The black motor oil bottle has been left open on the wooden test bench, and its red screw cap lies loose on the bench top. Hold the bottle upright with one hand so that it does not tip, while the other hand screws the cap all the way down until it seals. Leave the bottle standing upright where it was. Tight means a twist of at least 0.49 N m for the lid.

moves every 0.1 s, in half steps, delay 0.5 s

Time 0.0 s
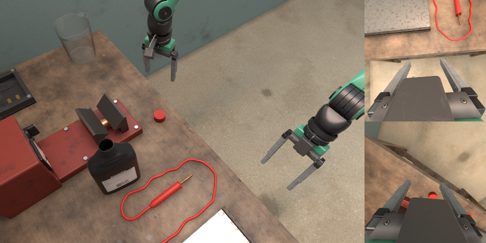C557 R492664406499600498592501461080e525553423 L573663320462588470438500578080e638579372

hold
R497502491498488503500 L487492494499500502500
R490508476496468509500 L470482484494502506500
R487510462494450515500 L454472476490502508500
R486510457494440520500 L446468473489504509500
R487508455494440520500e541536504 L444466476489502509500
R489504456494442520500e551546513 L444466479490502508500
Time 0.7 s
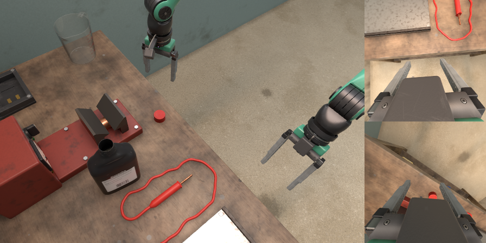C557 R492664405498600498593501464080e525553423 L572662320462587470438500578080e637579372

R494500459495444521500e554550517 L447466481490502508500
R494496459495442521500e550540515 L446464480490504510500
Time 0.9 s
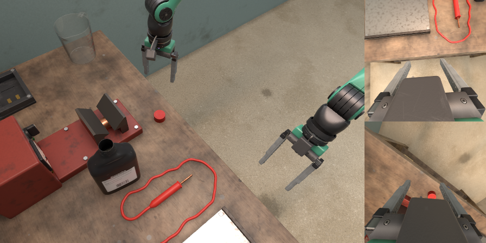C557 R491665403495600496596504473080e528556424 L569661318460586468438501578080e636579371

R496494459497440522500 L443462481490504510500
R499490458498438525500 L442460482490504510500
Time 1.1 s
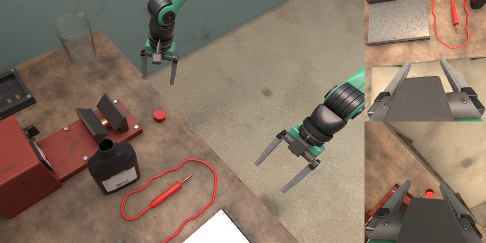C557 R490665399490599493599509490080e530557423 L564658316458584466439501579080e634579370

R502488458499438526500 L441458484490504510500
R505484460499438526500 L441458487490504510500
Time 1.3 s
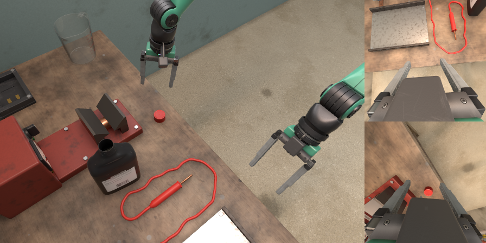C557 R489666396486599490599514506080e534562425 L560655315456582464439502579080e633579369

R507480461501438527500 L440458488491502513500
R510476463500438529500 L441456491491502513500
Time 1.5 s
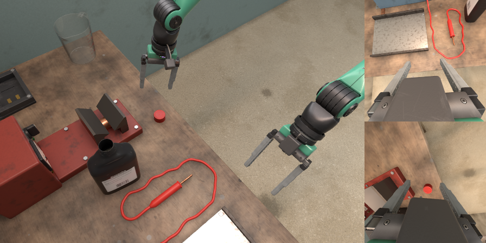C557 R489665392481597486594522526080e538564426 L555652312453579462440503580080e631579368

R513472463501440530500 L441456491491504513500
R515468464503440531500 L442454492492504512500
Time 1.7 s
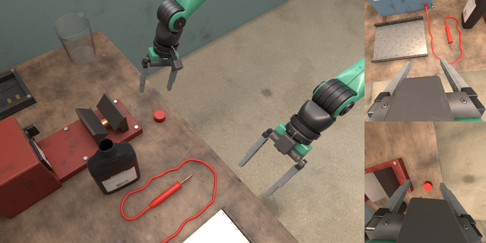C557 R489664389478596483589527538080e542567427 L551649312451578460441503580080e629579367

R518464466505440532500 L441454494492504512500
R520460467505442532500 L443454495492504512500
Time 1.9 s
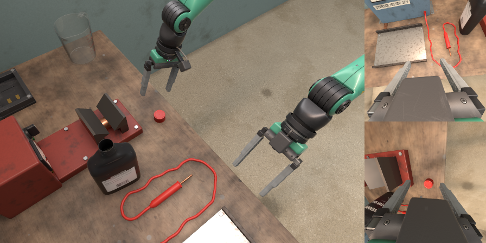C557 R490662385473594478576534556080e546570428 L545645310447574458441503581080e627578366

R522458471505442532500 L443454498492504512500
R524454472505442535500 L442452500492504512500
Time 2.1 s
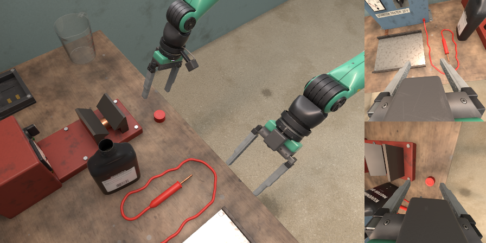C557 R490661383471592475566539565080e550572430 L542642310445572457441503581080e625578365

R527452475505442535500 L444450501492504512500
R530448477506444538500 L445450503494504513500
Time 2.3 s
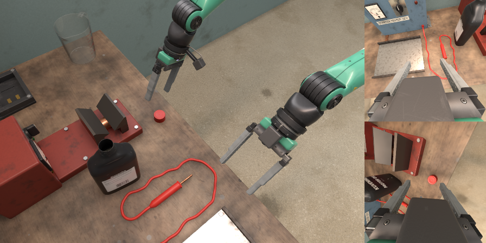C557 R492658380467590471550543575080e554574432 L537639309443569457442503582080e623577364

R532444478507446539500 L445450503494504513500
R535440480507446539500 L445450506493504514500
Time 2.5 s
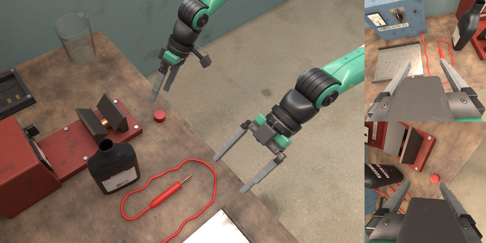C557 R493655378464587467534545583080e558575435 L532635309440567456443503582080e621577364

R534436482509446540500 L447450507493504514500
R537432484508446542500 L446448509494504513500
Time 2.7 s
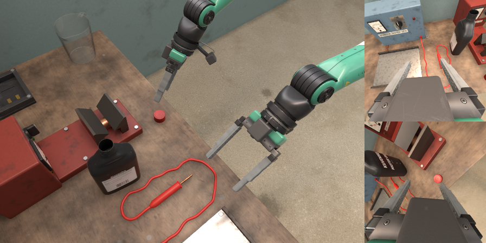C557 R496650375461583461511546588080e561577437 L527630309437563455444503583080e619576363

R538430487508448542500 L448448508494504513500
R541426489509450544500 L449448511494504513500
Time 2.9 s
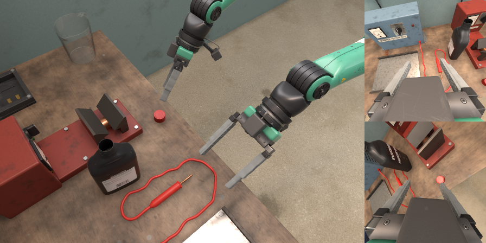C557 R498646374459581457497545589080e565578440 L523627309435561454445503583080e617576363

R543424493509450544500 L448448513494506513500
R544420496510452546500 L449448514494506513500
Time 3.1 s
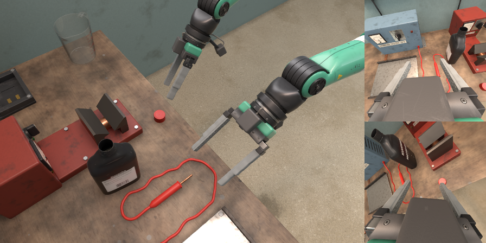C557 R501641372457577453479542588080e569579443 L519623310432557454445503584080e616575362

R544416499509452547500 L449446514494506513500
R546412500511454548500 L453446516495504514500
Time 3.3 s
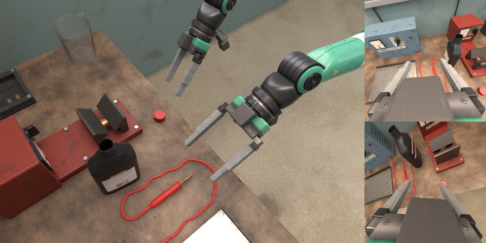C557 R505634371455572447457534584080e572579447 L514618311429553454446502584080e614575362

R545420501509458544500 L457450517497504512500
R530444501505472532500 L469466513
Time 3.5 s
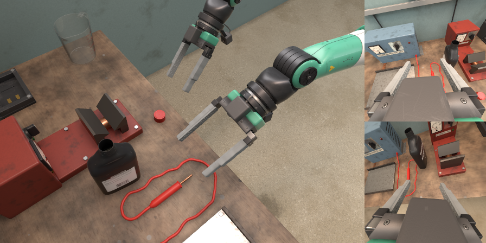C557 R507630371454569444446528579080e576579450 L511615311427551454447502585080e612574362

hold
hold
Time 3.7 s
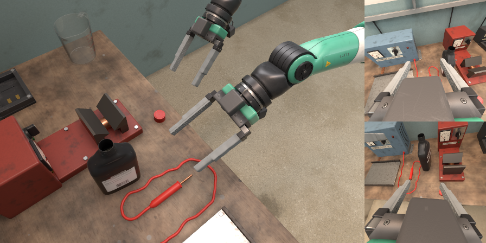C557 R511623370453565440433518572080e579579454 L507611312425547454449501586080e610573362

hold
R500498500
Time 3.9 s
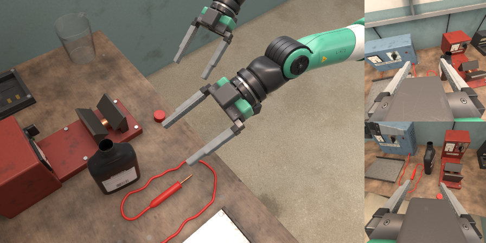C557 R515615371453560435421504561080e582579458 L502606314422544455450500586080e608572362

hold
hold
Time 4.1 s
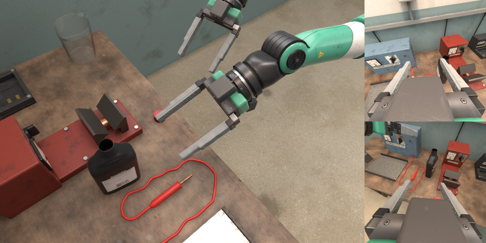C557 R516613371453558434419501558080e583578460 L501604315422543455450500587080e607572362

B500494500
B500480500
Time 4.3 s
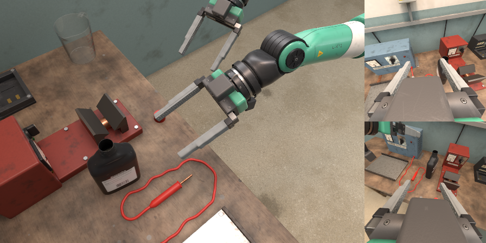C557 R517612371452557433418500558080e583578460 L501604315422543455450500587080e607572362

B500464501
B500454501
B500452501
B500459501
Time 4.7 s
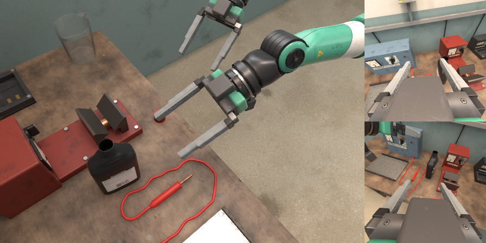C557 R517612371452557433418500558080e583578461 L501604315422543455450500587080e606572363

B500473501
hold
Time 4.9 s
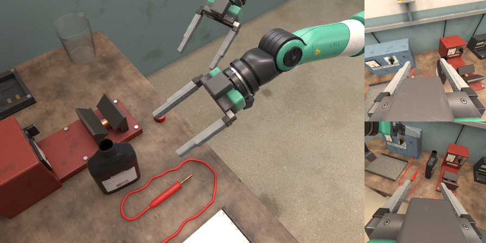C557 R512612376452557433419500558080e579578466 L496604320422543455450500587080e602572368

hold
hold
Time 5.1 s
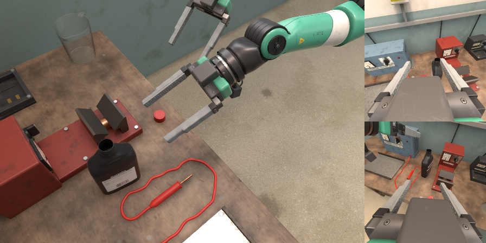C557 R507612383453557433418500558080e572578474 L491604327422543455450500587080e596572376

hold
hold
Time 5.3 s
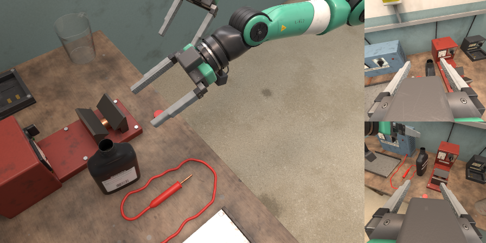C557 R501612389453557433418500558080e568578479 L486604333422543455450500586080e591572382

hold
hold
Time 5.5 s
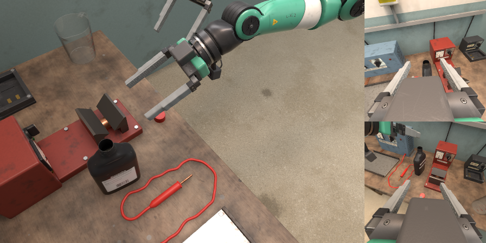C557 R501612390453557433418500558080e567578480 L485604334422543454450500586080e591572382

R500504500 L500504500
R500510500e500510500 L500510500e500510500
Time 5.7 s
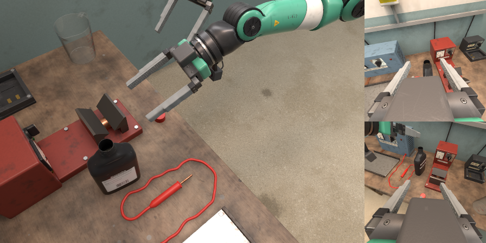C557 R501612390453557433418500558080e568578479 L486604334422543454450500586080e592572381

R500522500e500522500 L500522500e500522500
R500534500e500536500 L500534500e500536500
R500546500e500546500 L500546500e500546500
R500558500e500552500 L500558500e500552500
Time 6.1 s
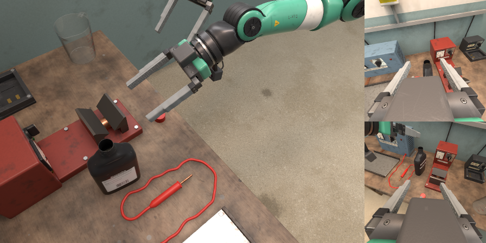C557 R501612390453557433418500558080e568578479 L486604334422543455450500586080e592572381

R500566500e500556500 L500566500e498554499
R500566500e500556500 L500566500e498556499
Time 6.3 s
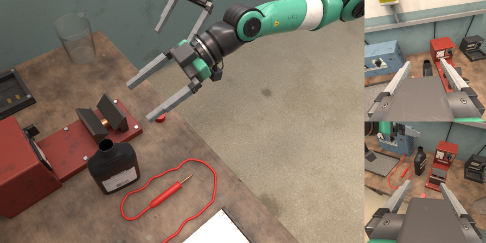C557 R501613390453557433418500558080e568579479 L486605334422543455450500586080e591573381

R500562500e500556500 L500560500e500556500
R500558500e500556500 L500556500e500556500
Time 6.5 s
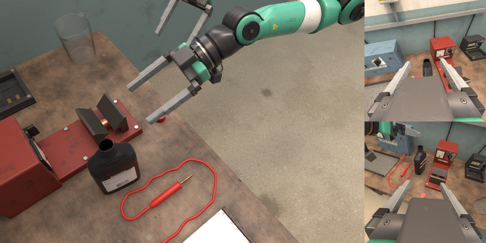C557 R501617390453557433418500558080e568583479 L486609334422543455450500586080e591576381

R500556500e500556500 L500556500e500556500
R500554500e500556500 L500556500e500556500
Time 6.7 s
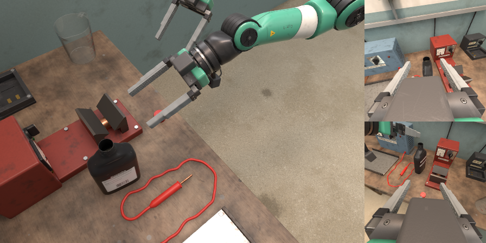C557 R501622390453557433418500558080e568587479 L486614334422543455450500586080e591581381

R500554500e500556500 L500556500e500556500
R500552500e500556500 L500554500e500556500
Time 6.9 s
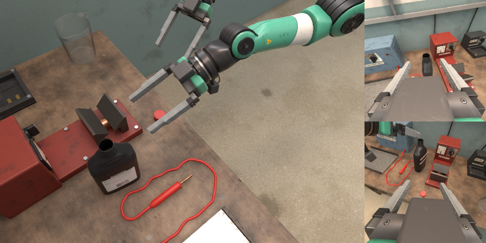C557 R501626390453557433418500558080e568592479 L486618334422543455450500586080e591585381

R500556500e500556500 L500556500e500556500
R500554500e500556500 L500554500e500556500
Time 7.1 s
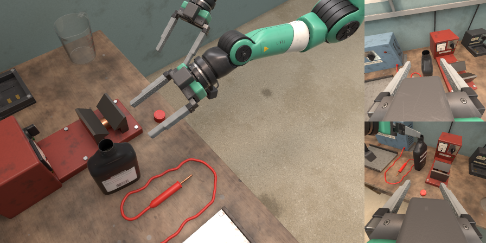C557 R501631390453557433418500558080e568596479 L486623334422543455450500586080e591590381

R500556500e500556500 L500556500e500556500
R500554500e500556500 L500554500e500556500
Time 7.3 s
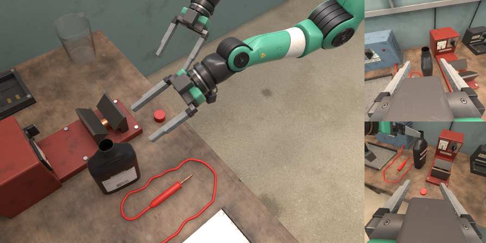C557 R501636390453557433418500558080e568601479 L486627334422543455450500586080e591594381

R500556500e500556500 L500556500e500556500
R500556500e500556500 L500556500e500556500
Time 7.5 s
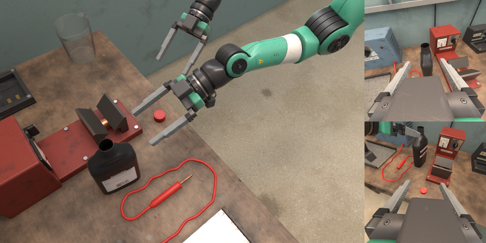C557 R501641390453557433418500558080e568605479 L486633334422543455450500586080e591599381

R500556500e500556500 L500556500e500556500
R500554500e500556500 L500554500e500556500
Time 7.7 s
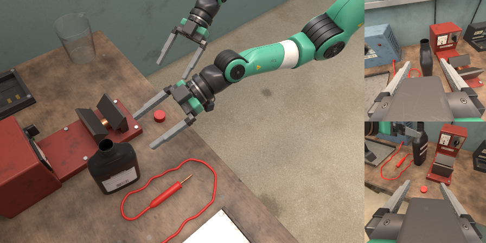C557 R501644390453557433418500558080e568610479 L486636334422543455450500586080e591603381

R500554500e500556500 L500554500e500556500
R500556500e500556500 L500556500e500556500
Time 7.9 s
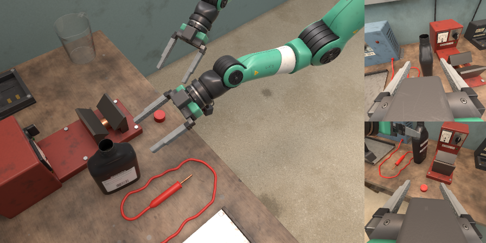C557 R501649390453557433418500558080e568614479 L486641334422543455450500586080e591608381

R500556500e500556500 L500556500e500556500
R500556500e500556500 L500556500e500556500
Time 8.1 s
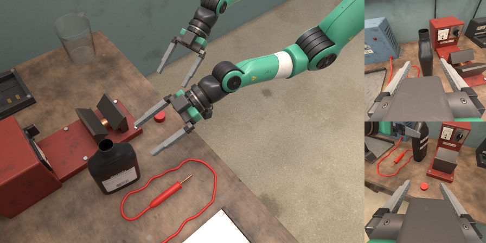C557 R501653390453557433418500558080e568619479 L486645334422543455450500586080e591612381

R500552500e500556500 L500552500e500556500
R500546500e500556500 L500544500e502556501
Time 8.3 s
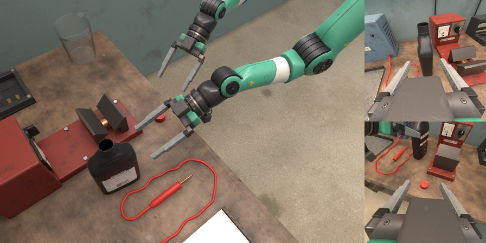C557 R501659390453557433418500558080e568623479 L486651334422543455450500586080e591617381

R500534500e500548500 L500534500e502548501
R500522500e500532500 L500522500e500532500
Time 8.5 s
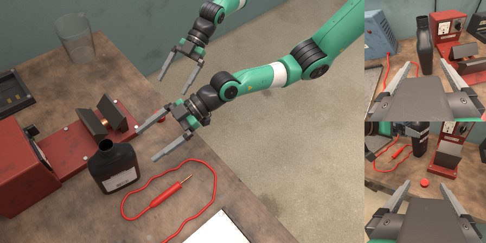C557 R501663390453557433418500558080e568628479 L486655334422543455450500586080e591621381

hold
hold
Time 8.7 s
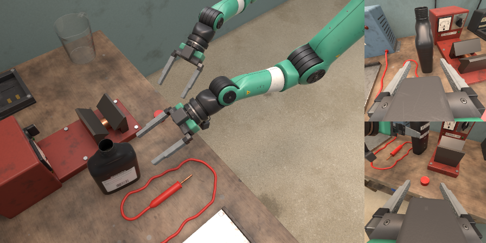C557 R501668390453557433418500558080e568632479 L486660334422543454450500586080e591626381

hold
hold
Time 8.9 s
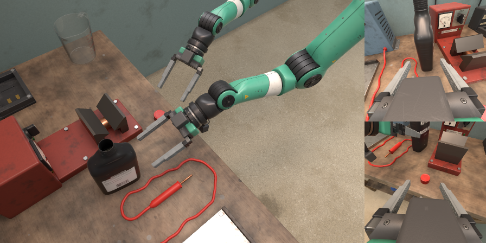C557 R501670390453557433418500558080e568636479 L486662334422543454450500586080e591630382

R480526472500500500480
R463548448
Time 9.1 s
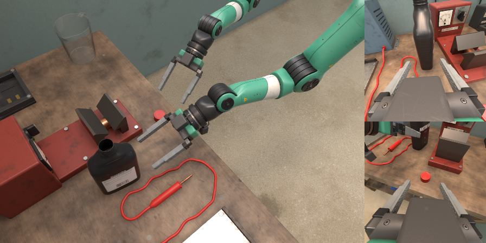C557 R501672390453557433418500558080e568638479 L486664334422543455450500586080e592632382

R453556434
R458552440
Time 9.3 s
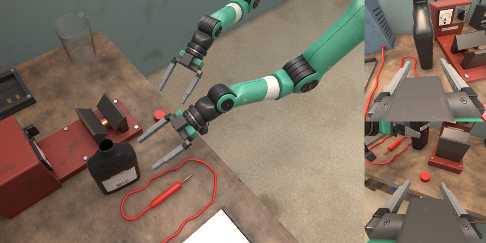C557 R501672390453557433418500558080e568638479 L486664334422543455450500586080e592632382

R468542454
R475532466
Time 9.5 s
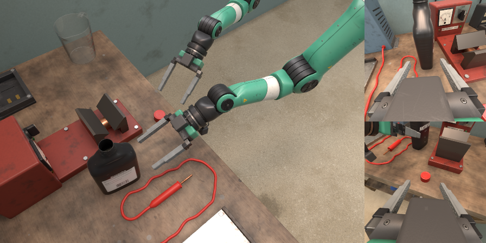C557 R500674388453557433418500558070e567638479 L486664334422543455450500586080e591632382

R484518477
hold
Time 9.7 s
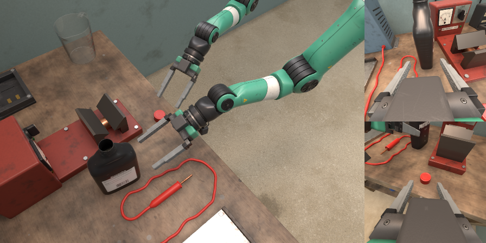C557 R496679382453557433418500558060e563639473 L486664334422543454450500586080e592632382

hold
R500502500501500498460
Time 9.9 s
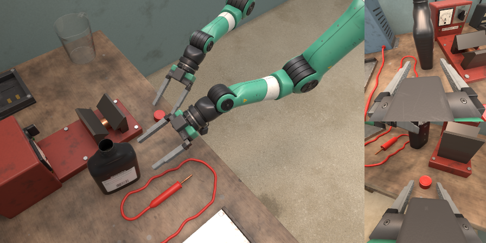C557 R493682379453557433418500558060e560639469 L486664334422543454450500586080e592632382

R500502500500500500460
R500500500500500500460
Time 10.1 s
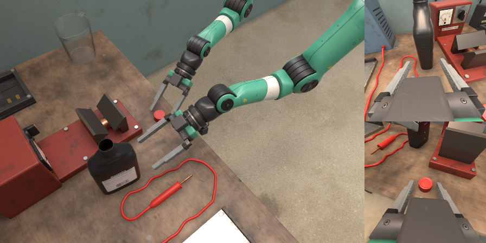C557 R492683377453557433418500558060e558639467 L486664334422543454450500586080e592632382

R500500500500500500460
R500500500500500500490
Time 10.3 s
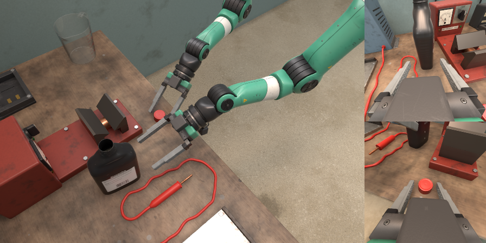C557 R492684377453557433418500558060e557639466 L486664334422543454450500586080e592632382

R500500500500500500490
R500498500500500500490
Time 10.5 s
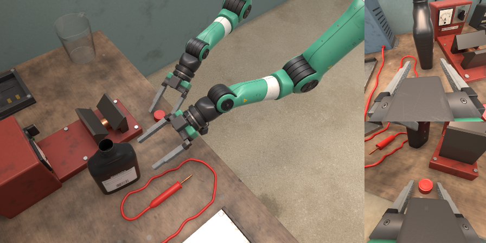C557 R492684376453557433418500558040e557639466 L486664334422543455450500586080e592632382

R501480503
R502458504
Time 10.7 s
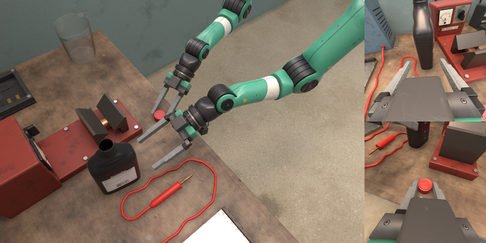C557 R492684377453557433418500558039e557639466 L486664334422543455450500586080e592632381

R504440505
R504436508
R506452506
hold
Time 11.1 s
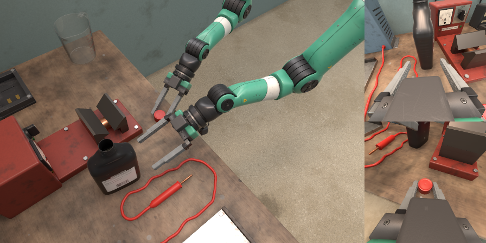C557 R492683377453557433418500558039e558639466 L486664334422543455450500586080e592632381

hold
hold
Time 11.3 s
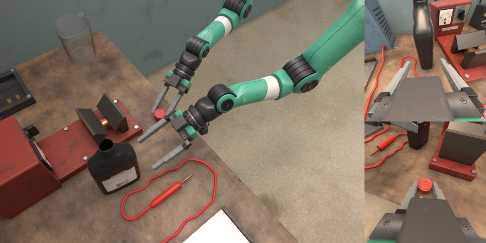C557 R492680377453557433418500558039e558639467 L486664334422543455450500586080e592632381

hold
R491460484496498502500 L472500484500502500500
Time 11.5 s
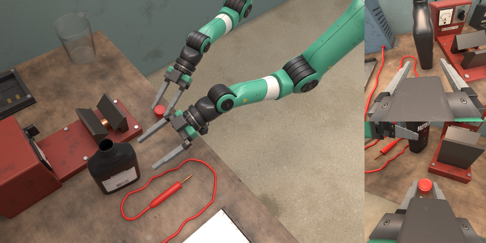C557 R492674378453557433418500558039e559639468 L486664334422543455450500586080e592632381

R481420468492496504500 L444500469500504500500
R468388444487492508500 L427498458499504502500
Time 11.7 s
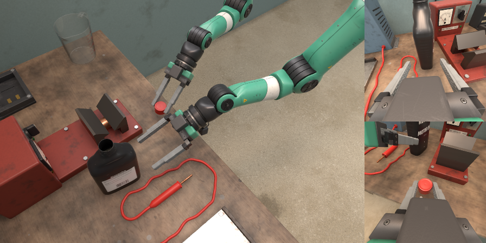C557 R493673378453557433418500558039e559639468 L486664334422543455450500586080e592632381

R459380429483490510500 L426496460
R455384416481486514500 L442498468500502500500
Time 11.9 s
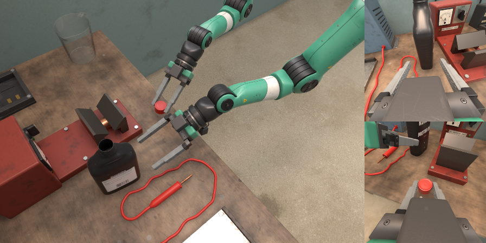C557 R493673378453557433418500558039e559639468 L486664334422543455450500586080e592632381

R451390409481484514500 L454498476500502500490
R446400401482482512500 L471500483
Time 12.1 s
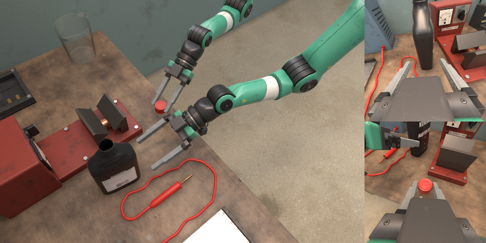C557 R492668376453556432418500557039e558639466 L482664332421543455450500587080e588630380

R447406396486478510500 L484500492500500500472
R444412394489476509500
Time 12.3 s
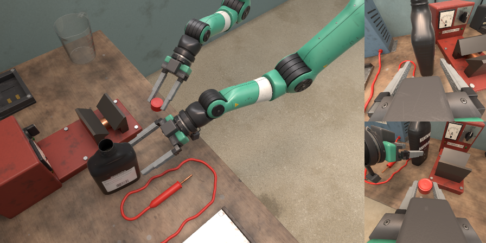C557 R489658371453552428416501555039e554639462 L476664328421542456451500587080e581625377

R442416393493474507500
R443418391496472507500
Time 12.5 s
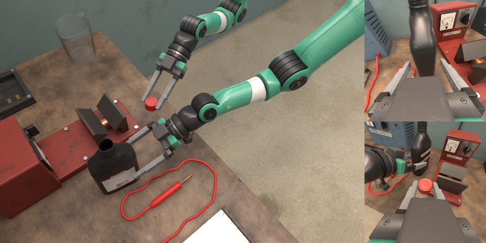C557 R485649364454546424414500551039e549637456 L472664326421542456452500588078e576620374

R443422391498470503500 L498500499500500500492
R450434396502468501500
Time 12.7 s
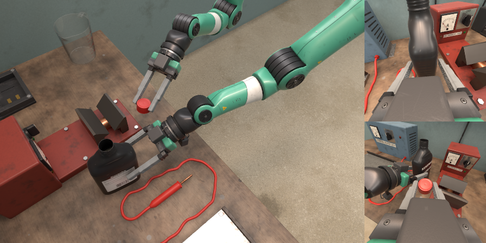C557 R481642355457541420412500547039e544635450 L470664325420542456452500588057e573618373

R459450404505468496500
R475480423509472494500 L500500500
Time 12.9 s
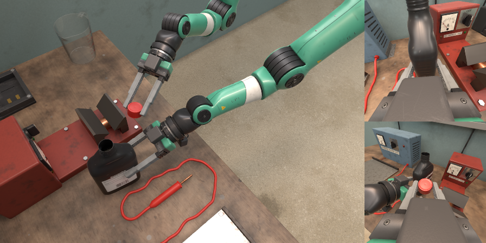C557 R475633344464538415408498538039e537630443 L470664325421542456452500587056e573618373

R489506444513476492500
R500516468
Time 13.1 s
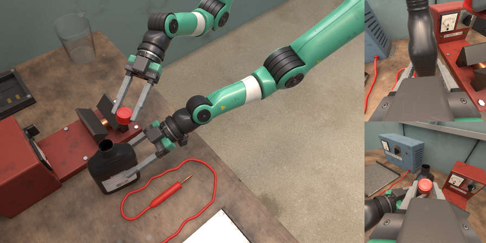C557 R471629338469537413406498533039e529624435 L470664325421542456452500587055e573618373

hold
hold
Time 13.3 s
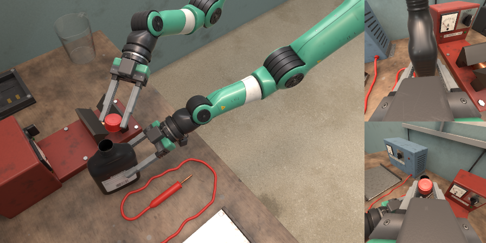C557 R468624330477538410403498524039e522615429 L470664325421542456452500587055e573618373

hold
hold
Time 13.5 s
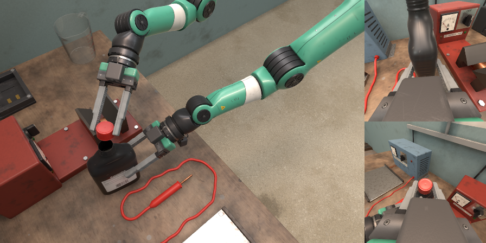C557 R466624323486542410401499515039e517606424 L470664325421542456452500587055e573618373

hold
R498508499
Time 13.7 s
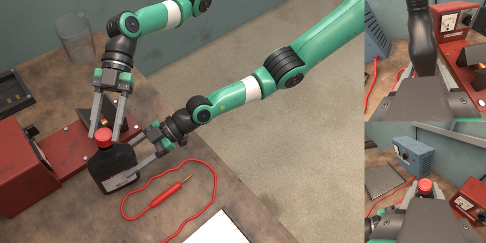C557 R466625322488543411401500514039e515602422 L470664325421542456452500587055e573618373

R496516499
R497518501
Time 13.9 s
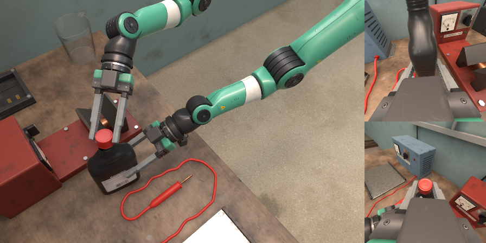C557 R467625322488544411401500513039e515602422 L470664325421542456452500587055e573618373

R497516501
R499510497
R499506494503500499500
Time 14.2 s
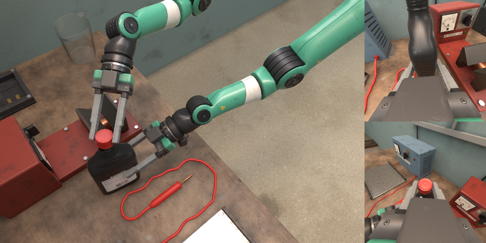C557 R466625322488544411401500513039e515602422 L470664325421542456452500587055e573618373

R500504493507500500500
R499504494513500499500
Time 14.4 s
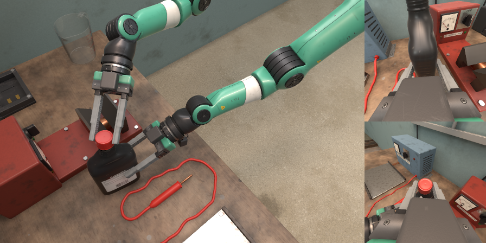C557 R466627322488544411401500513039e515602422 L470664325421542456452500587055e573618373

R501504496516500498500
R499504497517500497500
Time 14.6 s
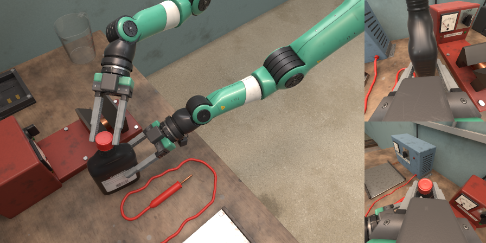C557 R466628322488544411401500514039e515602422 L470664325421542456452500587055e573618373

R499506497518500498500
R500506500517500497500
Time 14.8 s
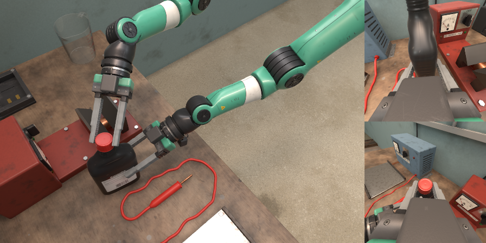C557 R466628321488546412401500513039e514600421 L470664325421542456452500587055e573618373

R500506500513500499500
hold
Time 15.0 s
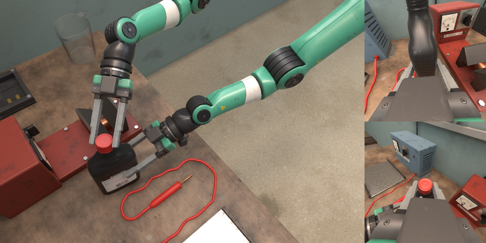C557 R466628321488549413401500513039e514598420 L470664325421542456452500587055e573618373

hold
hold
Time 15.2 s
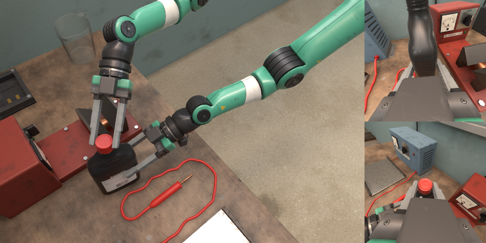C557 R466629321489553416401500513039e513595419 L470664325421542456452500587055e573618373

hold
R499506502
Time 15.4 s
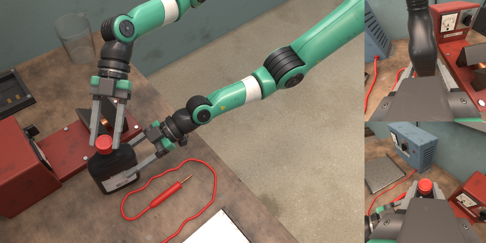C557 R466629321489557418401500513039e513592417 L470664325421542456452500587055e573618373

R499512502
R501516503
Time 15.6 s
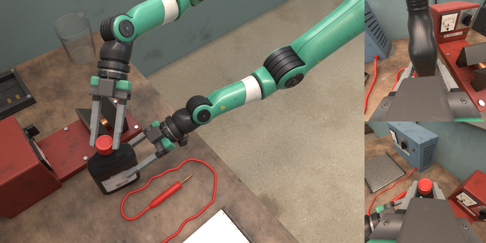C557 R466630321489557419401500513039e513591417 L470664325421542456452500587055e573618373

R502518501500502500500
R500514500500514500500
R497510501503528499500
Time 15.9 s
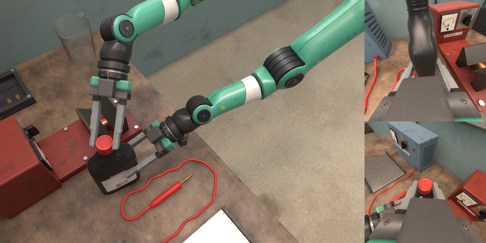C557 R466630321489557419401500513039e513591417 L470664325421542456452500587055e573618373

R497508501500538500500
R498508503500544500500
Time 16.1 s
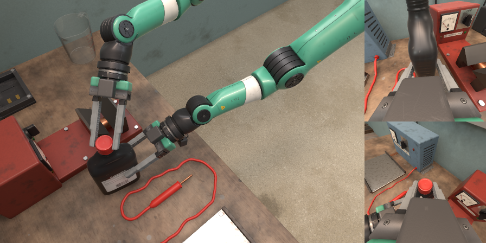C557 R466631321489557419401500513039e513591417 L470664325421542456452500587055e573618373

R498508503500546500500
R498508503500546500500 L500500500501500498500
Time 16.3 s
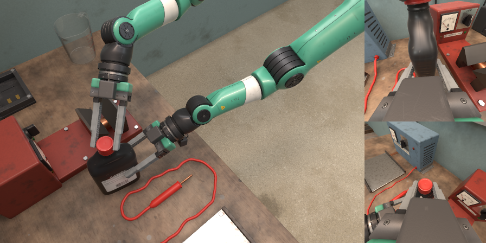C557 R466632321489557419401500514039e513592417 L470664325421542456452500588056e573618373

R496508502500546500500
R496508502501546498500
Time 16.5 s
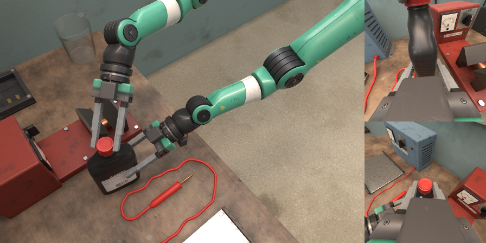C557 R466632321480557420403500524039e516597417 L470664325420542456452500588055e573617373

R497508505500546500500
R497508505500546500500
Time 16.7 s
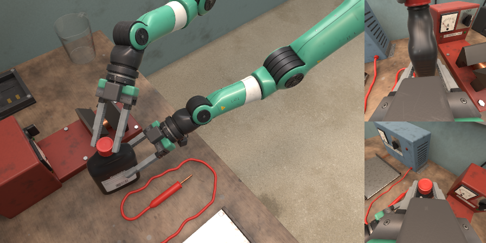C557 R466632321473557423406500533039e520601417 L470664325420542456452500588055e573618373

R497508505500546500500
R497508505501546498500
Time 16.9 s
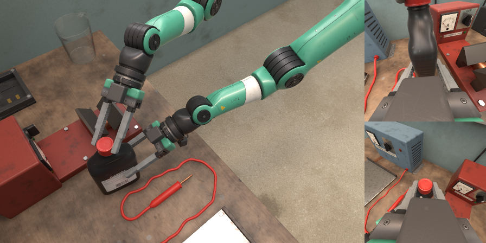C557 R465632321461557428412500547039e523603416 L470664325421542456452500588055e573618373

R497508505501546498500
R498508506500544500500
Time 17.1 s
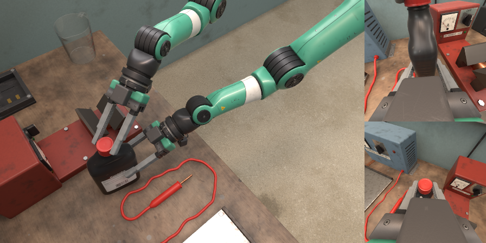C557 R465632321455557432417500555039e526603414 L470664325421542456452500588055e573618373

R499508504500532500500 L500500500500500500500
hold
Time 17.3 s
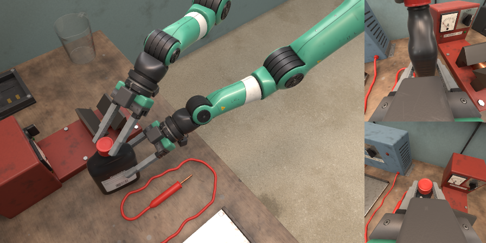C557 R465632322447557438424500565039e529602412 L470664325421542456452500588055e573618373

hold
hold
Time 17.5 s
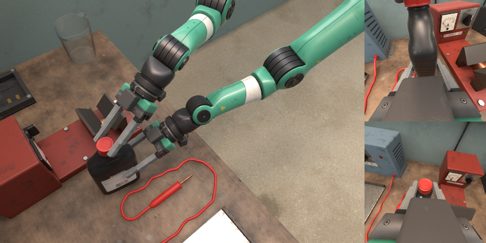C557 R465632322439557445433500574039e531598409 L470664325421542456452500588055e573618373

hold
hold
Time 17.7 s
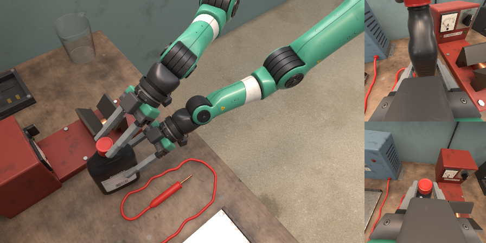C557 R465632322433557453442500582039e532593406 L470664325421542456452500588055e573618373

R499506504501502498511
hold
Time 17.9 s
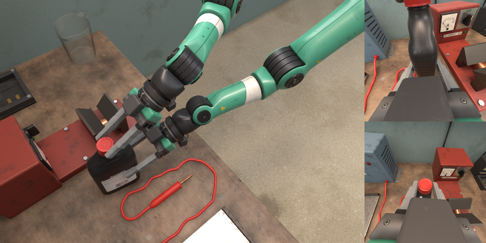C557 R465632322431557456446500584039e532591405 L470664325420542456452500588055e573618373

hold
R498498499
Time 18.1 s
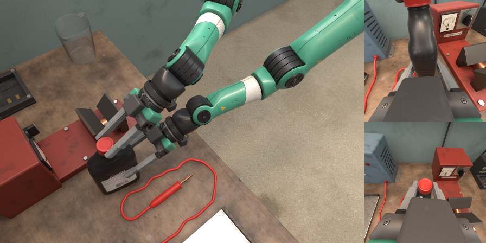C557 R465632322431557456446500584039e532591405 L470664325420542456452500588055e573618373

R499500497499490502500
R501498496499470502500
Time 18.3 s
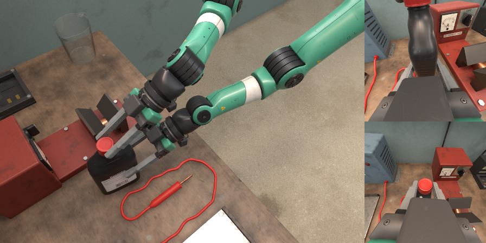C557 R465632322431557456447500585039e532591405 L470664325420542456452500588055e573618373

R502498497498450503500
R505496496497436505500
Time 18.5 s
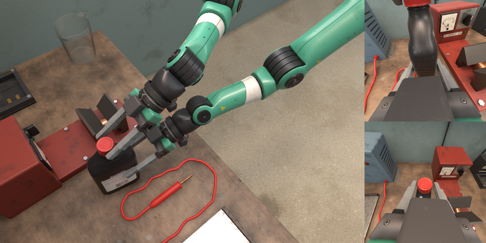C557 R465633322431558457447500585050e532591404 L470664325421542456452500588055e573618373

R505496496495428504500
R505496496494426506500
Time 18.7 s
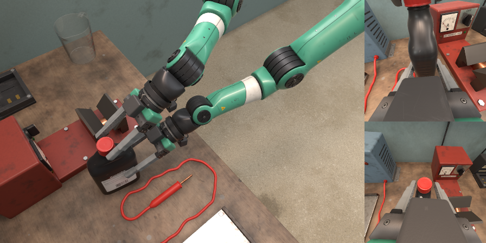C557 R465633322431558457447500585050e532591405 L470664325421542456452500588055e573618373

R505496496492424504500
R505496496492424504500
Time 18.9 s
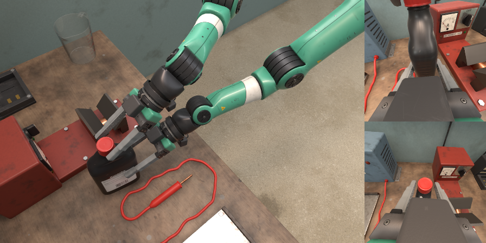C557 R465633322436558449437500578050e531598408 L470664325421542456452500588055e573617373

R505494496493430503500
R504494498493444503500
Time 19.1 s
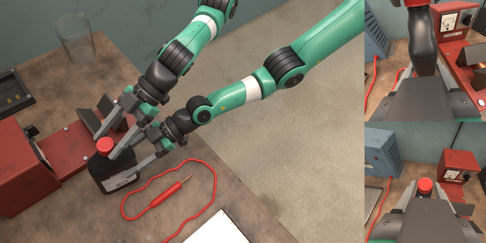C557 R465633322447556437424500565050e528603413 L470664325421542456452500588055e573617373

R503494499494470501460
R500498500497508501460
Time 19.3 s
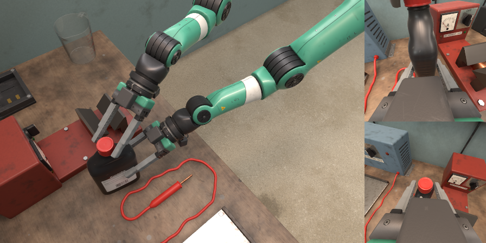C557 R466633321460555427412500548050e524605417 L470664325421542456452500588055e573617373

R497500501500540500460
R497502501500562500460
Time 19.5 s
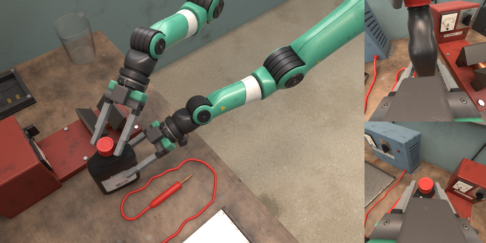C557 R466633321472554421406500533050e519602419 L470664325421542456452500588055e573618373

R496500502500572500490
R498500503498576499490 L500500500
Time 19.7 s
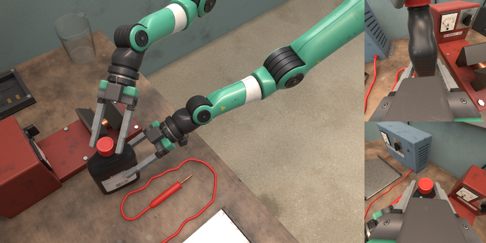C557 R466632321485552416401500517050e515598419 L470664325421542456452500588055e573618373

R497500505498576499490
R497502505499576502500
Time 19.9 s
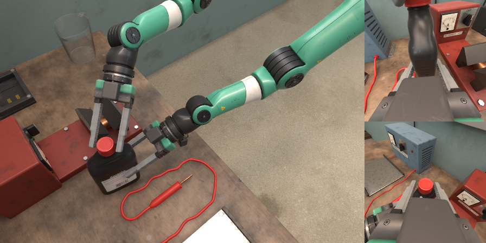C557 R466632321482552416402500521039e517601419 L470664325421542456452500588055e573618373

R498500503499570502500
R498500503499554502500
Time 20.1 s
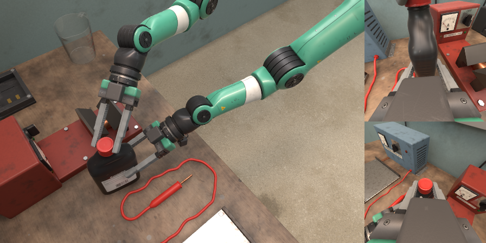C557 R466632321468552421407500537039e523605418 L470664325421542456452500588055e573618373

R499500502499530502511
R500500500500492500500
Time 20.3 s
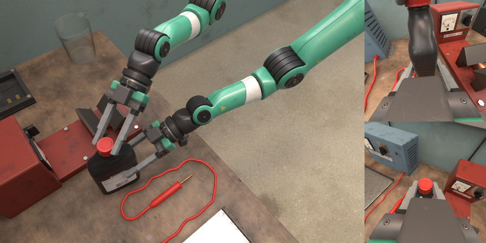C557 R465632321452552429417500556039e528606416 L470664325421542456452500588055e573618373

R501500498500460500500
R502498497500438500500
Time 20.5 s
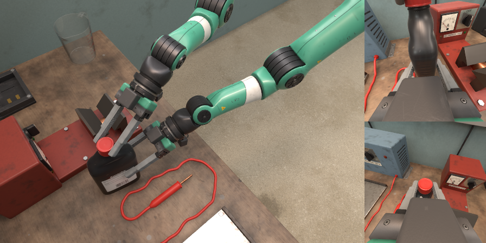C557 R465632322439552441430500572039e532602411 L470664325420542456452500588055e573618373

R505498496499428502500
R505496496499424502500
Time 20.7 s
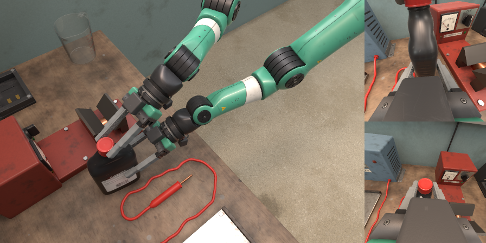C557 R465632322430552450442500581039e533598407 L470664325420542456452500588055e573618373

R505496496497422501500
R505494496497422501500
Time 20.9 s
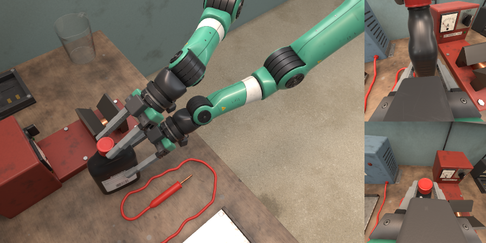C557 R465633322432552449440500580050e532601410 L470664325420542457452500588055e573618373

R505494496497428501500
R504492498497444501500
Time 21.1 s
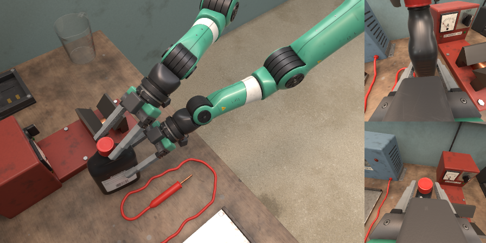C557 R465633322445553436424500565050e529605414 L470664325420542456452500588055e573618373

R503494499497470501460
R500498500498508499460
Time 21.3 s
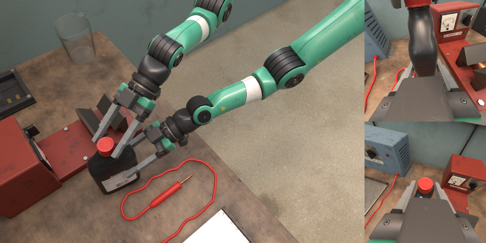C557 R466633322455553428415500552050e525606418 L470664325420542456452500588055e573618373

R497500501500540500460
R497500501500562500490
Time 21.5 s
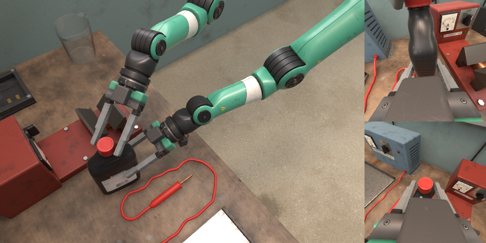C557 R466633321472553420406500533050e519602419 L470664325421542456452500588055e573618373

R496500502500572500490
R495500504499576502490
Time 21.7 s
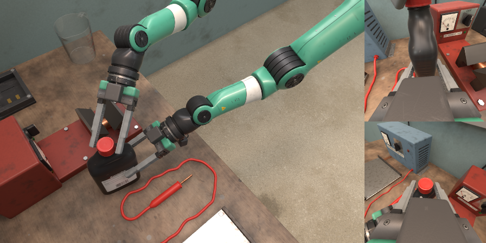C557 R466632321484552416402500519050e515598419 L470664325421542456452500588055e573618373

R497500505499576502500
R497500505499576502500
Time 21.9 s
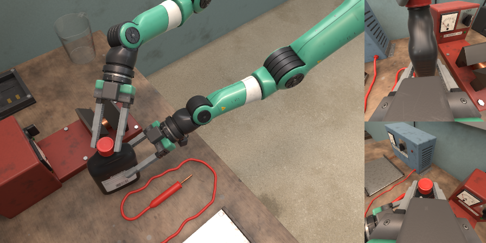C557 R466632321483552416402500521039e517601419 L470664325421542456452500588055e573618373

R497500505499570502500
R498500503499556502500
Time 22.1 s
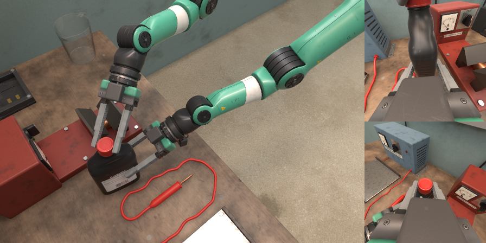C557 R466632321468552421407500537038e523605418 L470664325420542456452499588055e573618373

R499500502499530502512
R500500500500492500500
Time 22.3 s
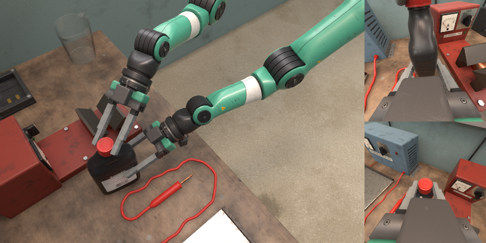C557 R465632321449552432420500560038e528606416 L470664325420542456452499588055e573618373

R501500498500458500500
R502498497500438500500
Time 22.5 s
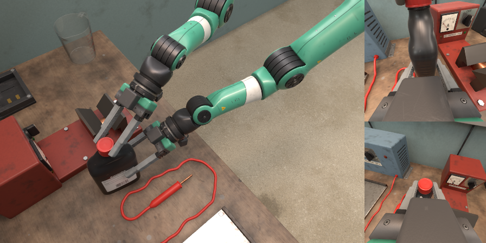C557 R465632322439552440430500572038e532603411 L470664325420542456452499588055e573618373

R505496496499428502500
R505496496499424502500
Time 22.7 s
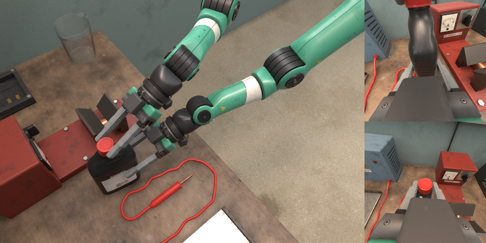C557 R465632322430552450442501582038e533598407 L470664325420542456452500588055e573618373

R505496496499424502500
R505494496499424502500
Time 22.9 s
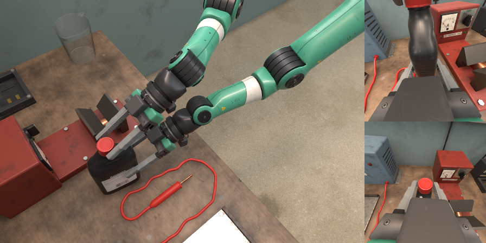C557 R465633322432552449440501580050e532601410 L470664325420542457452500588055e573618373

R505494496497428501500
R504494498497444501500
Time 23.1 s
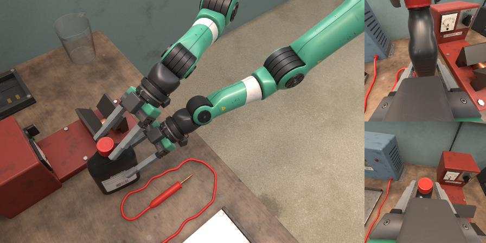C557 R465633322445553435424501565050e529605414 L470664325420542456452500588055e573618373

R503494499497470501460
R502496501497508501460
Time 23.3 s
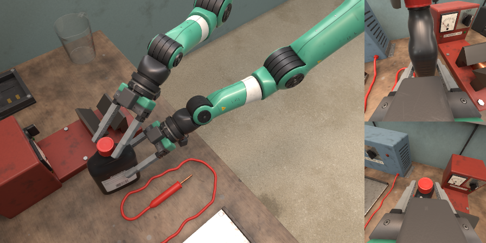C557 R466633321456553428415500552050e525606418 L470664325420542457452500588055e573618373

R499500502500540500460
R497500501500562500461
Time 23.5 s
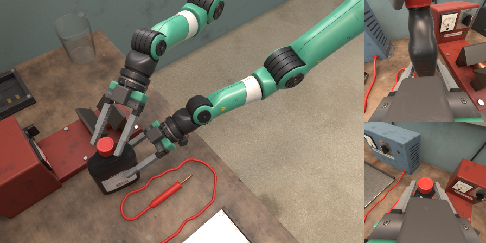C557 R466633321471553420406500534050e519602419 L470664325421542457452500588055e573618373

R496500502500572500500
R497500505499574502500
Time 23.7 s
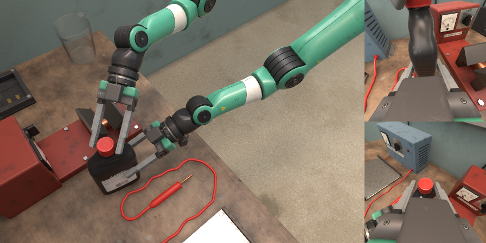C557 R466633321484552416402500519050e515598419 L470664325421542456452500588055e573618373

R497500505499576502500
R497500505499576502500
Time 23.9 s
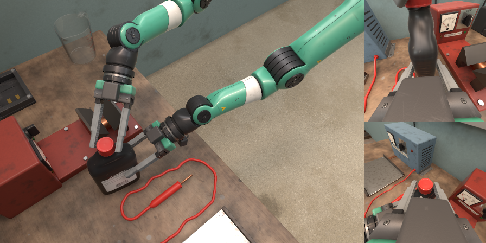C557 R466632321482552417402500521039e518601419 L470664325421542456452500588055e573618373

R495500504500576500500
R498498503499558502500
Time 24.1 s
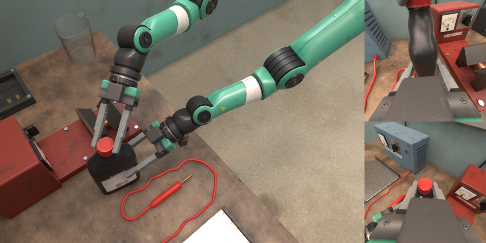C557 R466632321468553421407500538038e523605418 L470664325420542456452499588055e573618373

R501498503499536502500
hold
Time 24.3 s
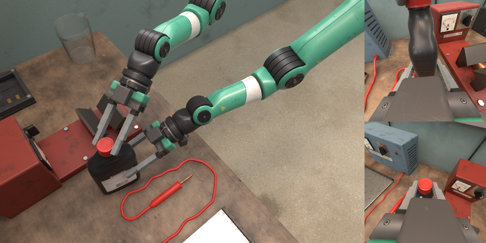C557 R465632321449552432420500560038e528606416 L470664325420542456452499588055e573618373

hold
hold
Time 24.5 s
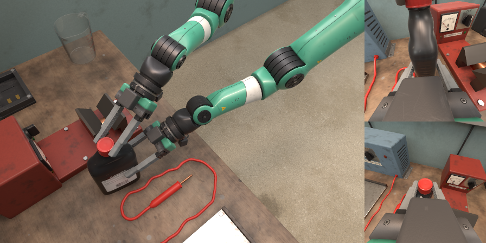C557 R465632322439552441430500572038e532602411 L470664325420542456452499588055e573618373

hold
hold
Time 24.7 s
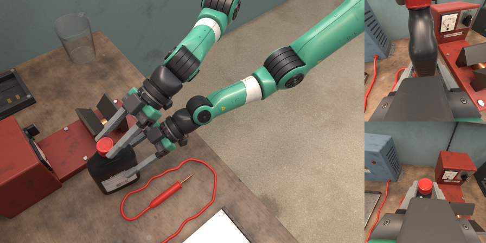C557 R465632322430552452443500582038e533597407 L470664325420542456452499588055e573618373

R500498500499500502512
hold
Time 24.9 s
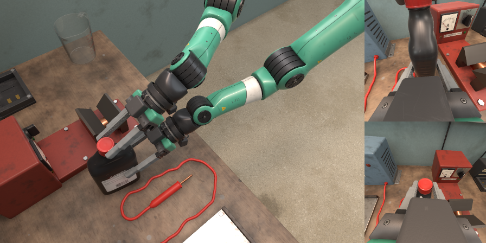C557 R465632322428552454447501585038e534595406 L470664325420542457452500588055e573618373

hold
hold
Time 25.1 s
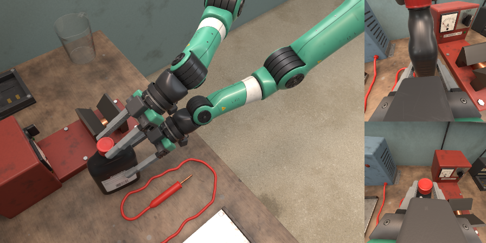C557 R465632322428552454447501585038e534595406 L470664325420542457452500588055e573618373

R501500498500494500500
R501502498501472498500
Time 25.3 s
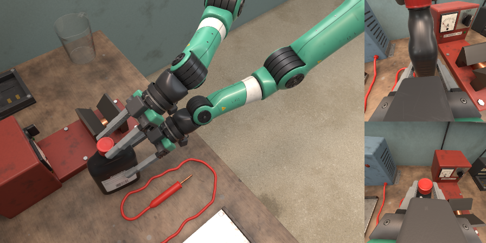C557 R465632322428552454447501585041e534595406 L470664325420542457452500588055e573618373

R501502498501450498500
R501502498500434500500
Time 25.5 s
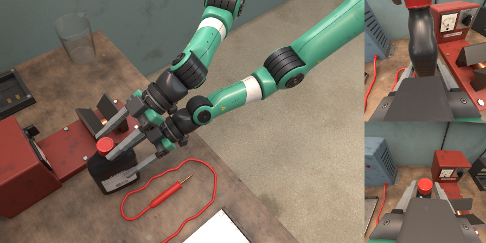C557 R465632322427552454447501585050e534596406 L470664325420542456452500588055e573618373

R502498497499428502500
R505496496499424502500
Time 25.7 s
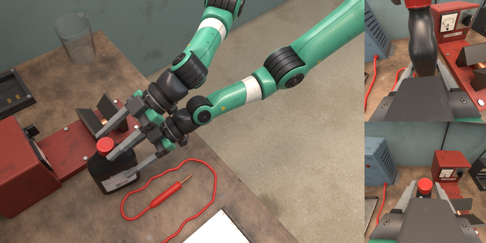C557 R465632322428551454446501584050e534596406 L470664325420542456452500588055e573618373

R505496496499424502500
R505494496499424502500
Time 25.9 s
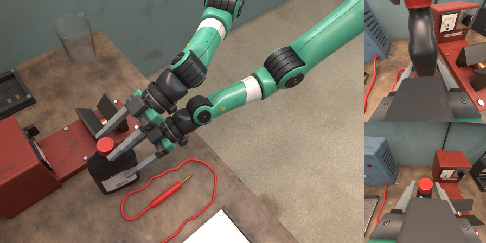C557 R465633322434553447438501578050e532601410 L470664325420542457452500588055e573618373

R505494496497428501500
R504494498497444501500
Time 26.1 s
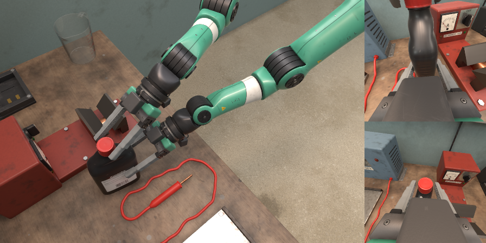C557 R465633322442553438427501569050e529606415 L470664325421542456452500588055e573618373

R503494499497470501460
R502498501499508502460
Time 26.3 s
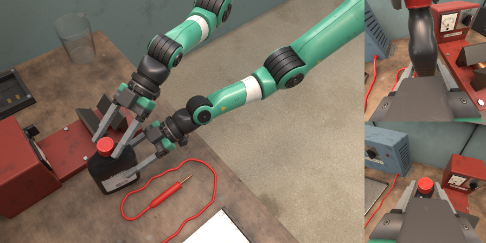C557 R466633321456553428415500552050e525606418 L470664325421542457452500588055e573618373

R499500502500540500460
R497500501500562500460
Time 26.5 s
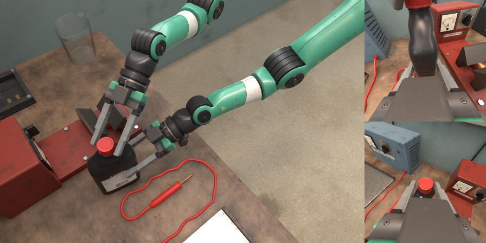C557 R466633321475553419404500529050e519602419 L470664325421542457452500588055e573618373

R498500503500572500490
R498500503497574501490
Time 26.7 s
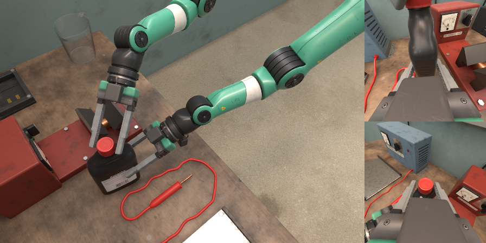C557 R466633321484552416402500519050e515598419 L470664325421542457452500588055e573618373

R497500505497576501490
R497500505500576500500
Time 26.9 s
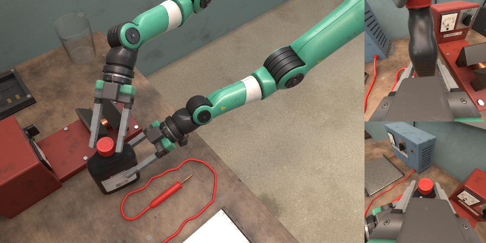C557 R466632321482552417402500521039e518601419 L470664325421542456452500588055e573618373

R497500505499570502500
R498498503499554502500
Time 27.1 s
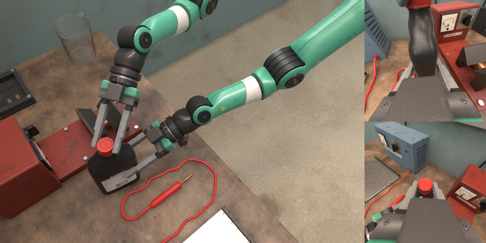C557 R466633321468553421407500538038e523605418 L470664325420542456452499588055e573618373

R499498502499530502512
R500500500500492500500
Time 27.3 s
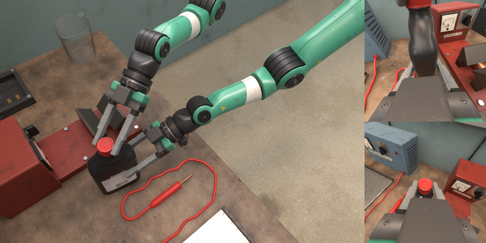C557 R465633321452552429417500556038e528606416 L470664325420542456452499588055e573618373

R501500498500460500500
R504500498500438500500
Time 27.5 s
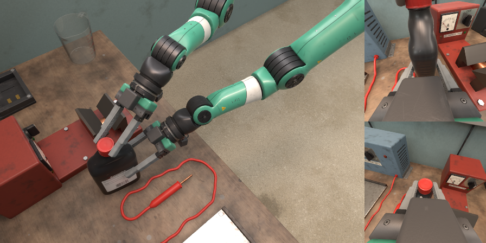C557 R465633322436552444434500575038e532602411 L470664325420542456452499588055e573618373

R505498496499428502500
R505496496497424501500
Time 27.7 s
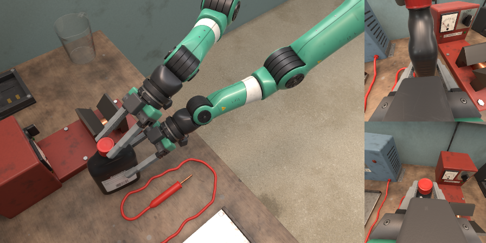C557 R465633322430552451443500582038e533598407 L470664325420542457452499588055e573618373

R505496496497424501500
R505494496497424501500
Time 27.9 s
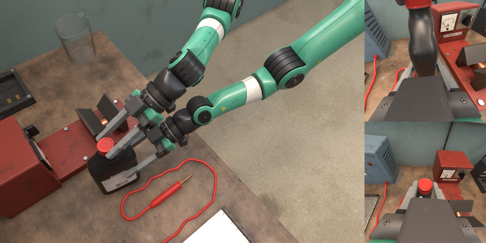C557 R465633322432553449440500580047e532601410 L470664325420542457452500588055e573618373

R505494496497428501500
R504492498496444502500
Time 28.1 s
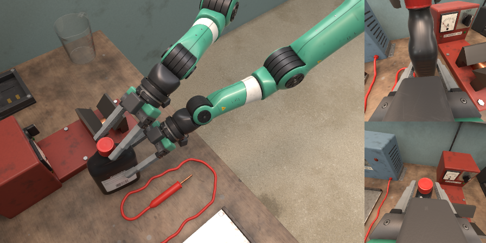C557 R465633322442553438427500569050e529605414 L470664325421542456452500588055e573618373

R503494499497468501460
R502498501499508502460
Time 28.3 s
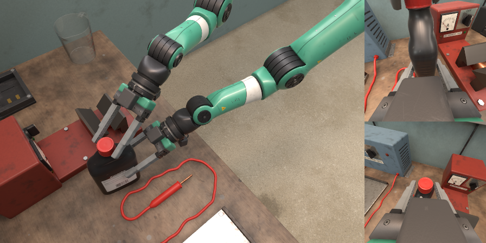C557 R466633322456553428415500552050e525606418 L470664325420542457452500588055e573618373

R499500502500540500460
R497500501500562500500
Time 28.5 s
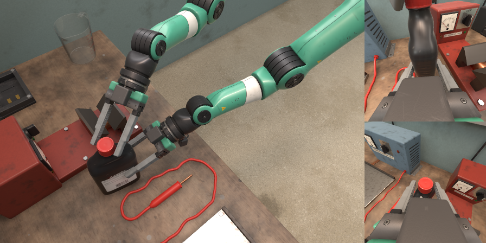C557 R466633321475553419404500529050e519602419 L470664325421542457452500588055e573618373

R496498502499572502460
R496498502499576502490
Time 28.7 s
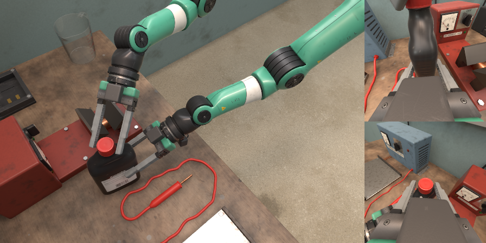C557 R466633321485552416401500517050e515598419 L470664325421542456452500588055e573618373

R495498504497576501490
R495498504499576502490
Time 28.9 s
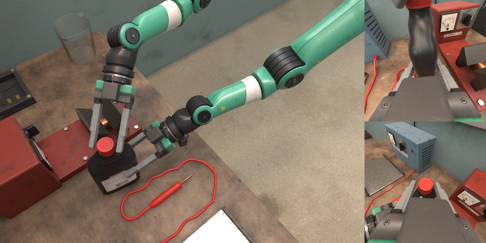C557 R466633321482552417402500521050e518601419 L470664325421542456452500588055e573618373

R495498504499576502500
R498496503499562502500
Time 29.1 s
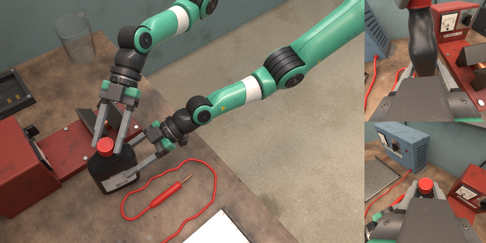C557 R466633321464553423409500542039e523606418 L470664325421542456452499587055e573618373

hold
hold
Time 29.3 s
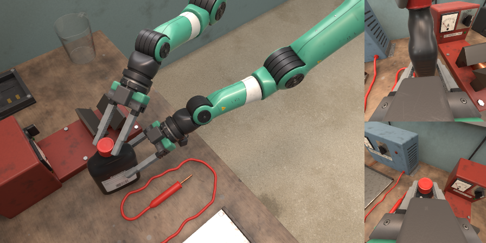C557 R465633322449553432420500560038e528606416 L470664325420542457452499588055e573618373

hold
hold
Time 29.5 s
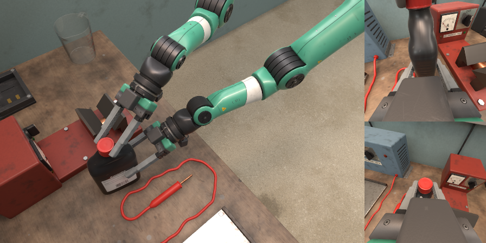C557 R465633322437553443433500574039e531603411 L470664325420542457453500588055e573618373

R502494501499506502500
hold
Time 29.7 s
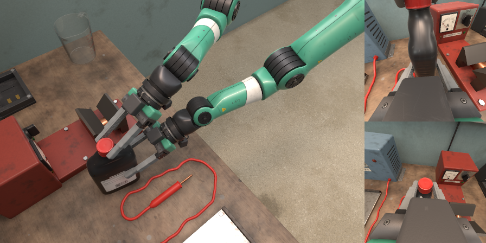C557 R465633322431552451442500581039e533597407 L470664325420542458453500588055e573617372

hold
hold
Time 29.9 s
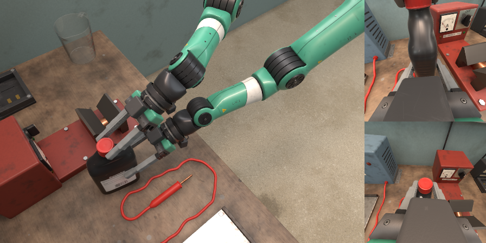C557 R465633322429552453445500583038e533596406 L470664325420542458453500588055e573617372

R502494501499506502518 L502500501501496498513
hold
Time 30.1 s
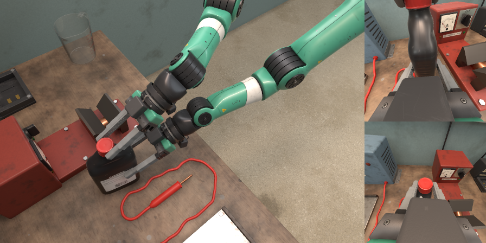C557 R465633322429552453445500584038e533596406 L470664325420542458453500588055e573617372

hold
R501500506500504500500
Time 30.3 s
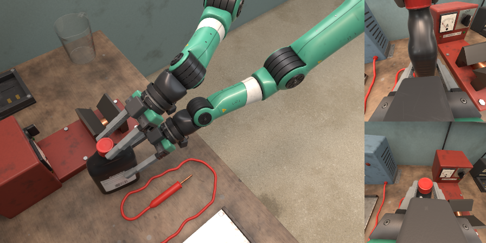C557 R465633322429552453445500584038e533596406 L470664325420542458453500588055e573617372

R501500503500502500506 L503498499498498499512
R508494506499494502500 L513496506
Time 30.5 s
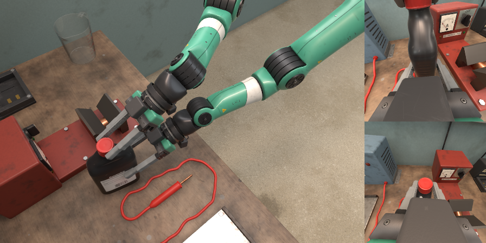C557 R465633322429552453445500584038e533596406 L470664325420542458453500588055e573617372

R522486510497484505500 L532492517
R535478519493474510518 L549490528
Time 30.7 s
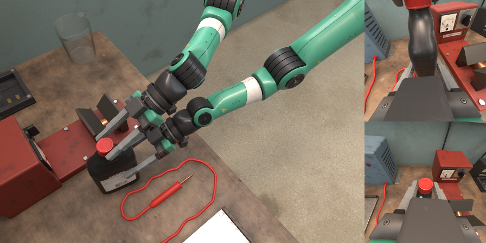C557 R465632322428551454447500585056e534595406 L470664325420542457452500588068e573617373

R545470526488468514500 L565486537
R551464532486464517500 L571484541
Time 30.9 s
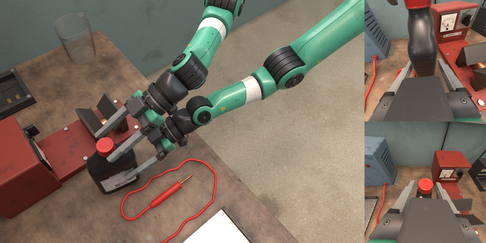C557 R465632322427551455447500585062e534595406 L470664325420542457452500588075e573618373

R553458536484462516500 L576482542
R554458541484460516500 L577482543
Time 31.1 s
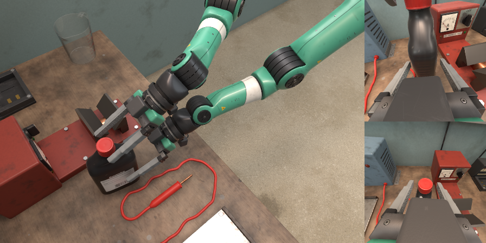C557 R466631322428551452445500583062e534599408 L471663326421542456452500588080e575620374

R553458546484458513500 L577480543
R550460544485460512500 L570482540
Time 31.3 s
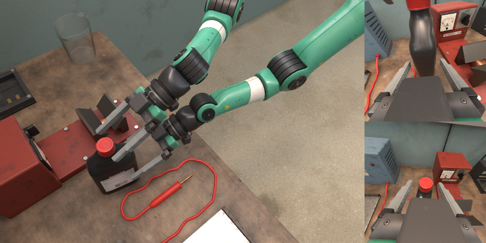C557 R468630324430548447440500580080e536608413 L475663328421542456452500588080e582625377

R536470532489470509500 L550488526
L527492514
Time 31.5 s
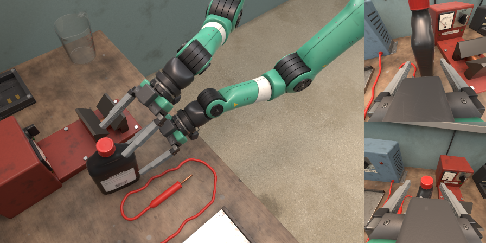C557 R473627326434543439432500573080e538616420 L481662331421543456452500588080e589630380

L509496504
hold
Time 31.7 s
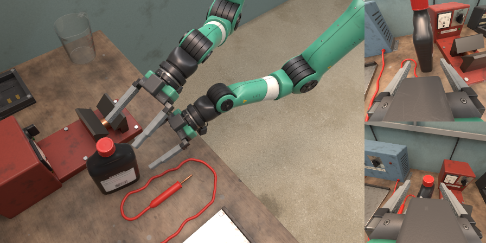C557 R477624329440538430424500565080e539622426 L487660334421543456452501588080e595634383

hold
hold
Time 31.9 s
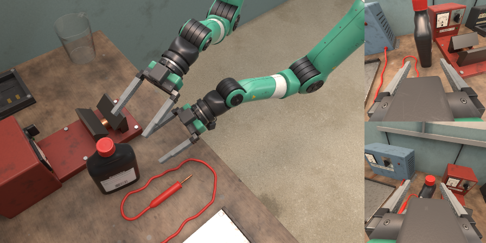C557 R481621333447534422418500557080e540626431 L493659338421543456452500588080e600636385

hold
hold
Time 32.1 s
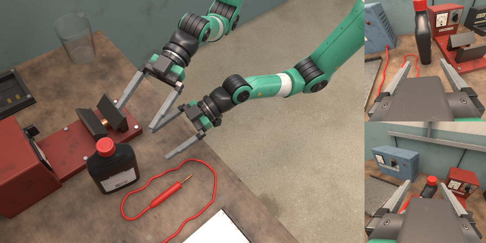C557 R482620334450531419415500553080e540626433 L495658339421542456452500588080e602636385

hold
hold
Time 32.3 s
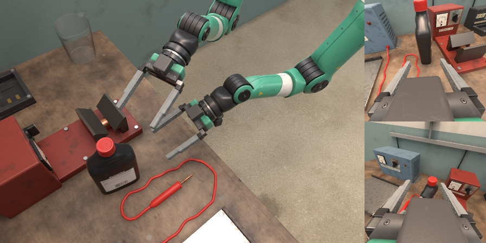C557 R483620334450531419415500552080e540627433 L495658339421542456452500588080e602636385

hold
hold
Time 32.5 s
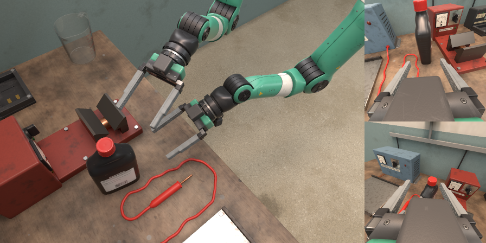C557 R483620334450531419415500552080e540627433 L495658339421542456452500588080e602636385

hold
hold
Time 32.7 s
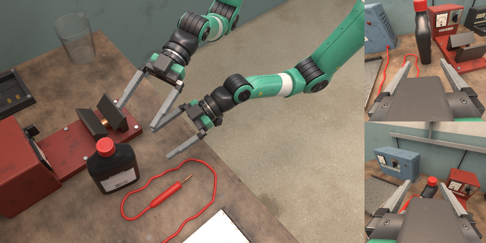C557 R483620334450531419415500552080e540627433 L495658339421542456452500588080e602636385

hold
hold
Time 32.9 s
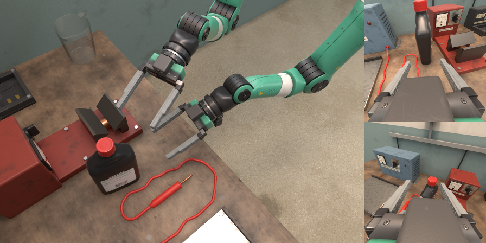C557 R482620334450531419415500552080e540627433 L495658339421542456452500588080e602636385

done
